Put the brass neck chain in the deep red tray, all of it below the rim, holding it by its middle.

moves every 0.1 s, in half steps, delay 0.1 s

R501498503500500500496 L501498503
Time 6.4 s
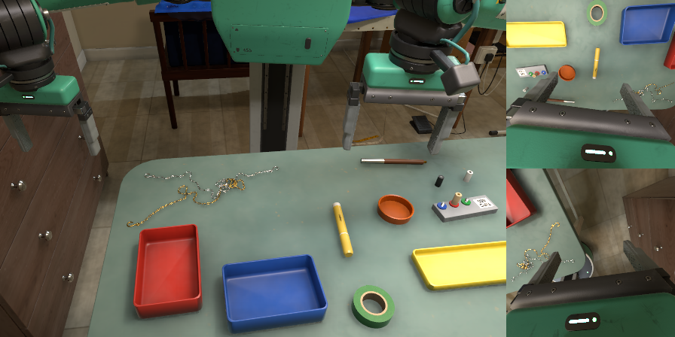C540 R417600381500600500400500509110e365559458 L548583359501600501400501509110e628548402

R507498503500504500500
R516500503500512500490
R533502504500524500500
R550504506500532500489
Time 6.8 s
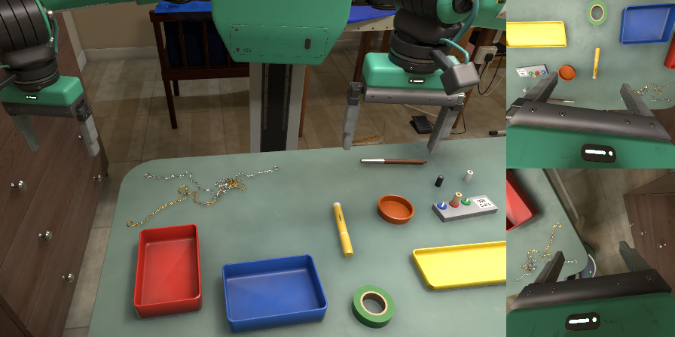C540 R420601381500600500402500518097e366559456 L548583359501600501400501509110e628548402

R564506508500536500500
R568508508500538500490
R570510509500540500500
R568512508500538500489
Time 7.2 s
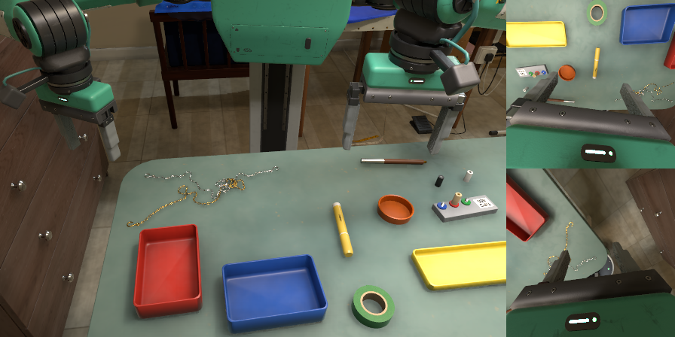C540 R434603383500600500410500544076e369561449 L548583359501600501400501509110e628548402

R568514508500538500500
R568516508500538500489
R568518510500540500500e528504460
R566522509500540500489
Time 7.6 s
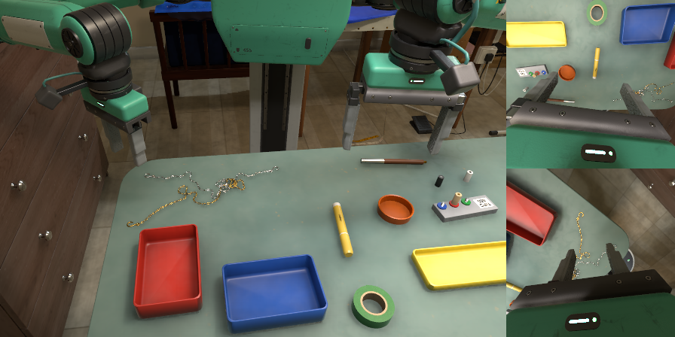C540 R448607384500600500426500567054e375562441 L548583359501600501400501509110e628548402

R564524508498538499500
R564526508498538499490
R562530508500538500500
R558536508500538500495
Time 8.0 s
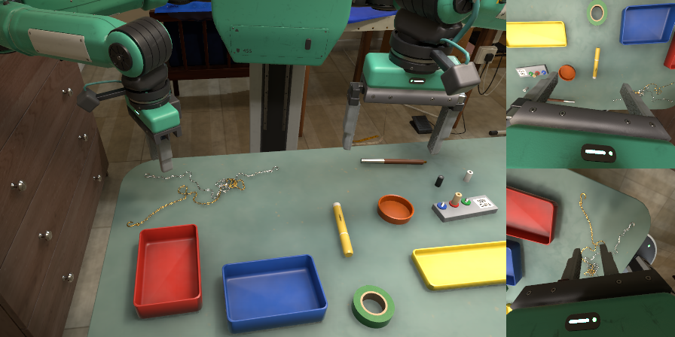C540 R459611385500600500445500583033e380564435 L548583359501600501400501509110e628548402

R553542508500540500500
R549546508500540500500
R541552507498538499500
R533556506498538499500
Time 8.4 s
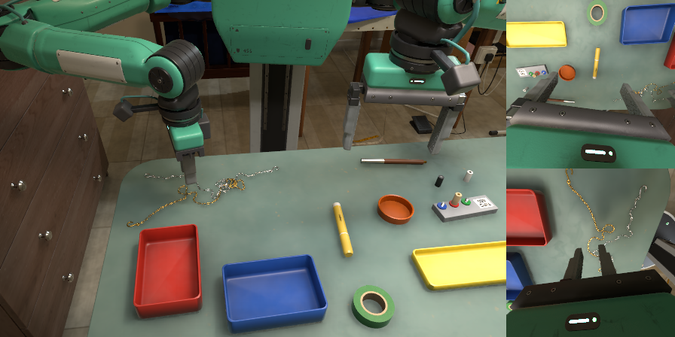C540 R471622386499600500474500596028e388571427 L548583359501600501400501509110e628548402

R522554505500538500500
R512546503500536500500
R505534502498530499500
R504522502499520497500
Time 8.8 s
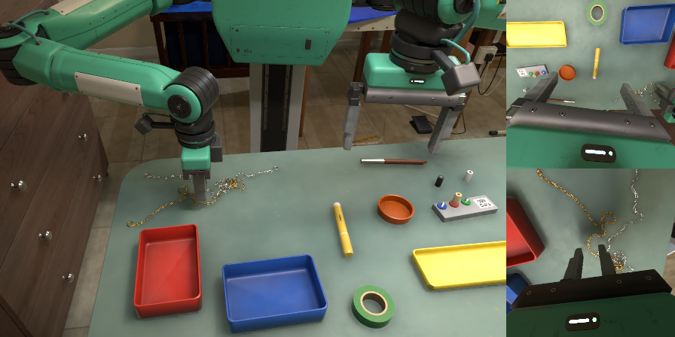C540 R474633387499600500499500600028e391577426 L548583359501600501400501509110e628548402

R502510501500510500500
R499502502500504500500
hold
hold
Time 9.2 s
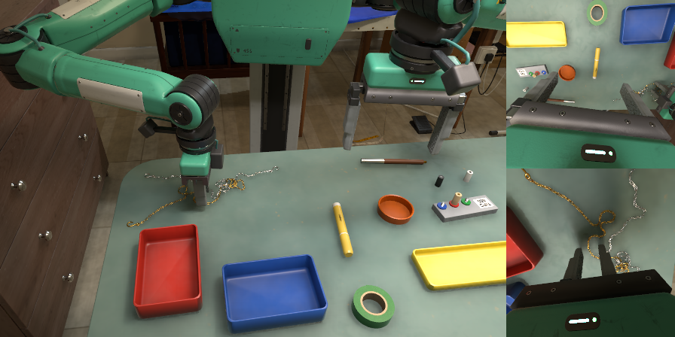C540 R475634387500600500504500600028e391578427 L548583359501600501400501509110e628548402

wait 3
R499496502
hold
hold
R501498503
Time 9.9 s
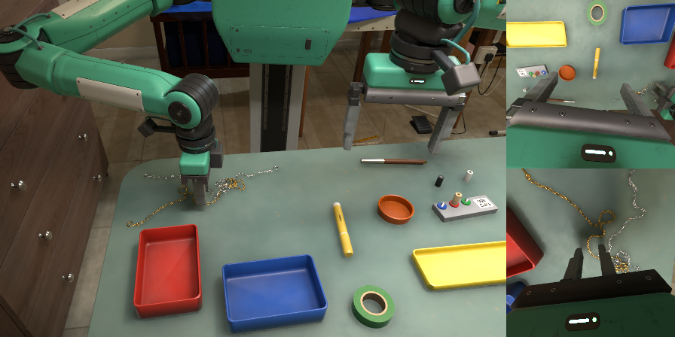C540 R475634387500600500504500600028e390578427 L548583359501600501400501509110e628548402

hold
R501500503
R499504502
R498506499
R497508497
R499508497
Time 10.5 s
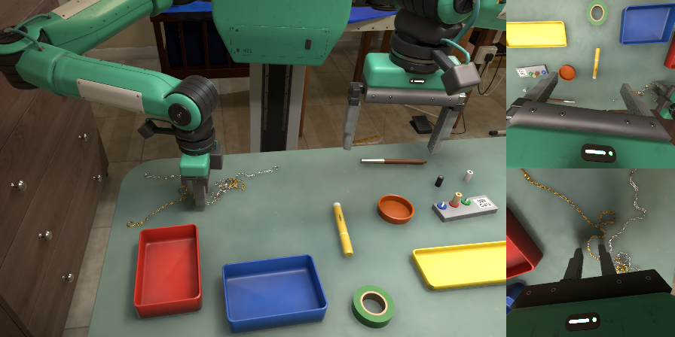C540 R474635386500600500504500600028e391578427 L548583359501600501400501509110e628548402

R500508500
R499508502
R499508502
R499508502
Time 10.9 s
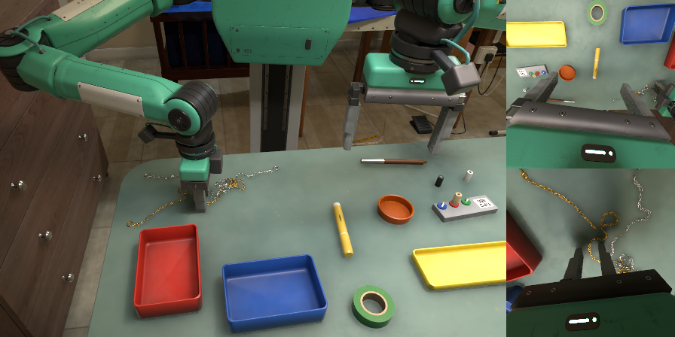C540 R474637386500600500504500600028e391579427 L548583359501600501400501509110e628548402

R502508501
R501508503
R499508502
R499498502
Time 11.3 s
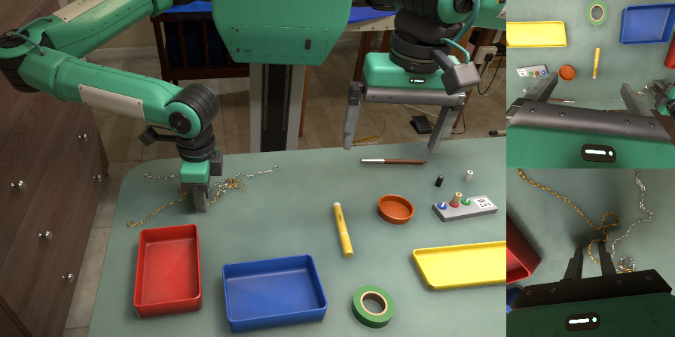C540 R474638386500600500504500600028e391580427 L548583359501600501400501509110e628548402

hold
hold
hold
hold
hold
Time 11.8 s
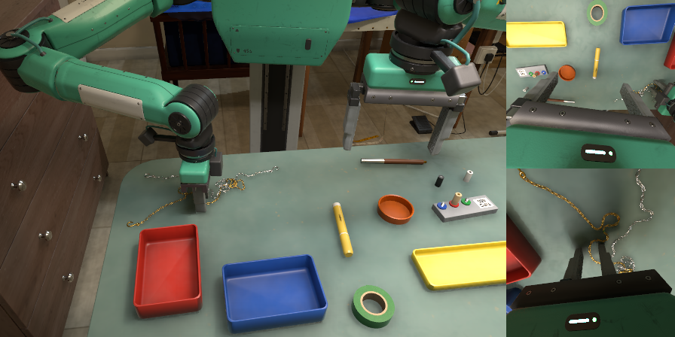C540 R474638386500600500504500600028e391580427 L548583359501600501400501509110e628548402

hold
R501498503500500500473
hold
hold
hold
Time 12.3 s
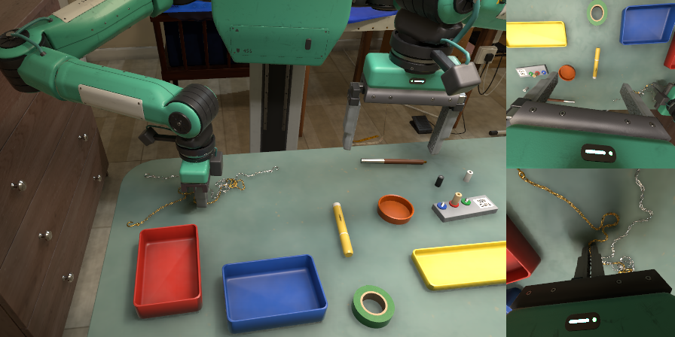C540 R474638386500600500504500600003e391580427 L548583359501600501400501509110e628548402

hold
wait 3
R504488502
R508474501
R520454504
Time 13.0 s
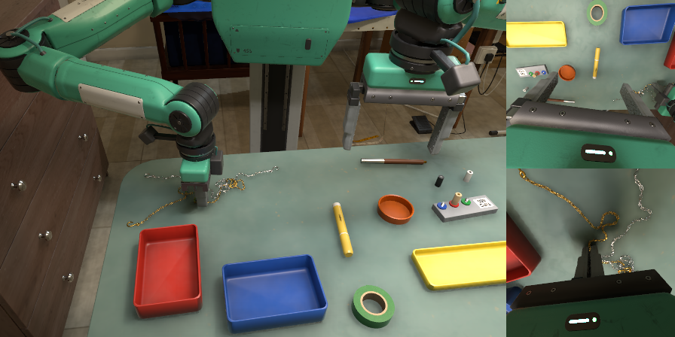C540 R475637386500600500504500600003e391579427 L548583359501600501400501509110e628548402

R533442510
R546436514
R552438516
R555436515
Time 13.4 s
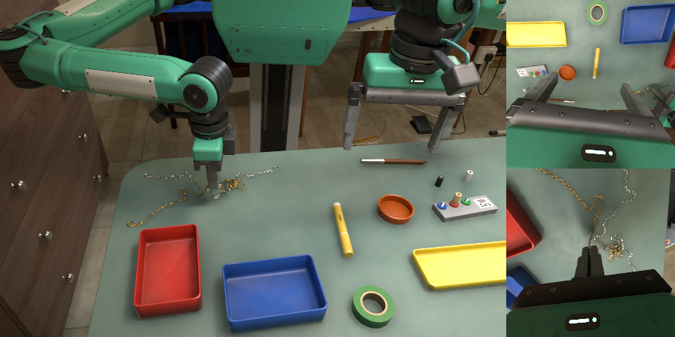C540 R484624388500600500504500600003e397574421 L548583359501600501400501509110e628548402

R552436516
R541438516
R531440514
R518454510
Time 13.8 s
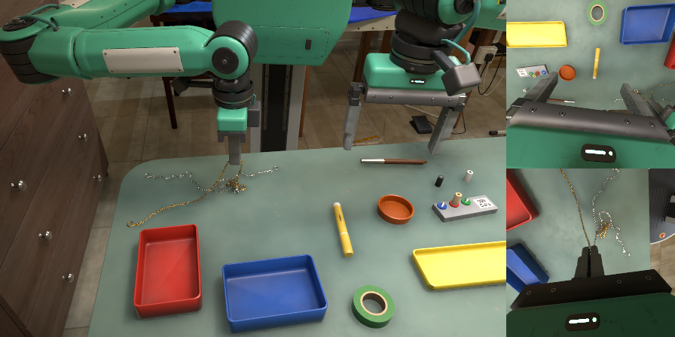C540 R492612391500600500504500600003e402570416 L548583359501600501400501509110e628548402

R508468506
R501484503
hold
hold
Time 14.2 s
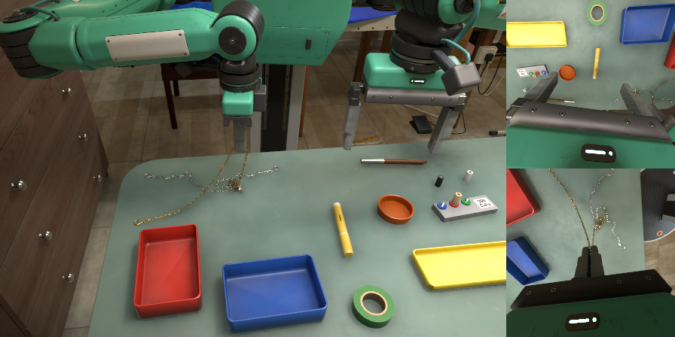C540 R494607391500600500504500600003e405566414 L548583359501600501400501509110e628548402

hold
hold
hold
hold
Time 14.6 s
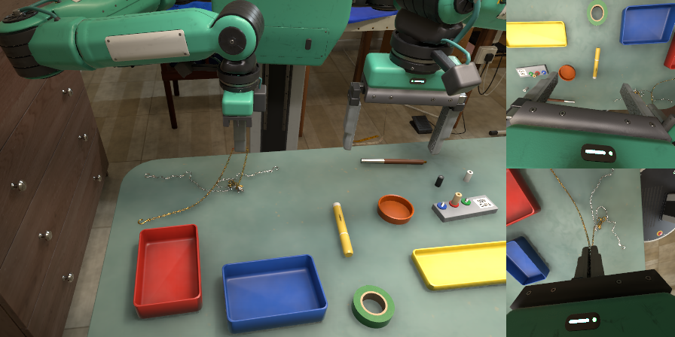C540 R494607391500600500504500600003e405566414 L548583359501600501400501509110e628548402

hold
hold
hold
hold
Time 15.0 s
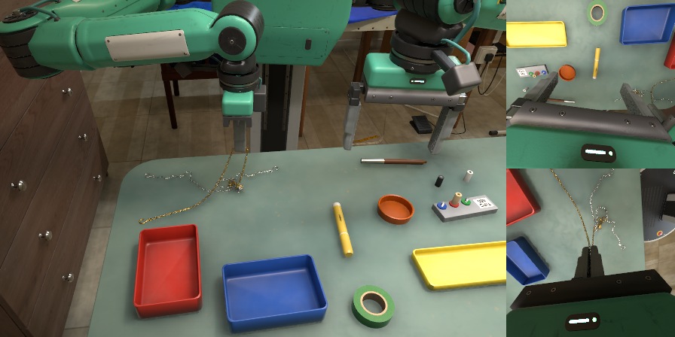C540 R494607391500600500504500600003e405566414 L548583359501600501400501509110e628548402

hold
hold
hold
hold
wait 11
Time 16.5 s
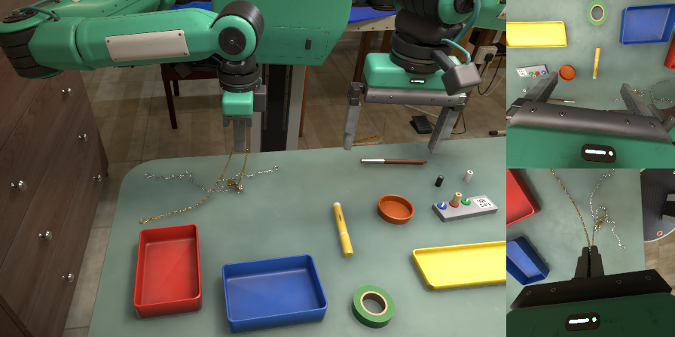C540 R494607391500600500504500600003e405566414 L548583359501600501400501509110e628548402

hold
hold
hold
hold
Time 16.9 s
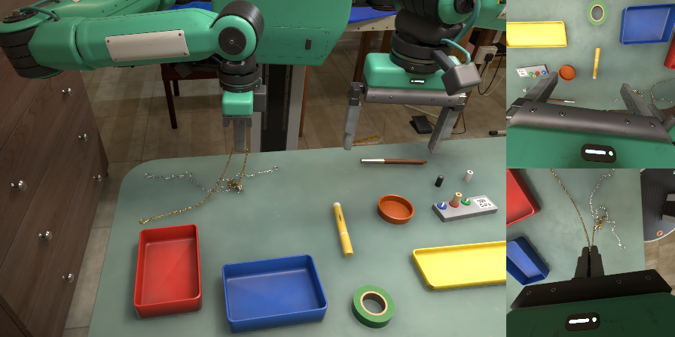C540 R494607391500600500504500600003e405566414 L548583359501600501400501509110e628548402

hold
hold
hold
hold
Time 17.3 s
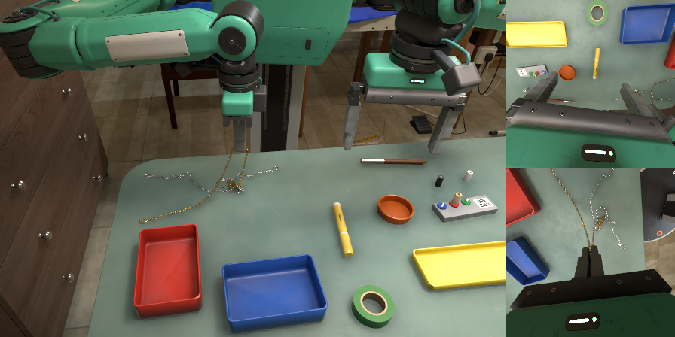C540 R494607391500600500504500600003e405566414 L548583359501600501400501509110e628548402

hold
hold
hold
hold
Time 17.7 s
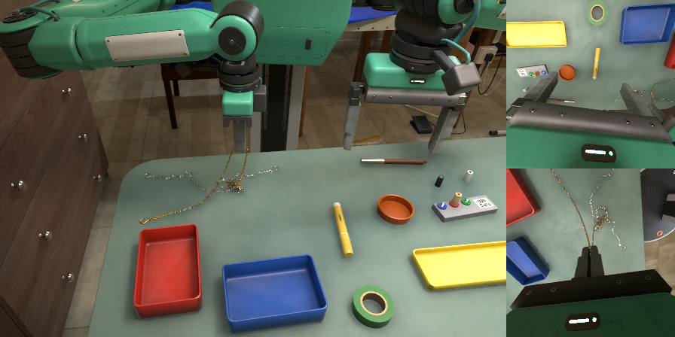C540 R494607391500600500504500600003e405566414 L548583359501600501400501509110e628548402

hold
hold
hold
hold
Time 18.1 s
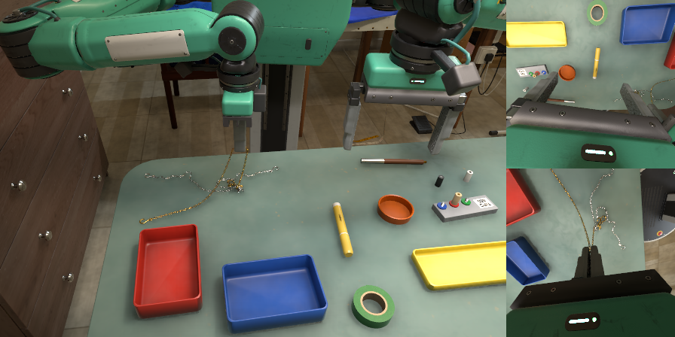C540 R494607391500600500504500600003e405566414 L548583359501600501400501509110e628548402

hold
hold
hold
hold
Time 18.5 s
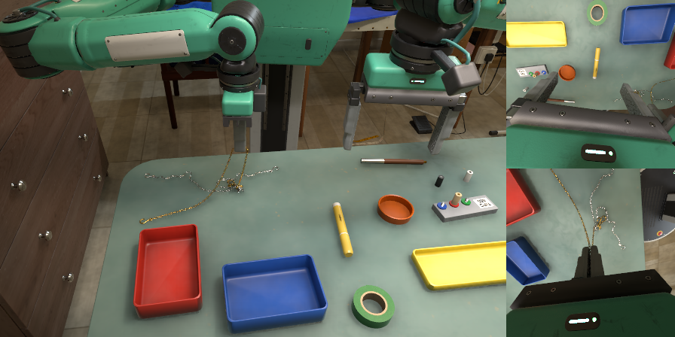C540 R494607391500600500504500600003e405566414 L548583359501600501400501509110e628548402

hold
hold
hold
hold
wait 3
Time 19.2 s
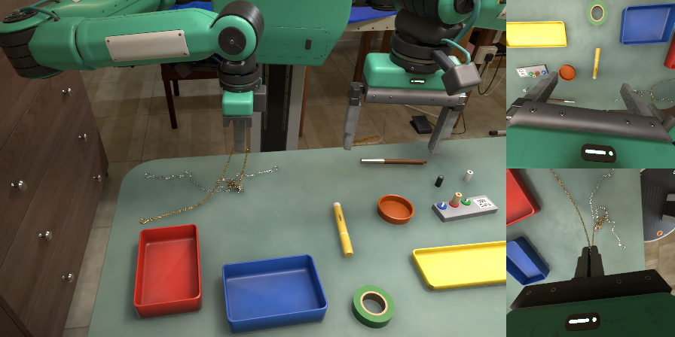C540 R494607391500600500504500600003e405566414 L548583359501600501400501509110e628548402

hold
hold
hold
hold
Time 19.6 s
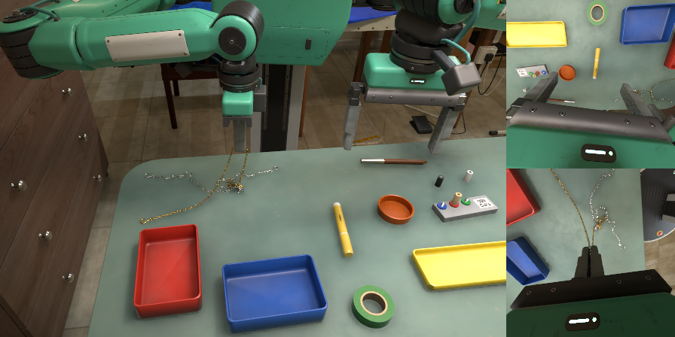C540 R494607391500600500504500600003e405566414 L548583359501600501400501509110e628548402

hold
hold
hold
hold
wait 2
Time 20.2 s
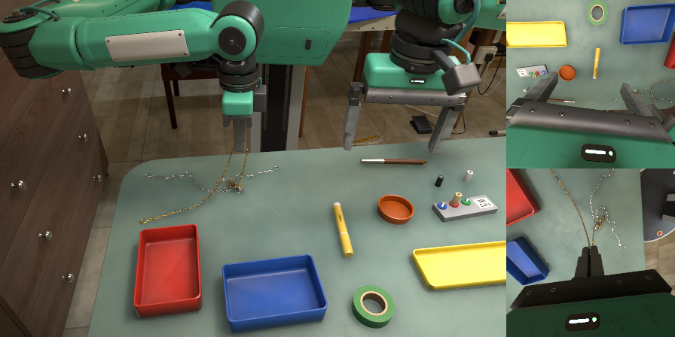C540 R494607391500600500504500600003e405566414 L548583359501600501400501509110e628548402

R503486499
R509470495
R513452490e518462488
R516438489e516434489 Le498498499
R515430491e515434491
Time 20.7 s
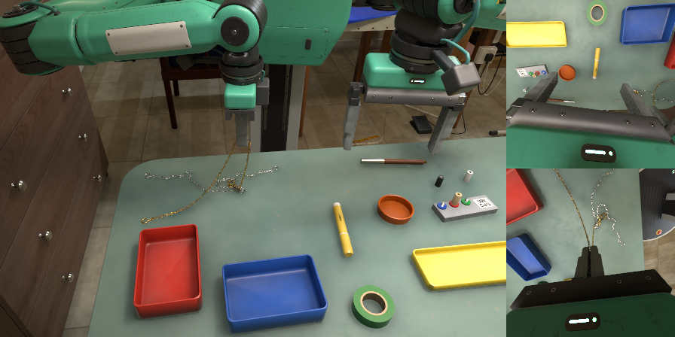C540 R495600390500600500504500600003e407558413 L548583359501600501400501509110e628547402

R512430492e516448494
R508432492e512448497
R507440494e511440500
R505452498e508452501
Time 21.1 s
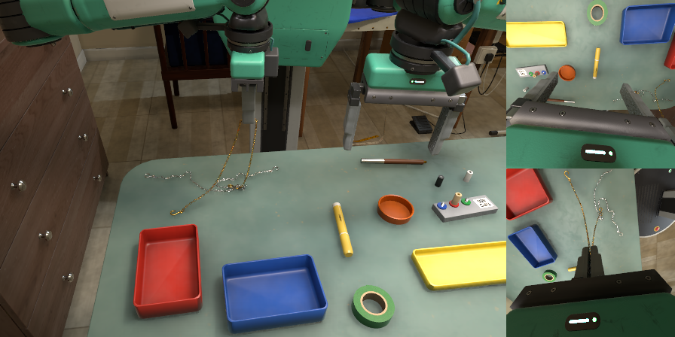C540 R498586388500600500503500600003e410546412 L548583359501600501400501509110e628547402

R504466502
R500470500
R500472500
R500472500e504482502
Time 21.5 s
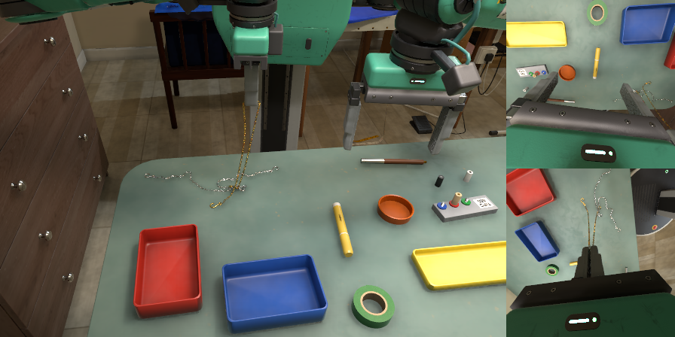C540 R499579387500600500503500600003e411541412 L548583359501600501400501509110e628547402

R499472502e505472504
R499472502e501466507
R501470503e504468506
R499466502e505474504
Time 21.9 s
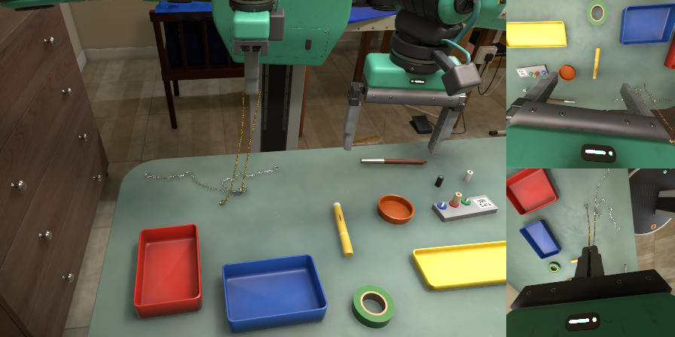C540 R499574387500600500503500600003e411536413 L548583359501600501400501509110e628547402

R499462502
R499466502
R499474502
R501486503
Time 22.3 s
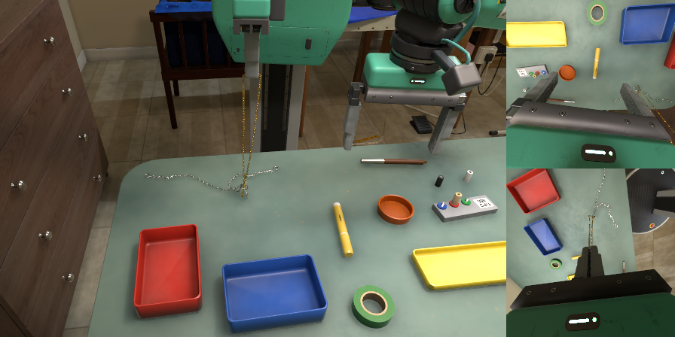C540 R499566387500600500503500600003e412531414 L548583359501600501400501509110e628547402

hold
hold
hold
hold
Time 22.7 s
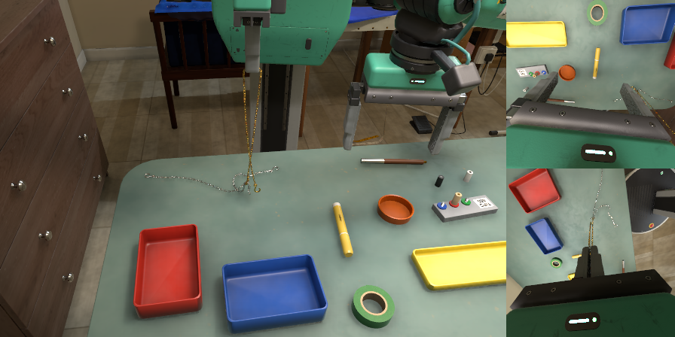C540 R499565387500600500503500600003e412531414 L548583359501600501400501509110e628547402

hold
hold
hold
hold
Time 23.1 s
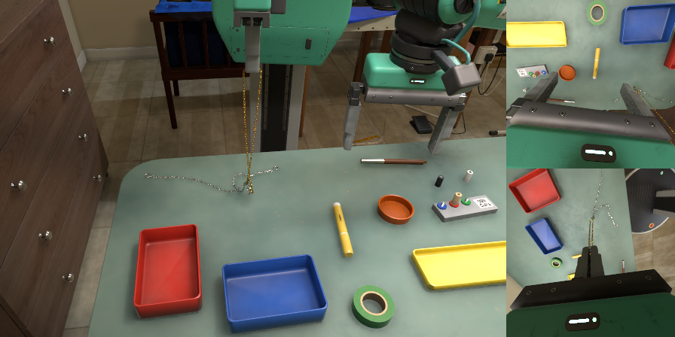C540 R499565387500600500503500600003e412531414 L548583359501600501400501509110e628547402

hold
hold
hold
hold
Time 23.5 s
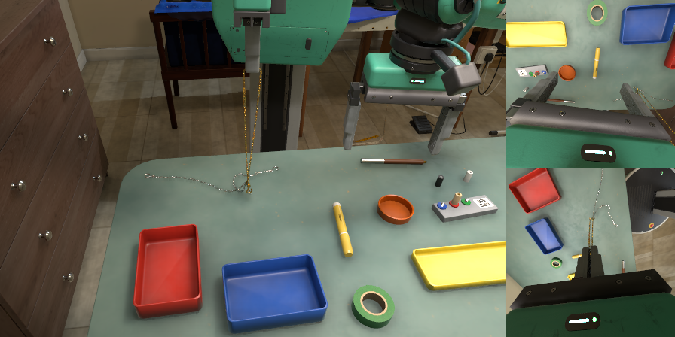C540 R499565387500600500503500600003e412531414 L548583359501600501400501509110e628547402

hold
hold
hold
hold
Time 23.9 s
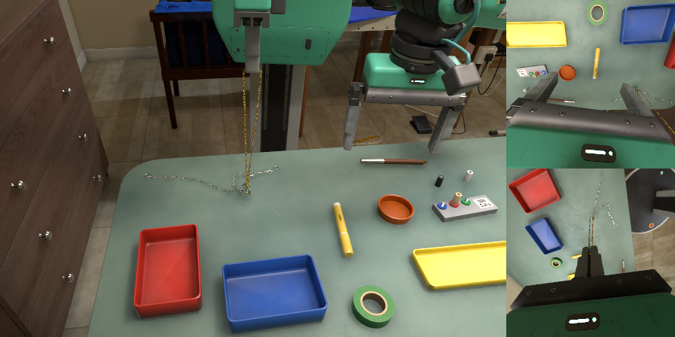C540 R499565387500600500503500600003e412531414 L548583359501600501400501509110e628547402

hold
hold
hold
hold
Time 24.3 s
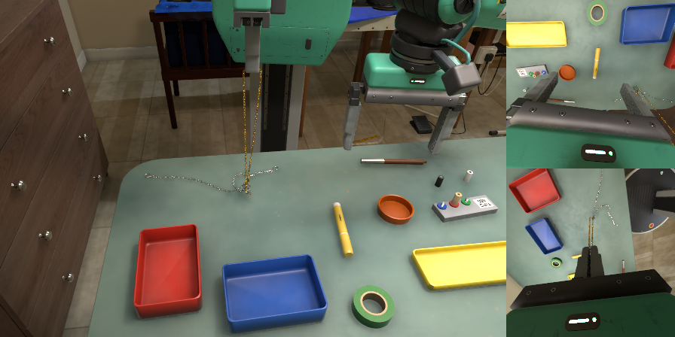C540 R499565387500600500503500600003e412531414 L548583359501600501400501509110e628547402

hold
hold
hold
hold
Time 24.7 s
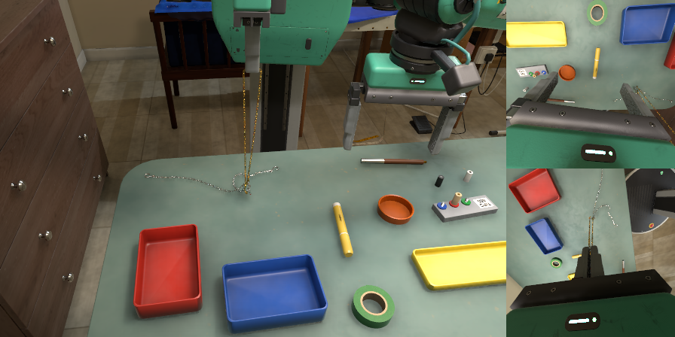C540 R499565387500600500503500600003e412531414 L548583359501600501400501509110e628547402

hold
hold
hold
hold
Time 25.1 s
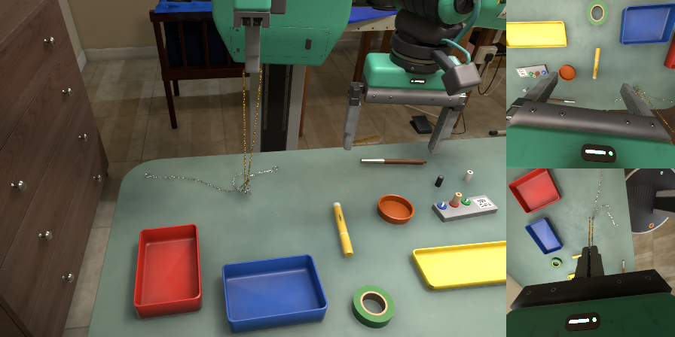C540 R499565387500600500503500600003e412531414 L548583359501600501400501509110e628547402

hold
hold
hold
hold
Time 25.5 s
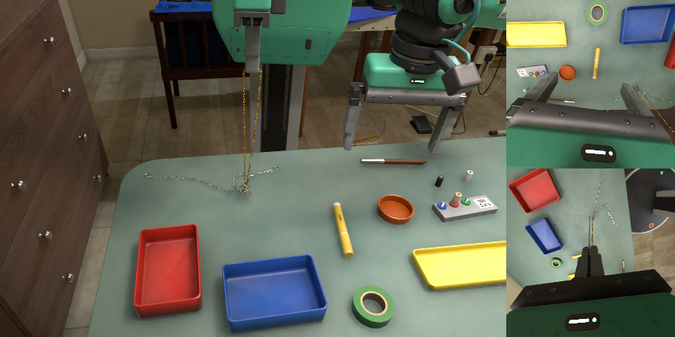C540 R499565387500600500503500600003e412531414 L548583359501600501400501509110e628547402

hold
hold
hold
hold
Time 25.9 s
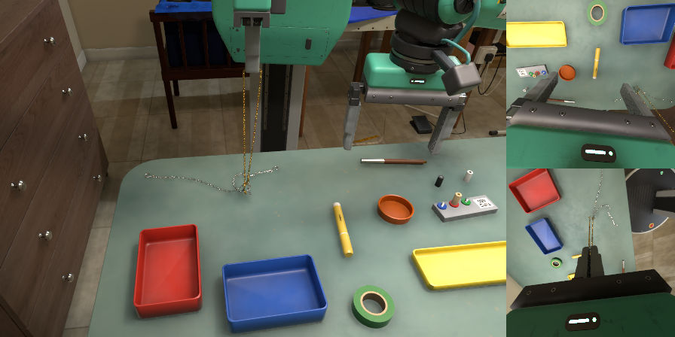C540 R499565387500600500503500600003e412531414 L548583359501600501400501509110e628547402

R493498501 L496508514500504500496
R487500501 L491520526500508500485
R476500500 L481538548500514500500
R467502501e473494517 L469552565500518500487
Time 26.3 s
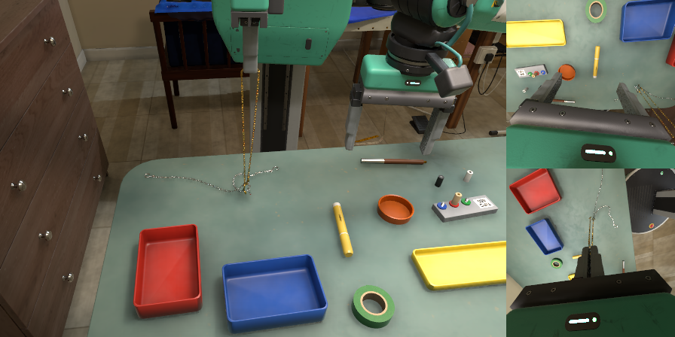C540 R497566387500600500503500600003e410531415 L547586362501600501401500513095e629550402

R454502500e464492523 L458560576500520500500
R446502498 L450560579500520500488
R443504497 L440556576500520500500
R447504496 L433554573500520500488
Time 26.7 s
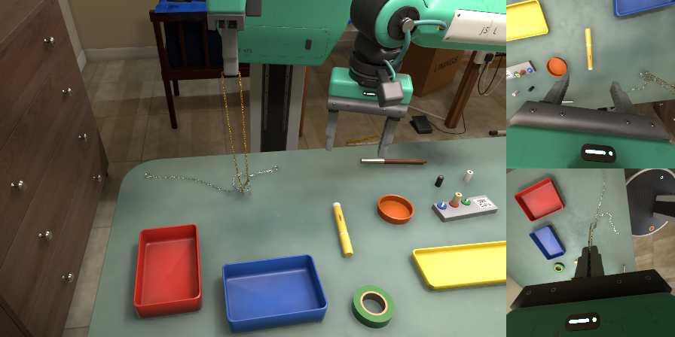C540 R489566386500600500503500600003e404530419 L540597375501600500403501525070e627554401

R457502499499502502500 L426550568500520500500
R468502499 L423548567502520501487
R478500499 L417542560501520503500
R487500501 L412542555499520502489
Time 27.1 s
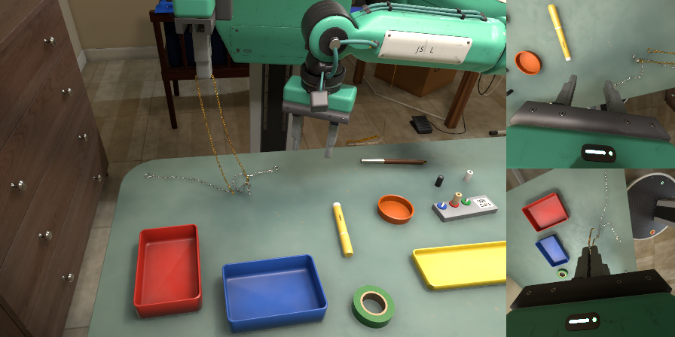C540 R479567385500600500504500600003e397533423 L522609391501600501409500541045e612562394

L412544547500518500500e410524476
L412548542500518500500e410524480
R501498503 L413552534499520502500e412526486
L421558526499520502500
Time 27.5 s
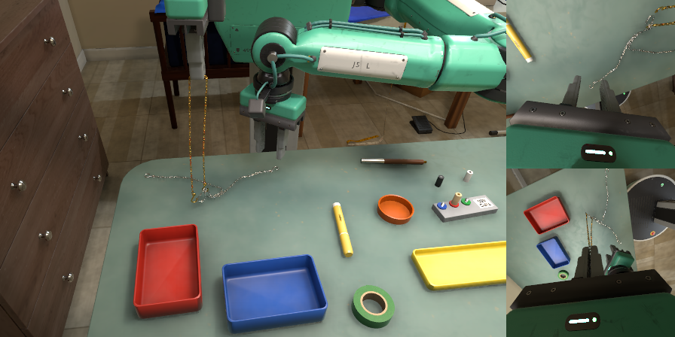C540 R478567385499600500504500600003e396533424 L504619400501600500415500553034e594567390

L438558517500520500500
L460552507499518502500
L479540502499514502500
L494526499499508502500
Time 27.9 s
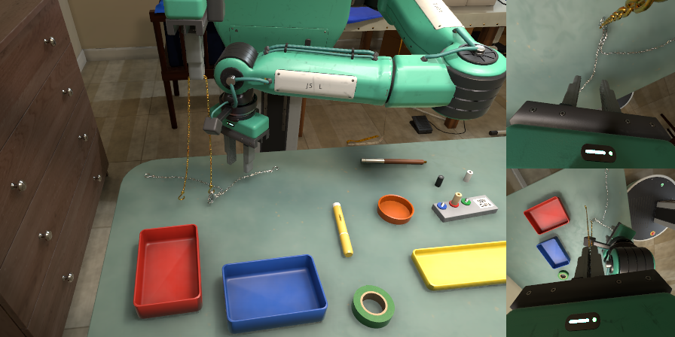C540 R478567385500600500504500600003e396533424 L492631403500600500423500564034e583573390

L500512500
hold
hold
hold
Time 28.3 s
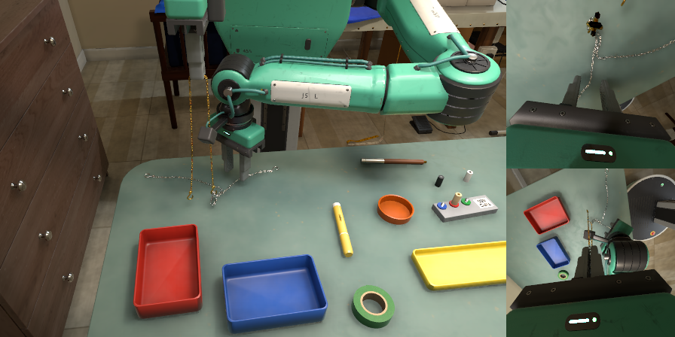C540 R478567385500600500504500600003e396533424 L491633403500600500425500566034e583574390

hold
L501496503
R504498502 L503496503
hold
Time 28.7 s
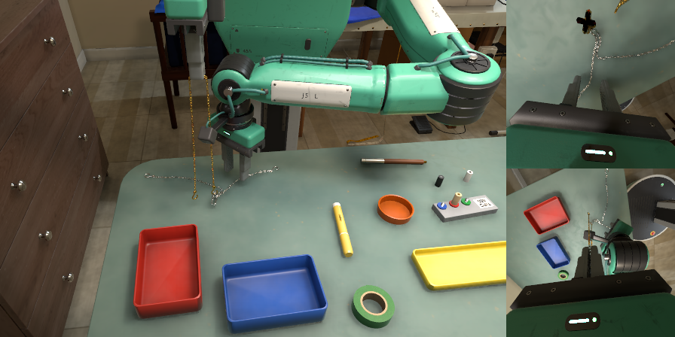C540 R478567385500600500504500600003e396533424 L491633403500600500425500566034e583574390

hold
hold
hold
hold
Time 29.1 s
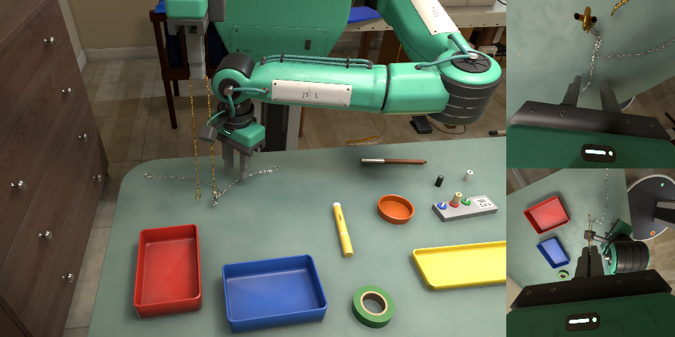C540 R478567385500600500504500600003e396533424 L491633403500600500425500566034e583574390

hold
hold
hold
hold
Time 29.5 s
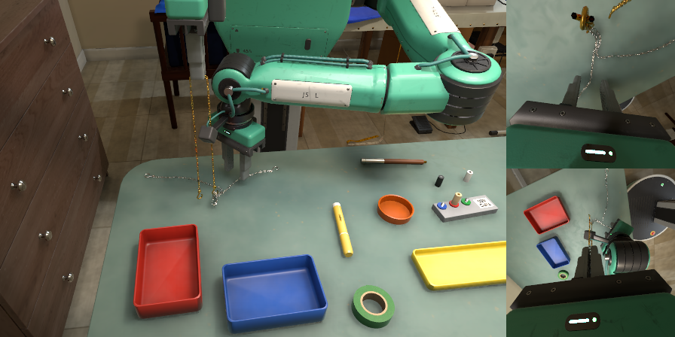C540 R478567385500600500504500600003e396533424 L491633403500600500425500566034e583574390

hold
hold
hold
hold
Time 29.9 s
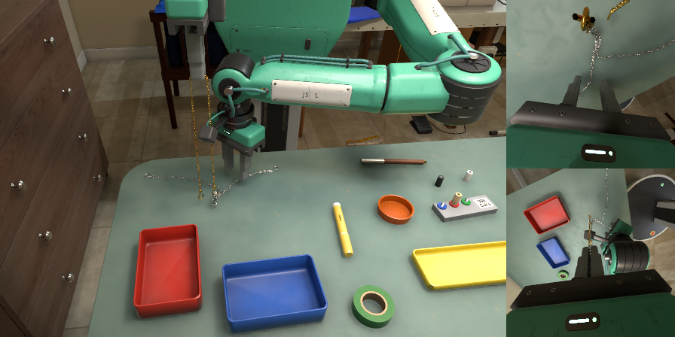C540 R478567385500600500504500600003e396533424 L491633403500600500425500566034e583574390

hold
hold
L500500500
L500504500500502500500
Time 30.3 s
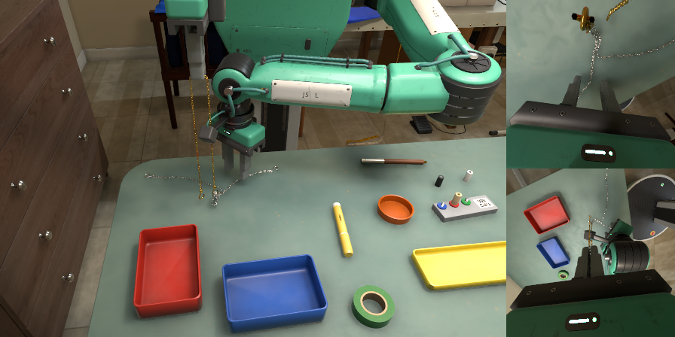C540 R478567385500600500504500600003e396533424 L491633403500600500425500566034e583574390

L498508499
L499508497
L499508497
L500508500
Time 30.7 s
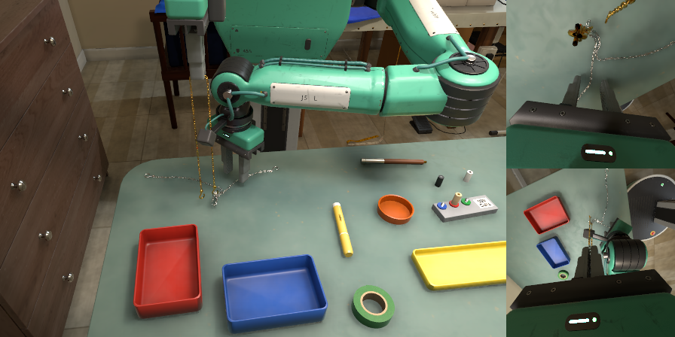C540 R478567385500600500504500600003e396533424 L491635402500600500425500566034e583575390

L501508503
L501508503
L502508501
L502510501
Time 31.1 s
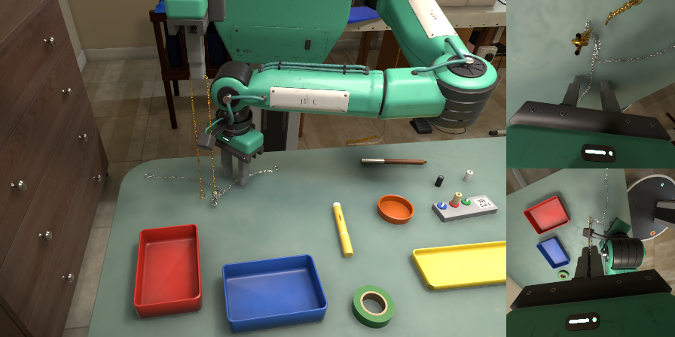C540 R478567385500600500504500600003e396533424 L491637402500600500425500566034e583576391

L504510502
L503508503
L501508503
L499508502
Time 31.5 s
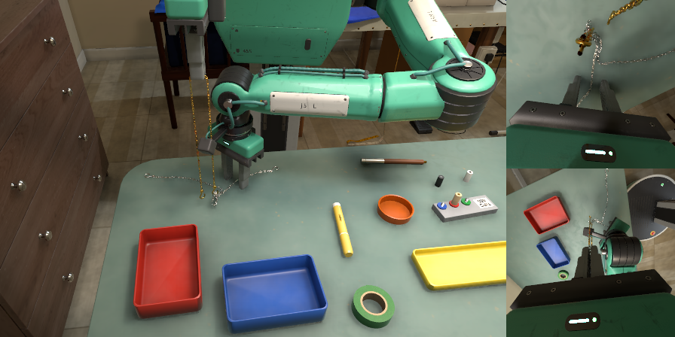C540 R478567385500600500504500600003e396533424 L491639402500600500425500566034e583577391

L502498501
hold
hold
hold
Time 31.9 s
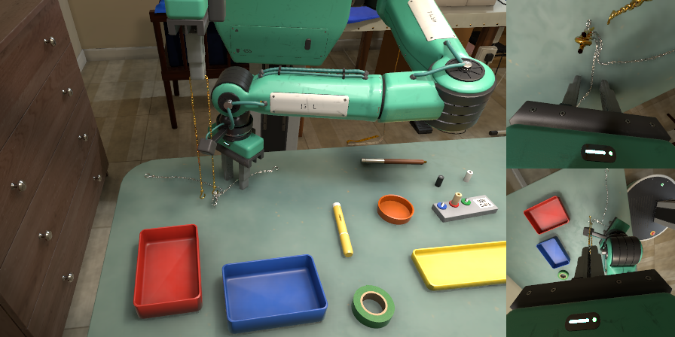C540 R478567385500600500504500600003e396533424 L491639402500600500425500566034e583577391

hold
hold
hold
L499498502500500500466
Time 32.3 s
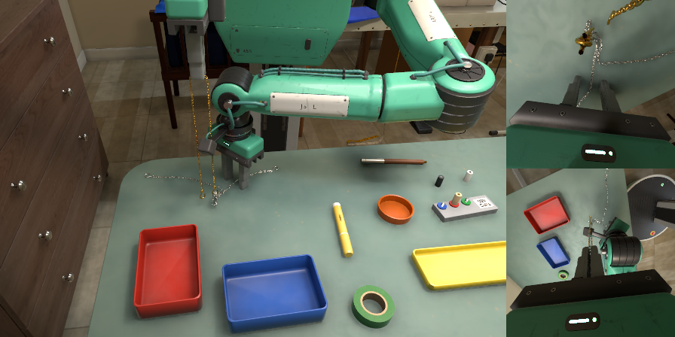C540 R478567385500600500504500600003e396533424 L491639402500600500425500566034e583577391

hold
hold
hold
hold
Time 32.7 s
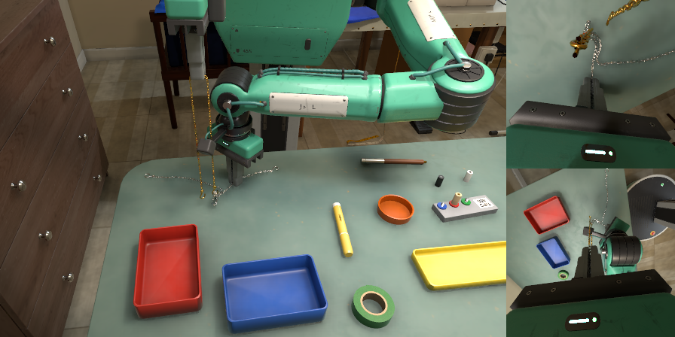C540 R478567385500600500504500600003e396533424 L491639402500600500425500566002e583577391

hold
hold
hold
hold
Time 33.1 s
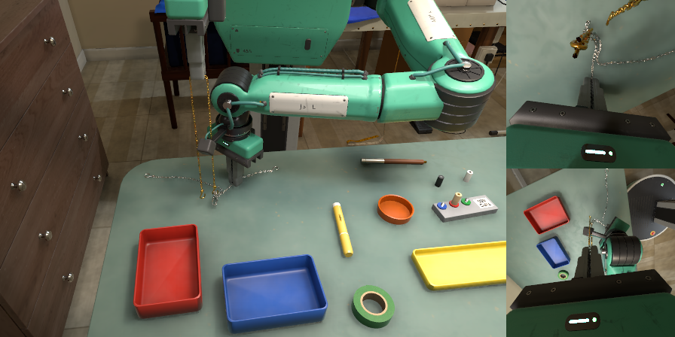C540 R478567385500600500504500600003e396533424 L491639402500600500425500566002e583577391

hold
hold
hold
hold
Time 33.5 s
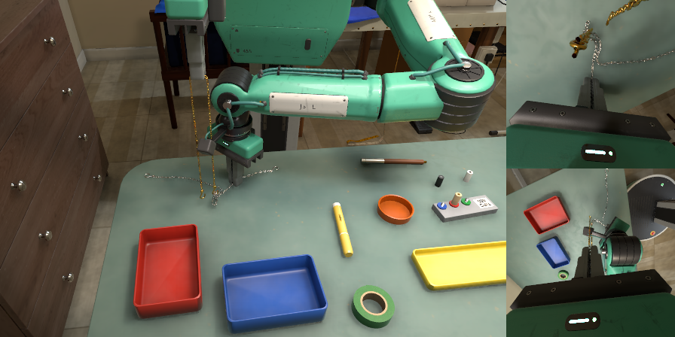C540 R478567385500600500504500600003e396533424 L491639402500600500425500566002e583577391

hold
R492496499
R478492495
R459486489e479496519
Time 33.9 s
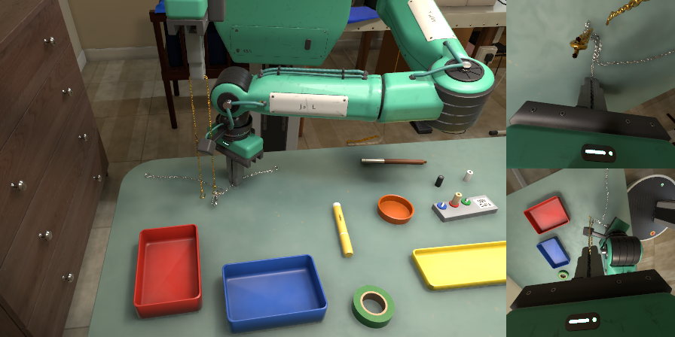C540 R477567385499600500504500600003e395533424 L491639402500600500425500566002e583577391

R442482483e471480531
R433478479e467480536
R429474478
R433474477e475494526
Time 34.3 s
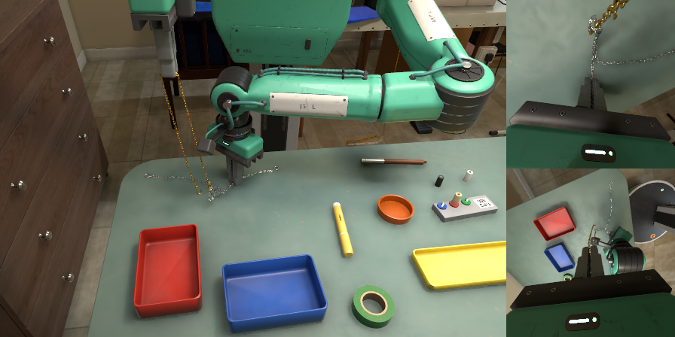C540 R465563381500600500504500600003e388530431 L491639403500600500425500566002e583577391

R438472477e481478529
R449470482e487476525
R460472487 L504498502
R475478491
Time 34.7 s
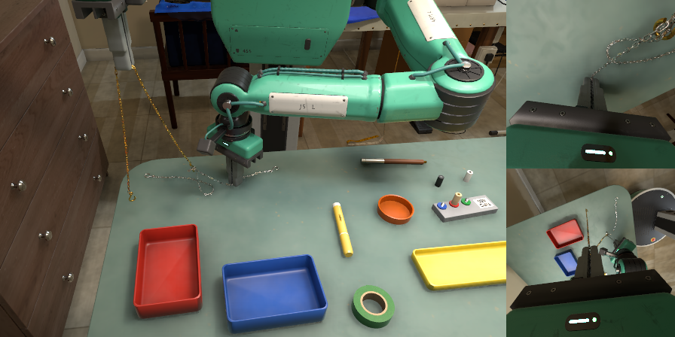C540 R452558376500600500504500600003e385526437 L491639402500600500425500566002e583577391

R487484494
R498490499
hold
hold
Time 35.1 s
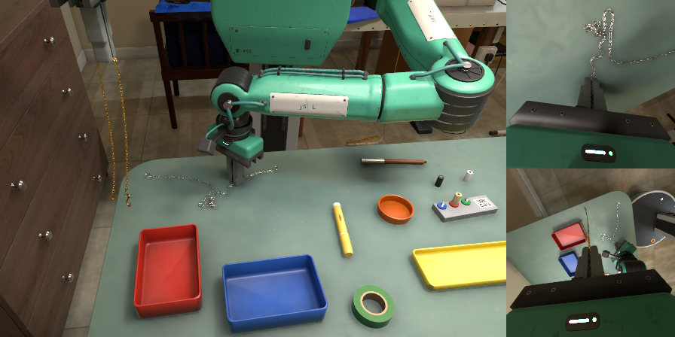C540 R449556375500600500504500600003e385526437 L491639402500600500425500566002e583577391

hold
hold
hold
hold
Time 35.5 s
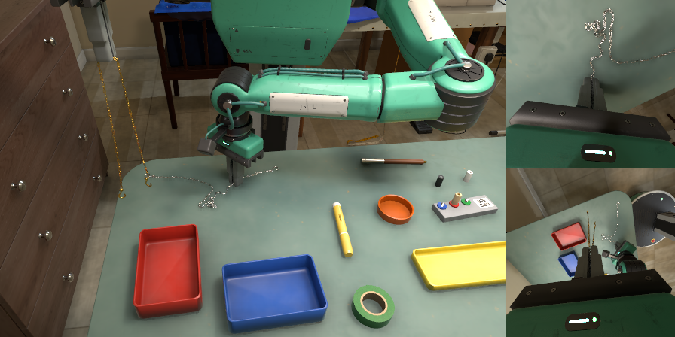C540 R449555375500600500504500600003e385526437 L491639402500600500425500566002e583577391

hold
hold
hold
hold
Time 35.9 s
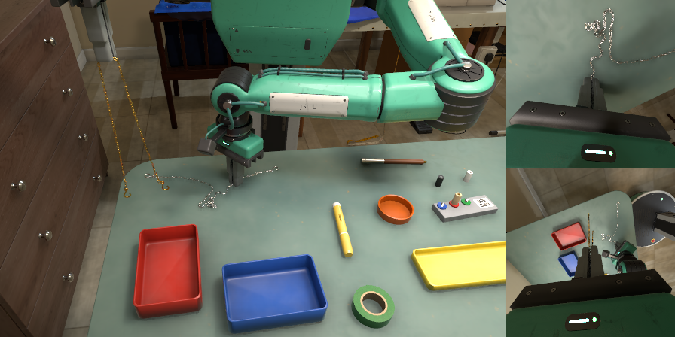C540 R449556375500600500504500600003e385526437 L491639402500600500425500566002e583577391

hold
hold
hold
hold
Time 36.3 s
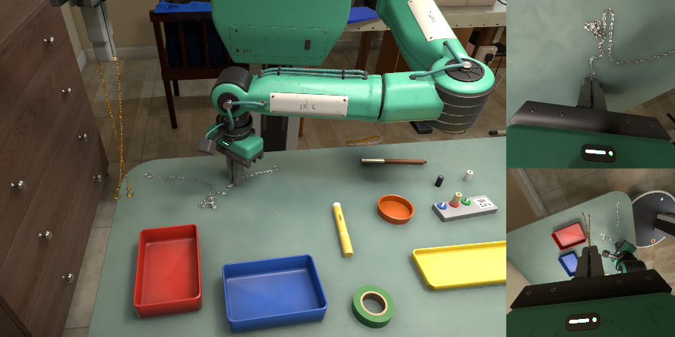C540 R449556375500600500504500600003e385526437 L491639402500600500425500566002e583577391

hold
hold
hold
hold
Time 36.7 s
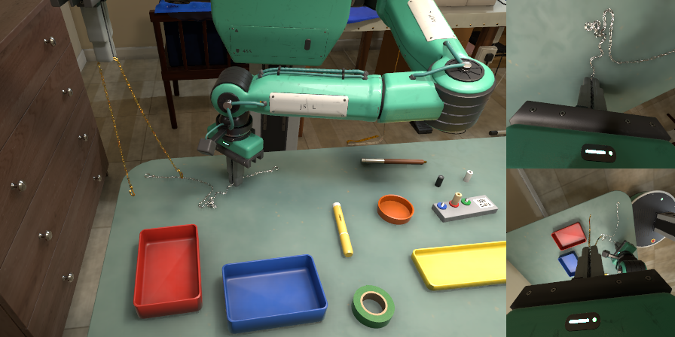C540 R449556375500600500504500600003e385526437 L491639402500600500425500566002e583577391

hold
hold
hold
hold
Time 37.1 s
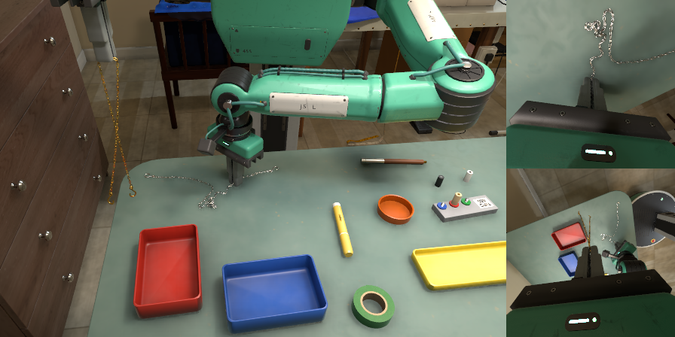C540 R449556375500600500504500600003e385526437 L491639402500600500425500566002e583577391

hold
hold
hold
hold
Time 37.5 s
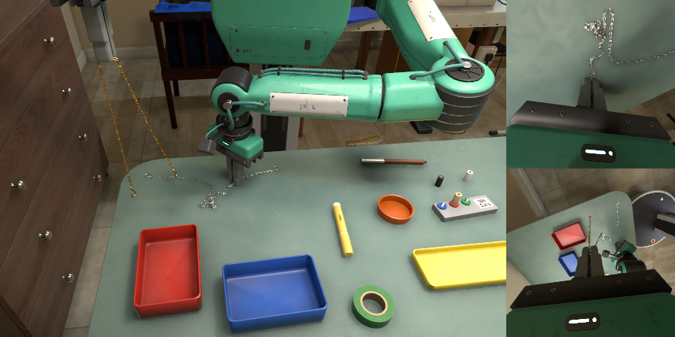C540 R449556375500600500504500600003e385526437 L491639402500600500425500566002e583577391

hold
hold
hold
hold
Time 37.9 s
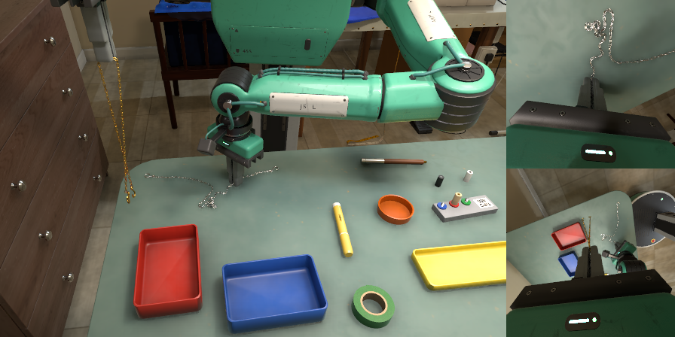C540 R449556375500600500504500600003e385526437 L491639402500600500425500566002e583577391

hold
hold
hold
hold
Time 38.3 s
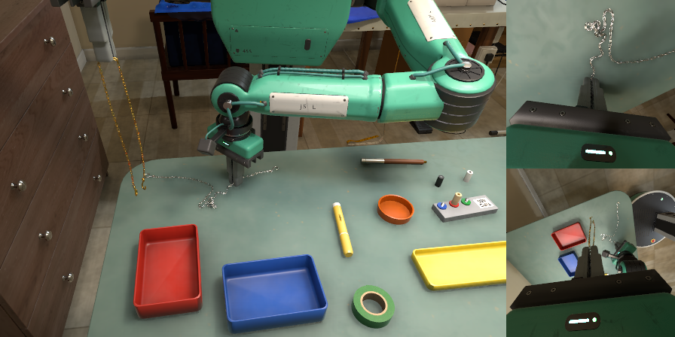C540 R449556375500600500504500600003e385526437 L491639402500600500425500566002e583577391

hold
hold
hold
hold
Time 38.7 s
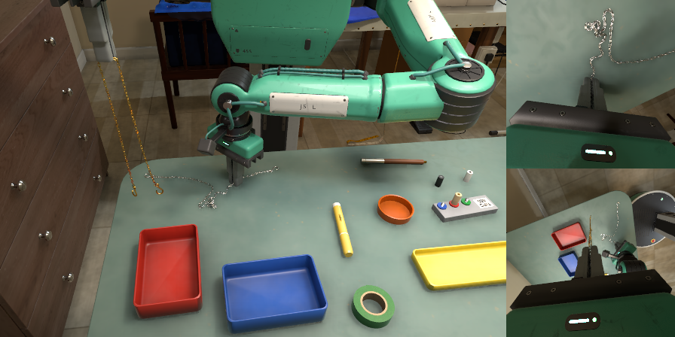C540 R449556375500600500504500600003e385526437 L491639402500600500425500566002e583577391

hold
hold
hold
hold
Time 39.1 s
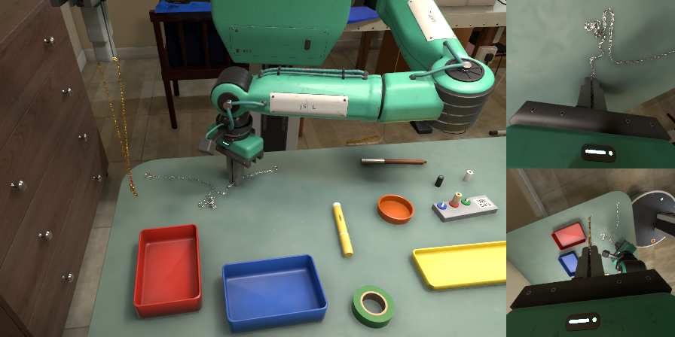C540 R449556375500600500504500600003e385526437 L491639402500600500425500566002e583577391

hold
hold
hold
hold
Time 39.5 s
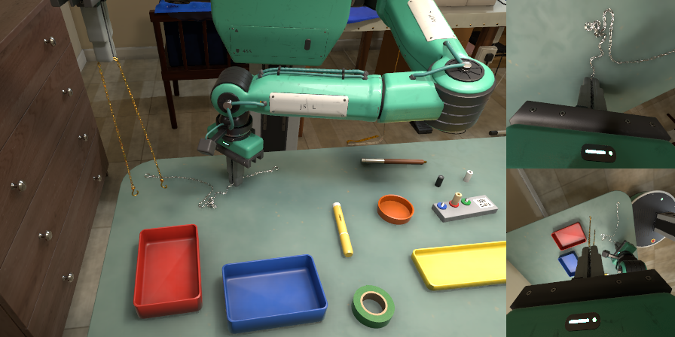C540 R449556375500600500504500600003e385526437 L491639402500600500425500566002e583577391

hold
hold
hold
hold
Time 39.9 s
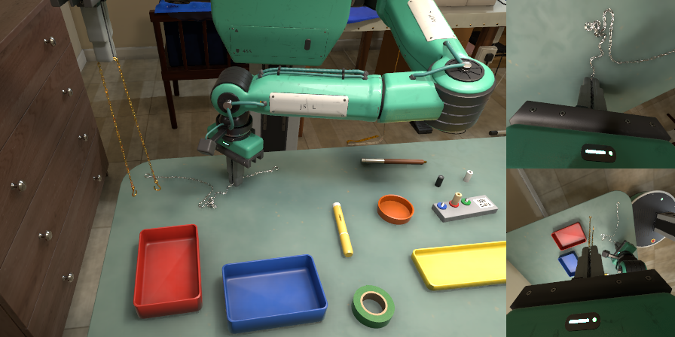C540 R449556375500600500504500600003e385526437 L491639402500600500425500566002e583577391

hold
hold
hold
hold
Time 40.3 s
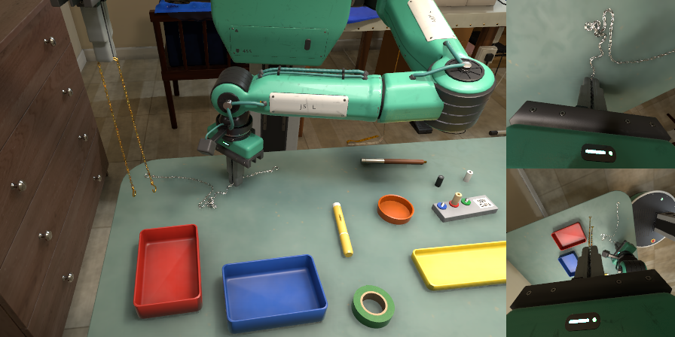C540 R449556375500600500504500600003e385526437 L491639402500600500425500566002e583577391

hold
hold
hold
hold
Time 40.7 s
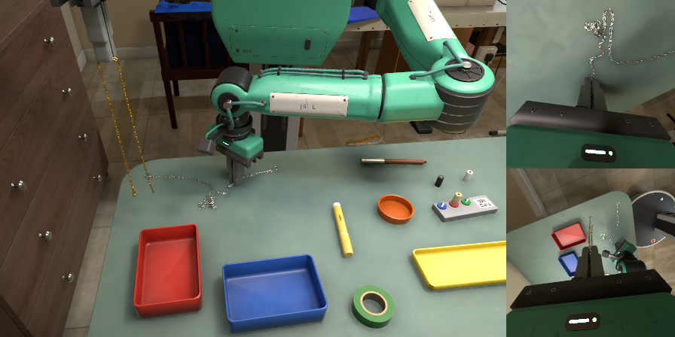C540 R449556375500600500504500600003e385526437 L491639402500600500425500566002e583577391

hold
hold
hold
hold
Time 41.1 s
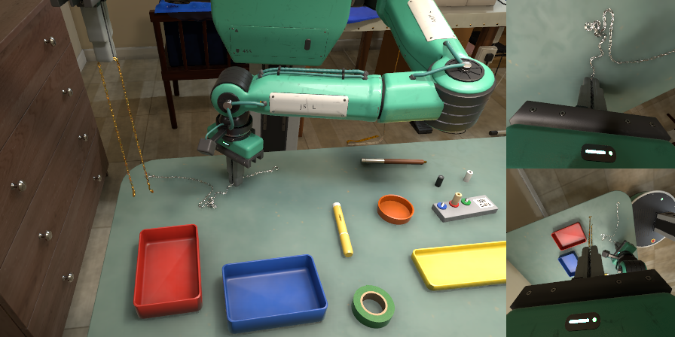C540 R449556375500600500504500600003e385526437 L491639402500600500425500566002e583577391

hold
hold
hold
hold
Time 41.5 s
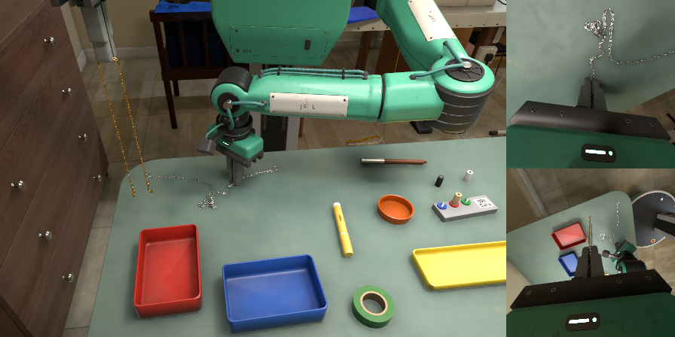C540 R449556375500600500504500600003e385526437 L491639402500600500425500566002e583577391

hold
hold
hold
hold
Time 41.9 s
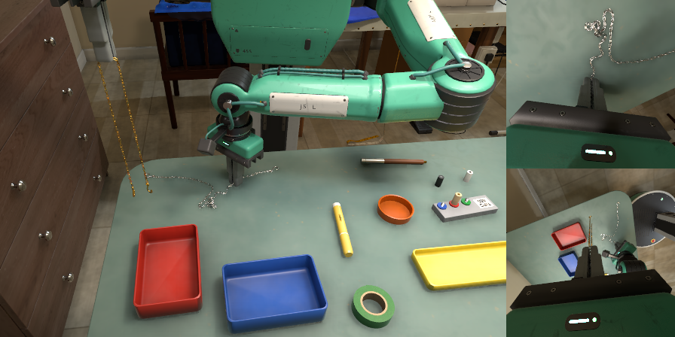C540 R449556375500600500504500600003e385526437 L491639402500600500425500566002e583577391

hold
hold
hold
hold
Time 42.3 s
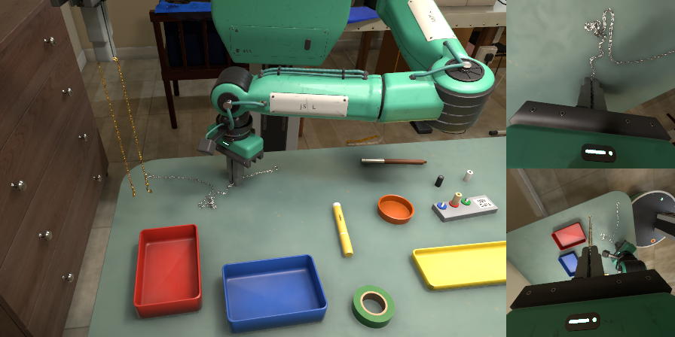C540 R449556375500600500504500600003e385526437 L491639402500600500425500566002e583577391

hold
hold
hold
hold
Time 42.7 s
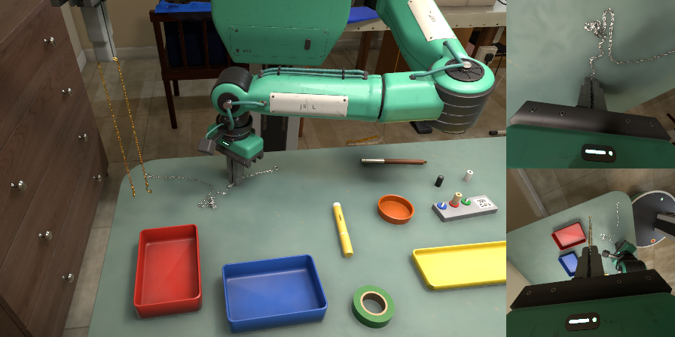C540 R449556375500600500504500600003e385526437 L491639402500600500425500566002e583577391

hold
hold
hold
hold
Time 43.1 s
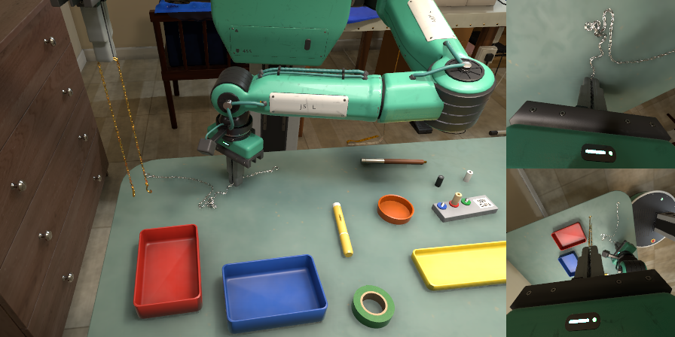C540 R449556375500600500504500600003e385526437 L491639402500600500425500566002e583577391

hold
hold
hold
hold
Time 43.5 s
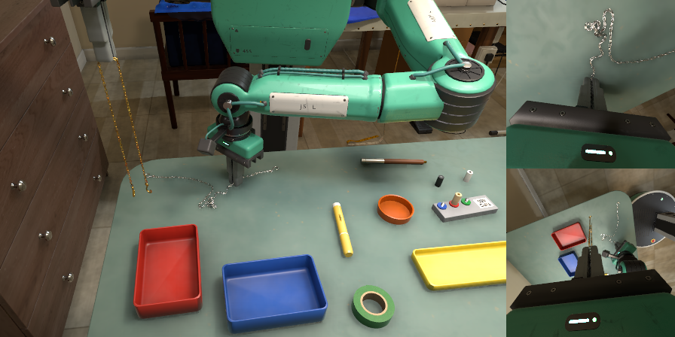C540 R449556375500600500504500600003e385526437 L491639402500600500425500566002e583577391

R503494499 L501498503500500500526
R505490498
R508492492
R512496488 L502496501
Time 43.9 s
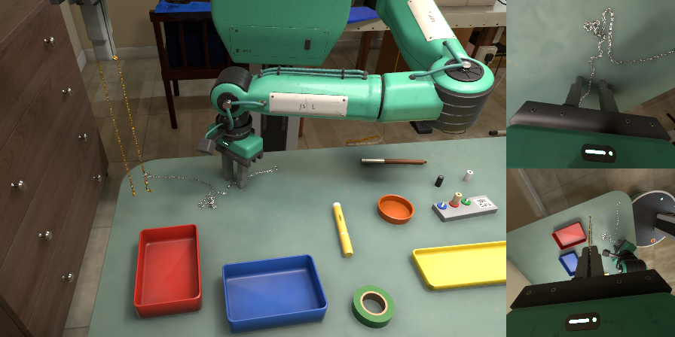C540 R450554374500600500504500600003e386525436 L491639403500600500425500566028e583577391

R514498482 L502488501
R517498477 L504478502
R519498471 L506458501
R523498468 L512440499498500499506
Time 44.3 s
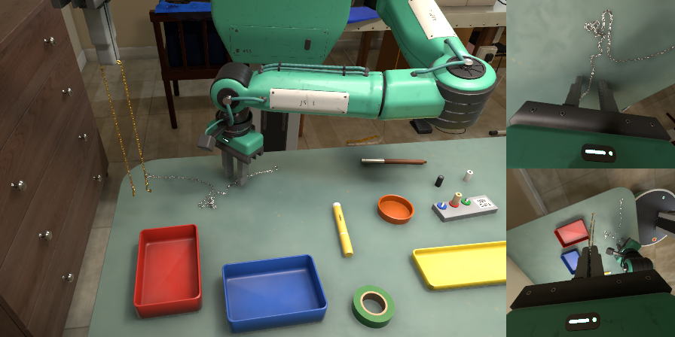C540 R452555369500600500504500600003e390525432 L491635402500600500425500566028e583575390

R525498463 L519424495500496500500
R527498457 L530418491500490500512
R531498455 L541418485500486500500
R530498456 L551424483500484500511e549458502
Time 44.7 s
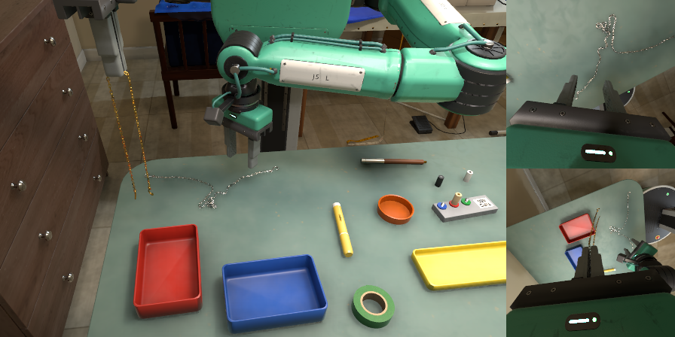C540 R458554360500600500504500600003e397524426 L497618400500600500421500562045e589567390

R527498459 L561432481500484500500e561458505
R524498465e539496476 L566440479500482500511
R519498471 L570448476500482500500
R518494475 L570454476500482500500
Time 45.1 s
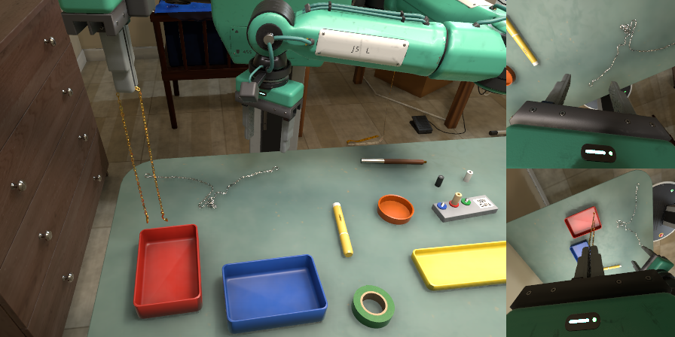C540 R462555352500600500504500600003e403524422 L508607396500600500415500553067e599560391

R514500482 L563466480500486500500
R511498485 L552474481500488500500
R506498492 L536484487500492500500
R504498495 L522490494500496500503
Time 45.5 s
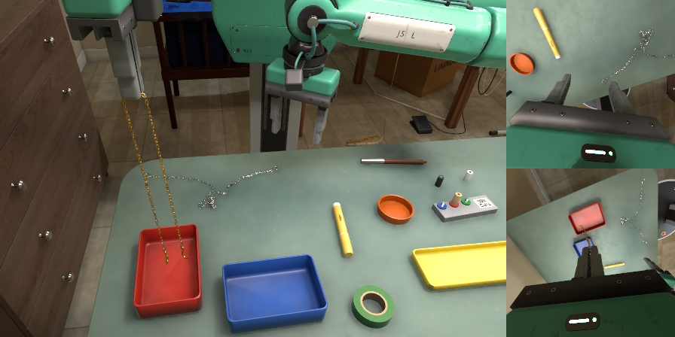C540 R465554348500600500504500600003e409523419 L521600391499600500410500543067e613557395

L509494500
hold
hold
hold
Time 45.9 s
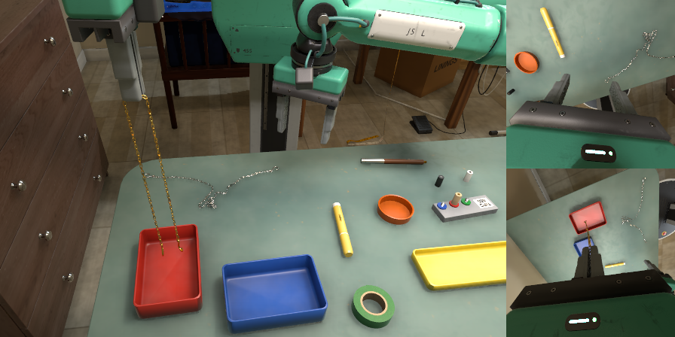C540 R465554347500600500504500600003e409523419 L522600390500600500410500543070e614556395

hold
hold
hold
R498498504 L499500502
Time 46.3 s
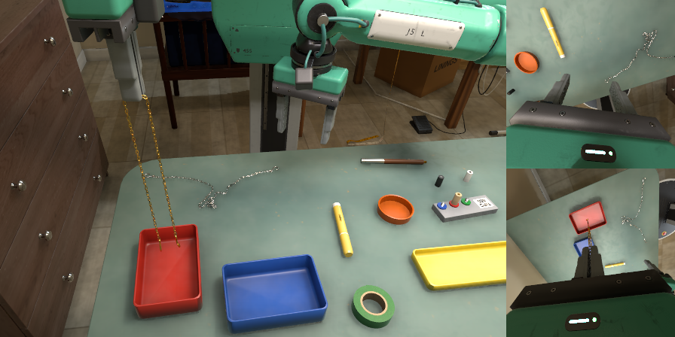C540 R465554347500600500504500600003e409523419 L522600390500600500410500543070e614556395

hold
L499500502500498500500
hold
hold
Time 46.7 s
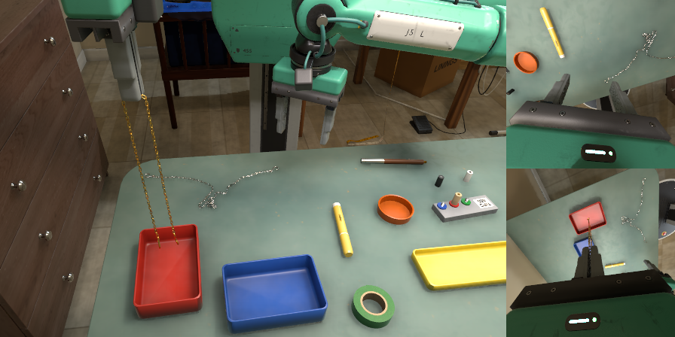C540 R465554348500600500504500600003e409523419 L522600390500600500409500542070e614556395

hold
hold
hold
hold
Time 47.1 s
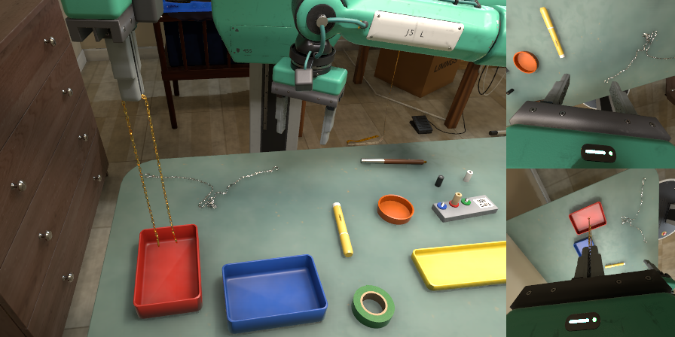C540 R465554348500600500504500600003e409523419 L522600390500600500409500542070e614556395

hold
hold
hold
hold
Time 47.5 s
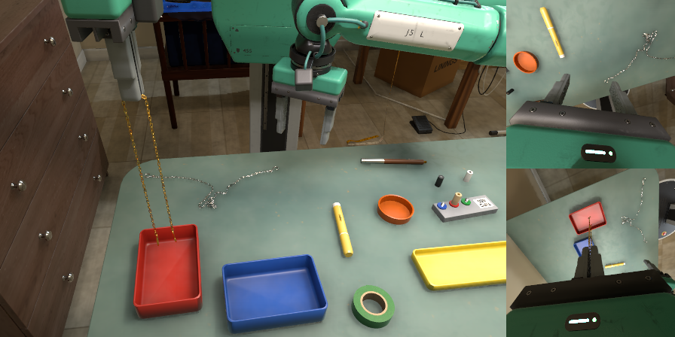C540 R465554348500600500504500600003e409523419 L522600390500600500409500542070e614556395

hold
hold
hold
hold
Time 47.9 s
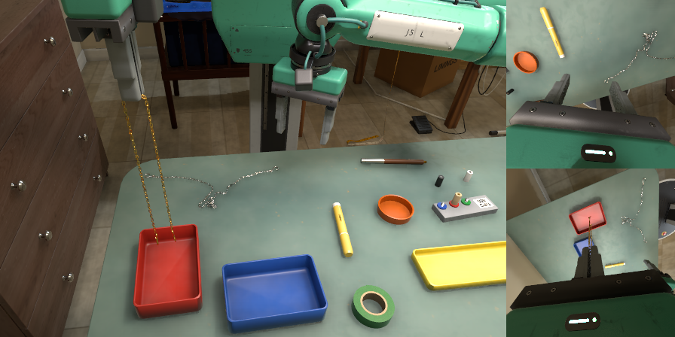C540 R465554348500600500504500600003e409523419 L522600390500600500409500542070e614556395

hold
hold
hold
hold
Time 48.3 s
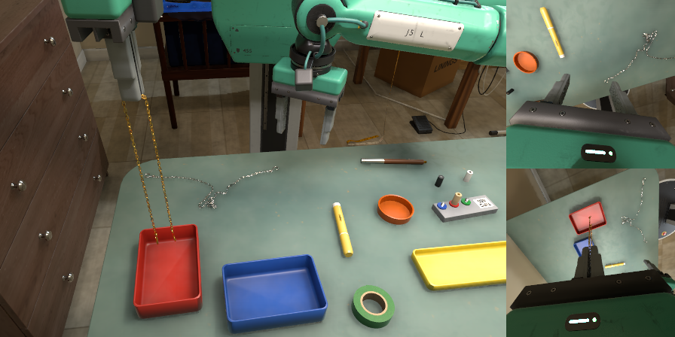C540 R465554348500600500504500600003e409523419 L522600390500600500409500542070e614556395

hold
hold
hold
R501512503
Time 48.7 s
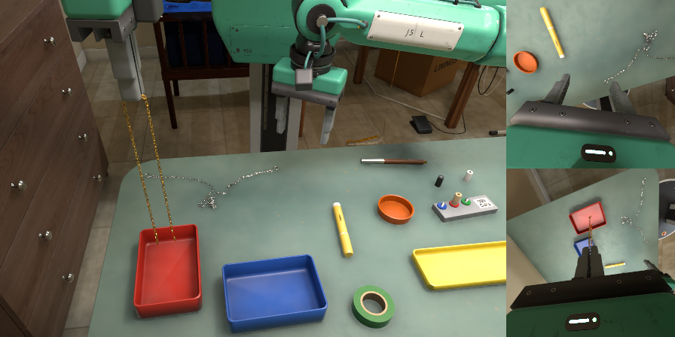C540 R465554348500600500504500600003e409523419 L522600390500600500409500542070e614556395

R501530503
R499556502
R499578502
R500592500500498500500
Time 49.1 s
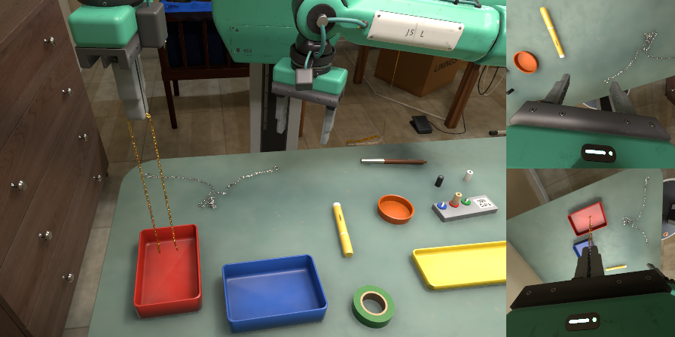C540 R465565347500600500504500600003e406529418 L522600390500600500409500542070e614557395

R502598496
R502598495 L501498503
R503598493
R501598492e503544488
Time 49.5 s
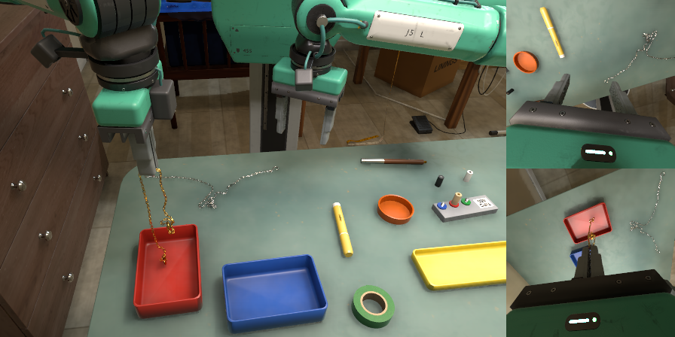C540 R465586346500600500504500600003e404539416 L522600390500600500409500542070e614556395

R501598492
R504596491
R504598491
R501596492
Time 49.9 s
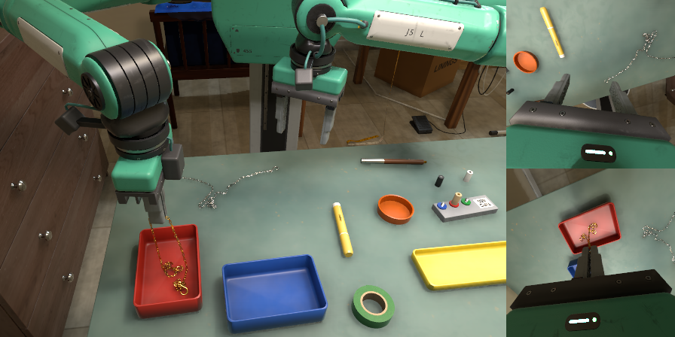C540 R465608343500600500504500600003e405548414 L522600390500600500409500542070e614557395

R501592494
R502584495
R502572495
R502558495
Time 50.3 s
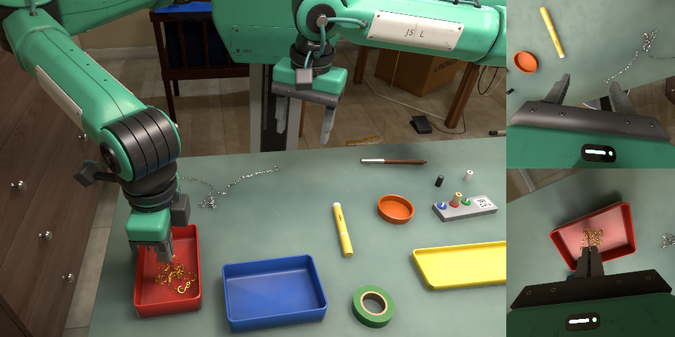C540 R466626342500600500504500600003e407557413 L522600390500600500409500542070e614557395

R502544496
R501530498
R500516500
R499506502
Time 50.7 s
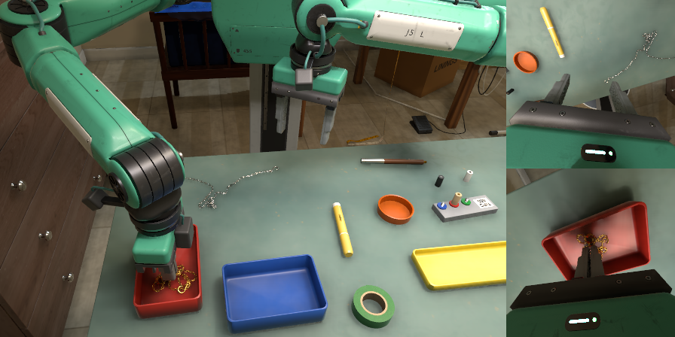C540 R466633341500600500504500600003e408561412 L522600390500600500409500542070e614557395

hold
hold
hold
hold
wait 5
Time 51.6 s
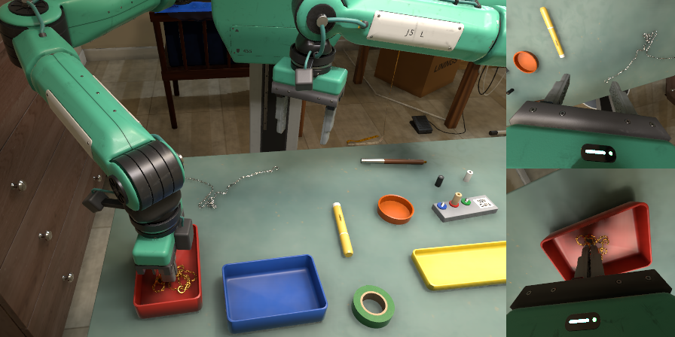C540 R466634341500600500504500600003e408561412 L522600390500600500409500542070e614557395

R501498503500500500525
hold
hold
hold
R501490503
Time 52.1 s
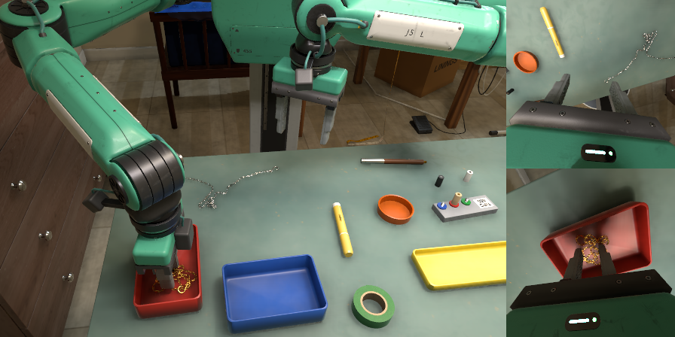C540 R466634341500600500504500600028e408561412 L522600390500600500409500542070e614557395

R499478502
R499456502
R499432506
R500412511500500500521e493452506
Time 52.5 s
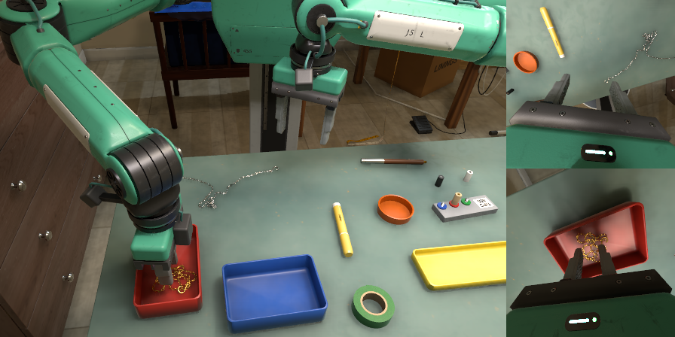C540 R466628341500600500504500600028e407558413 L522600390500600500409500542070e614557395

R499406517
R500408526500500500539
R499412532
R497428531500500500540
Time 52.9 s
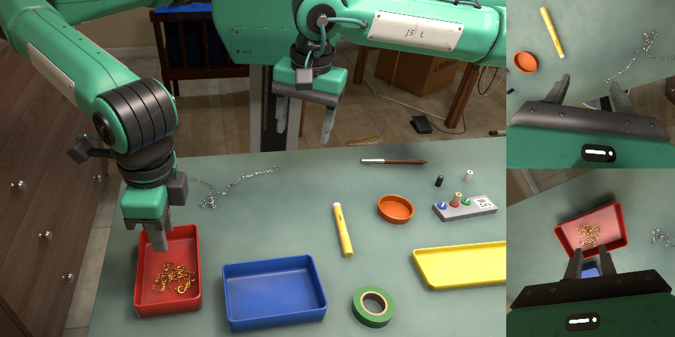C540 R465609345500600500504500600028e403547416 L522600390500600500409500542070e614557395

R500450526500500500536
R498474519
R500490509
hold
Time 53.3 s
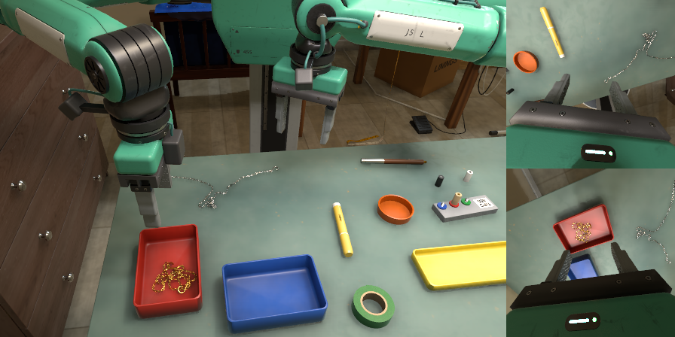C540 R465600349500600499504501600070e401544418 L522600390500600500409500542070e614557395

hold
R501498503
hold
hold
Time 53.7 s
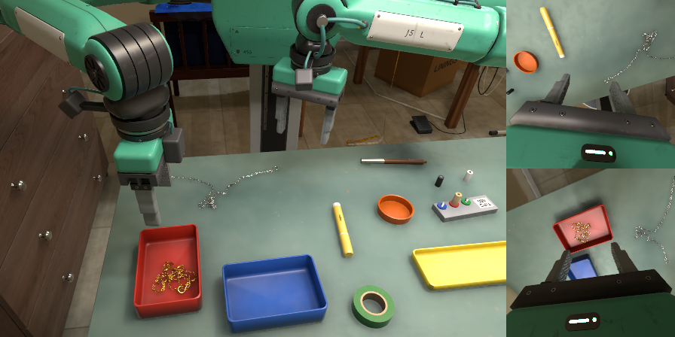C540 R465600349500600500504500600070e401544418 L522600390500600500409500542070e614557395

hold
hold
hold
hold
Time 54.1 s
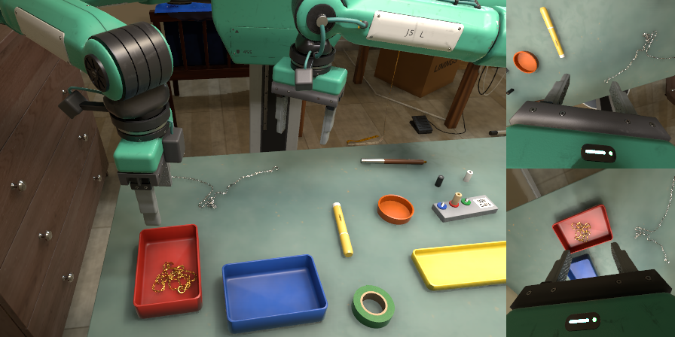C540 R465600349500600500504500600070e401544418 L522600390500600500409500542070e614557395

hold
hold
hold
hold
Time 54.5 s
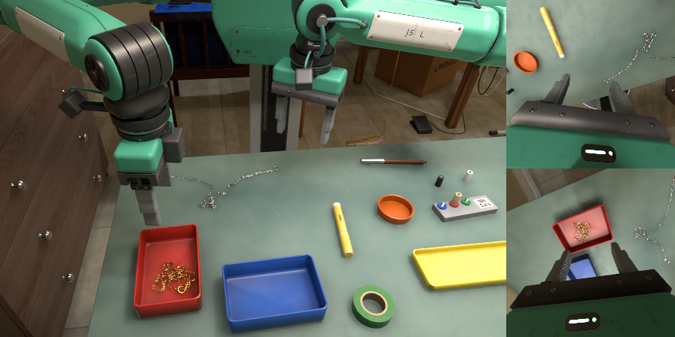C540 R465600349500600500504500600070e401544418 L522600390500600500409500542070e614557395

done
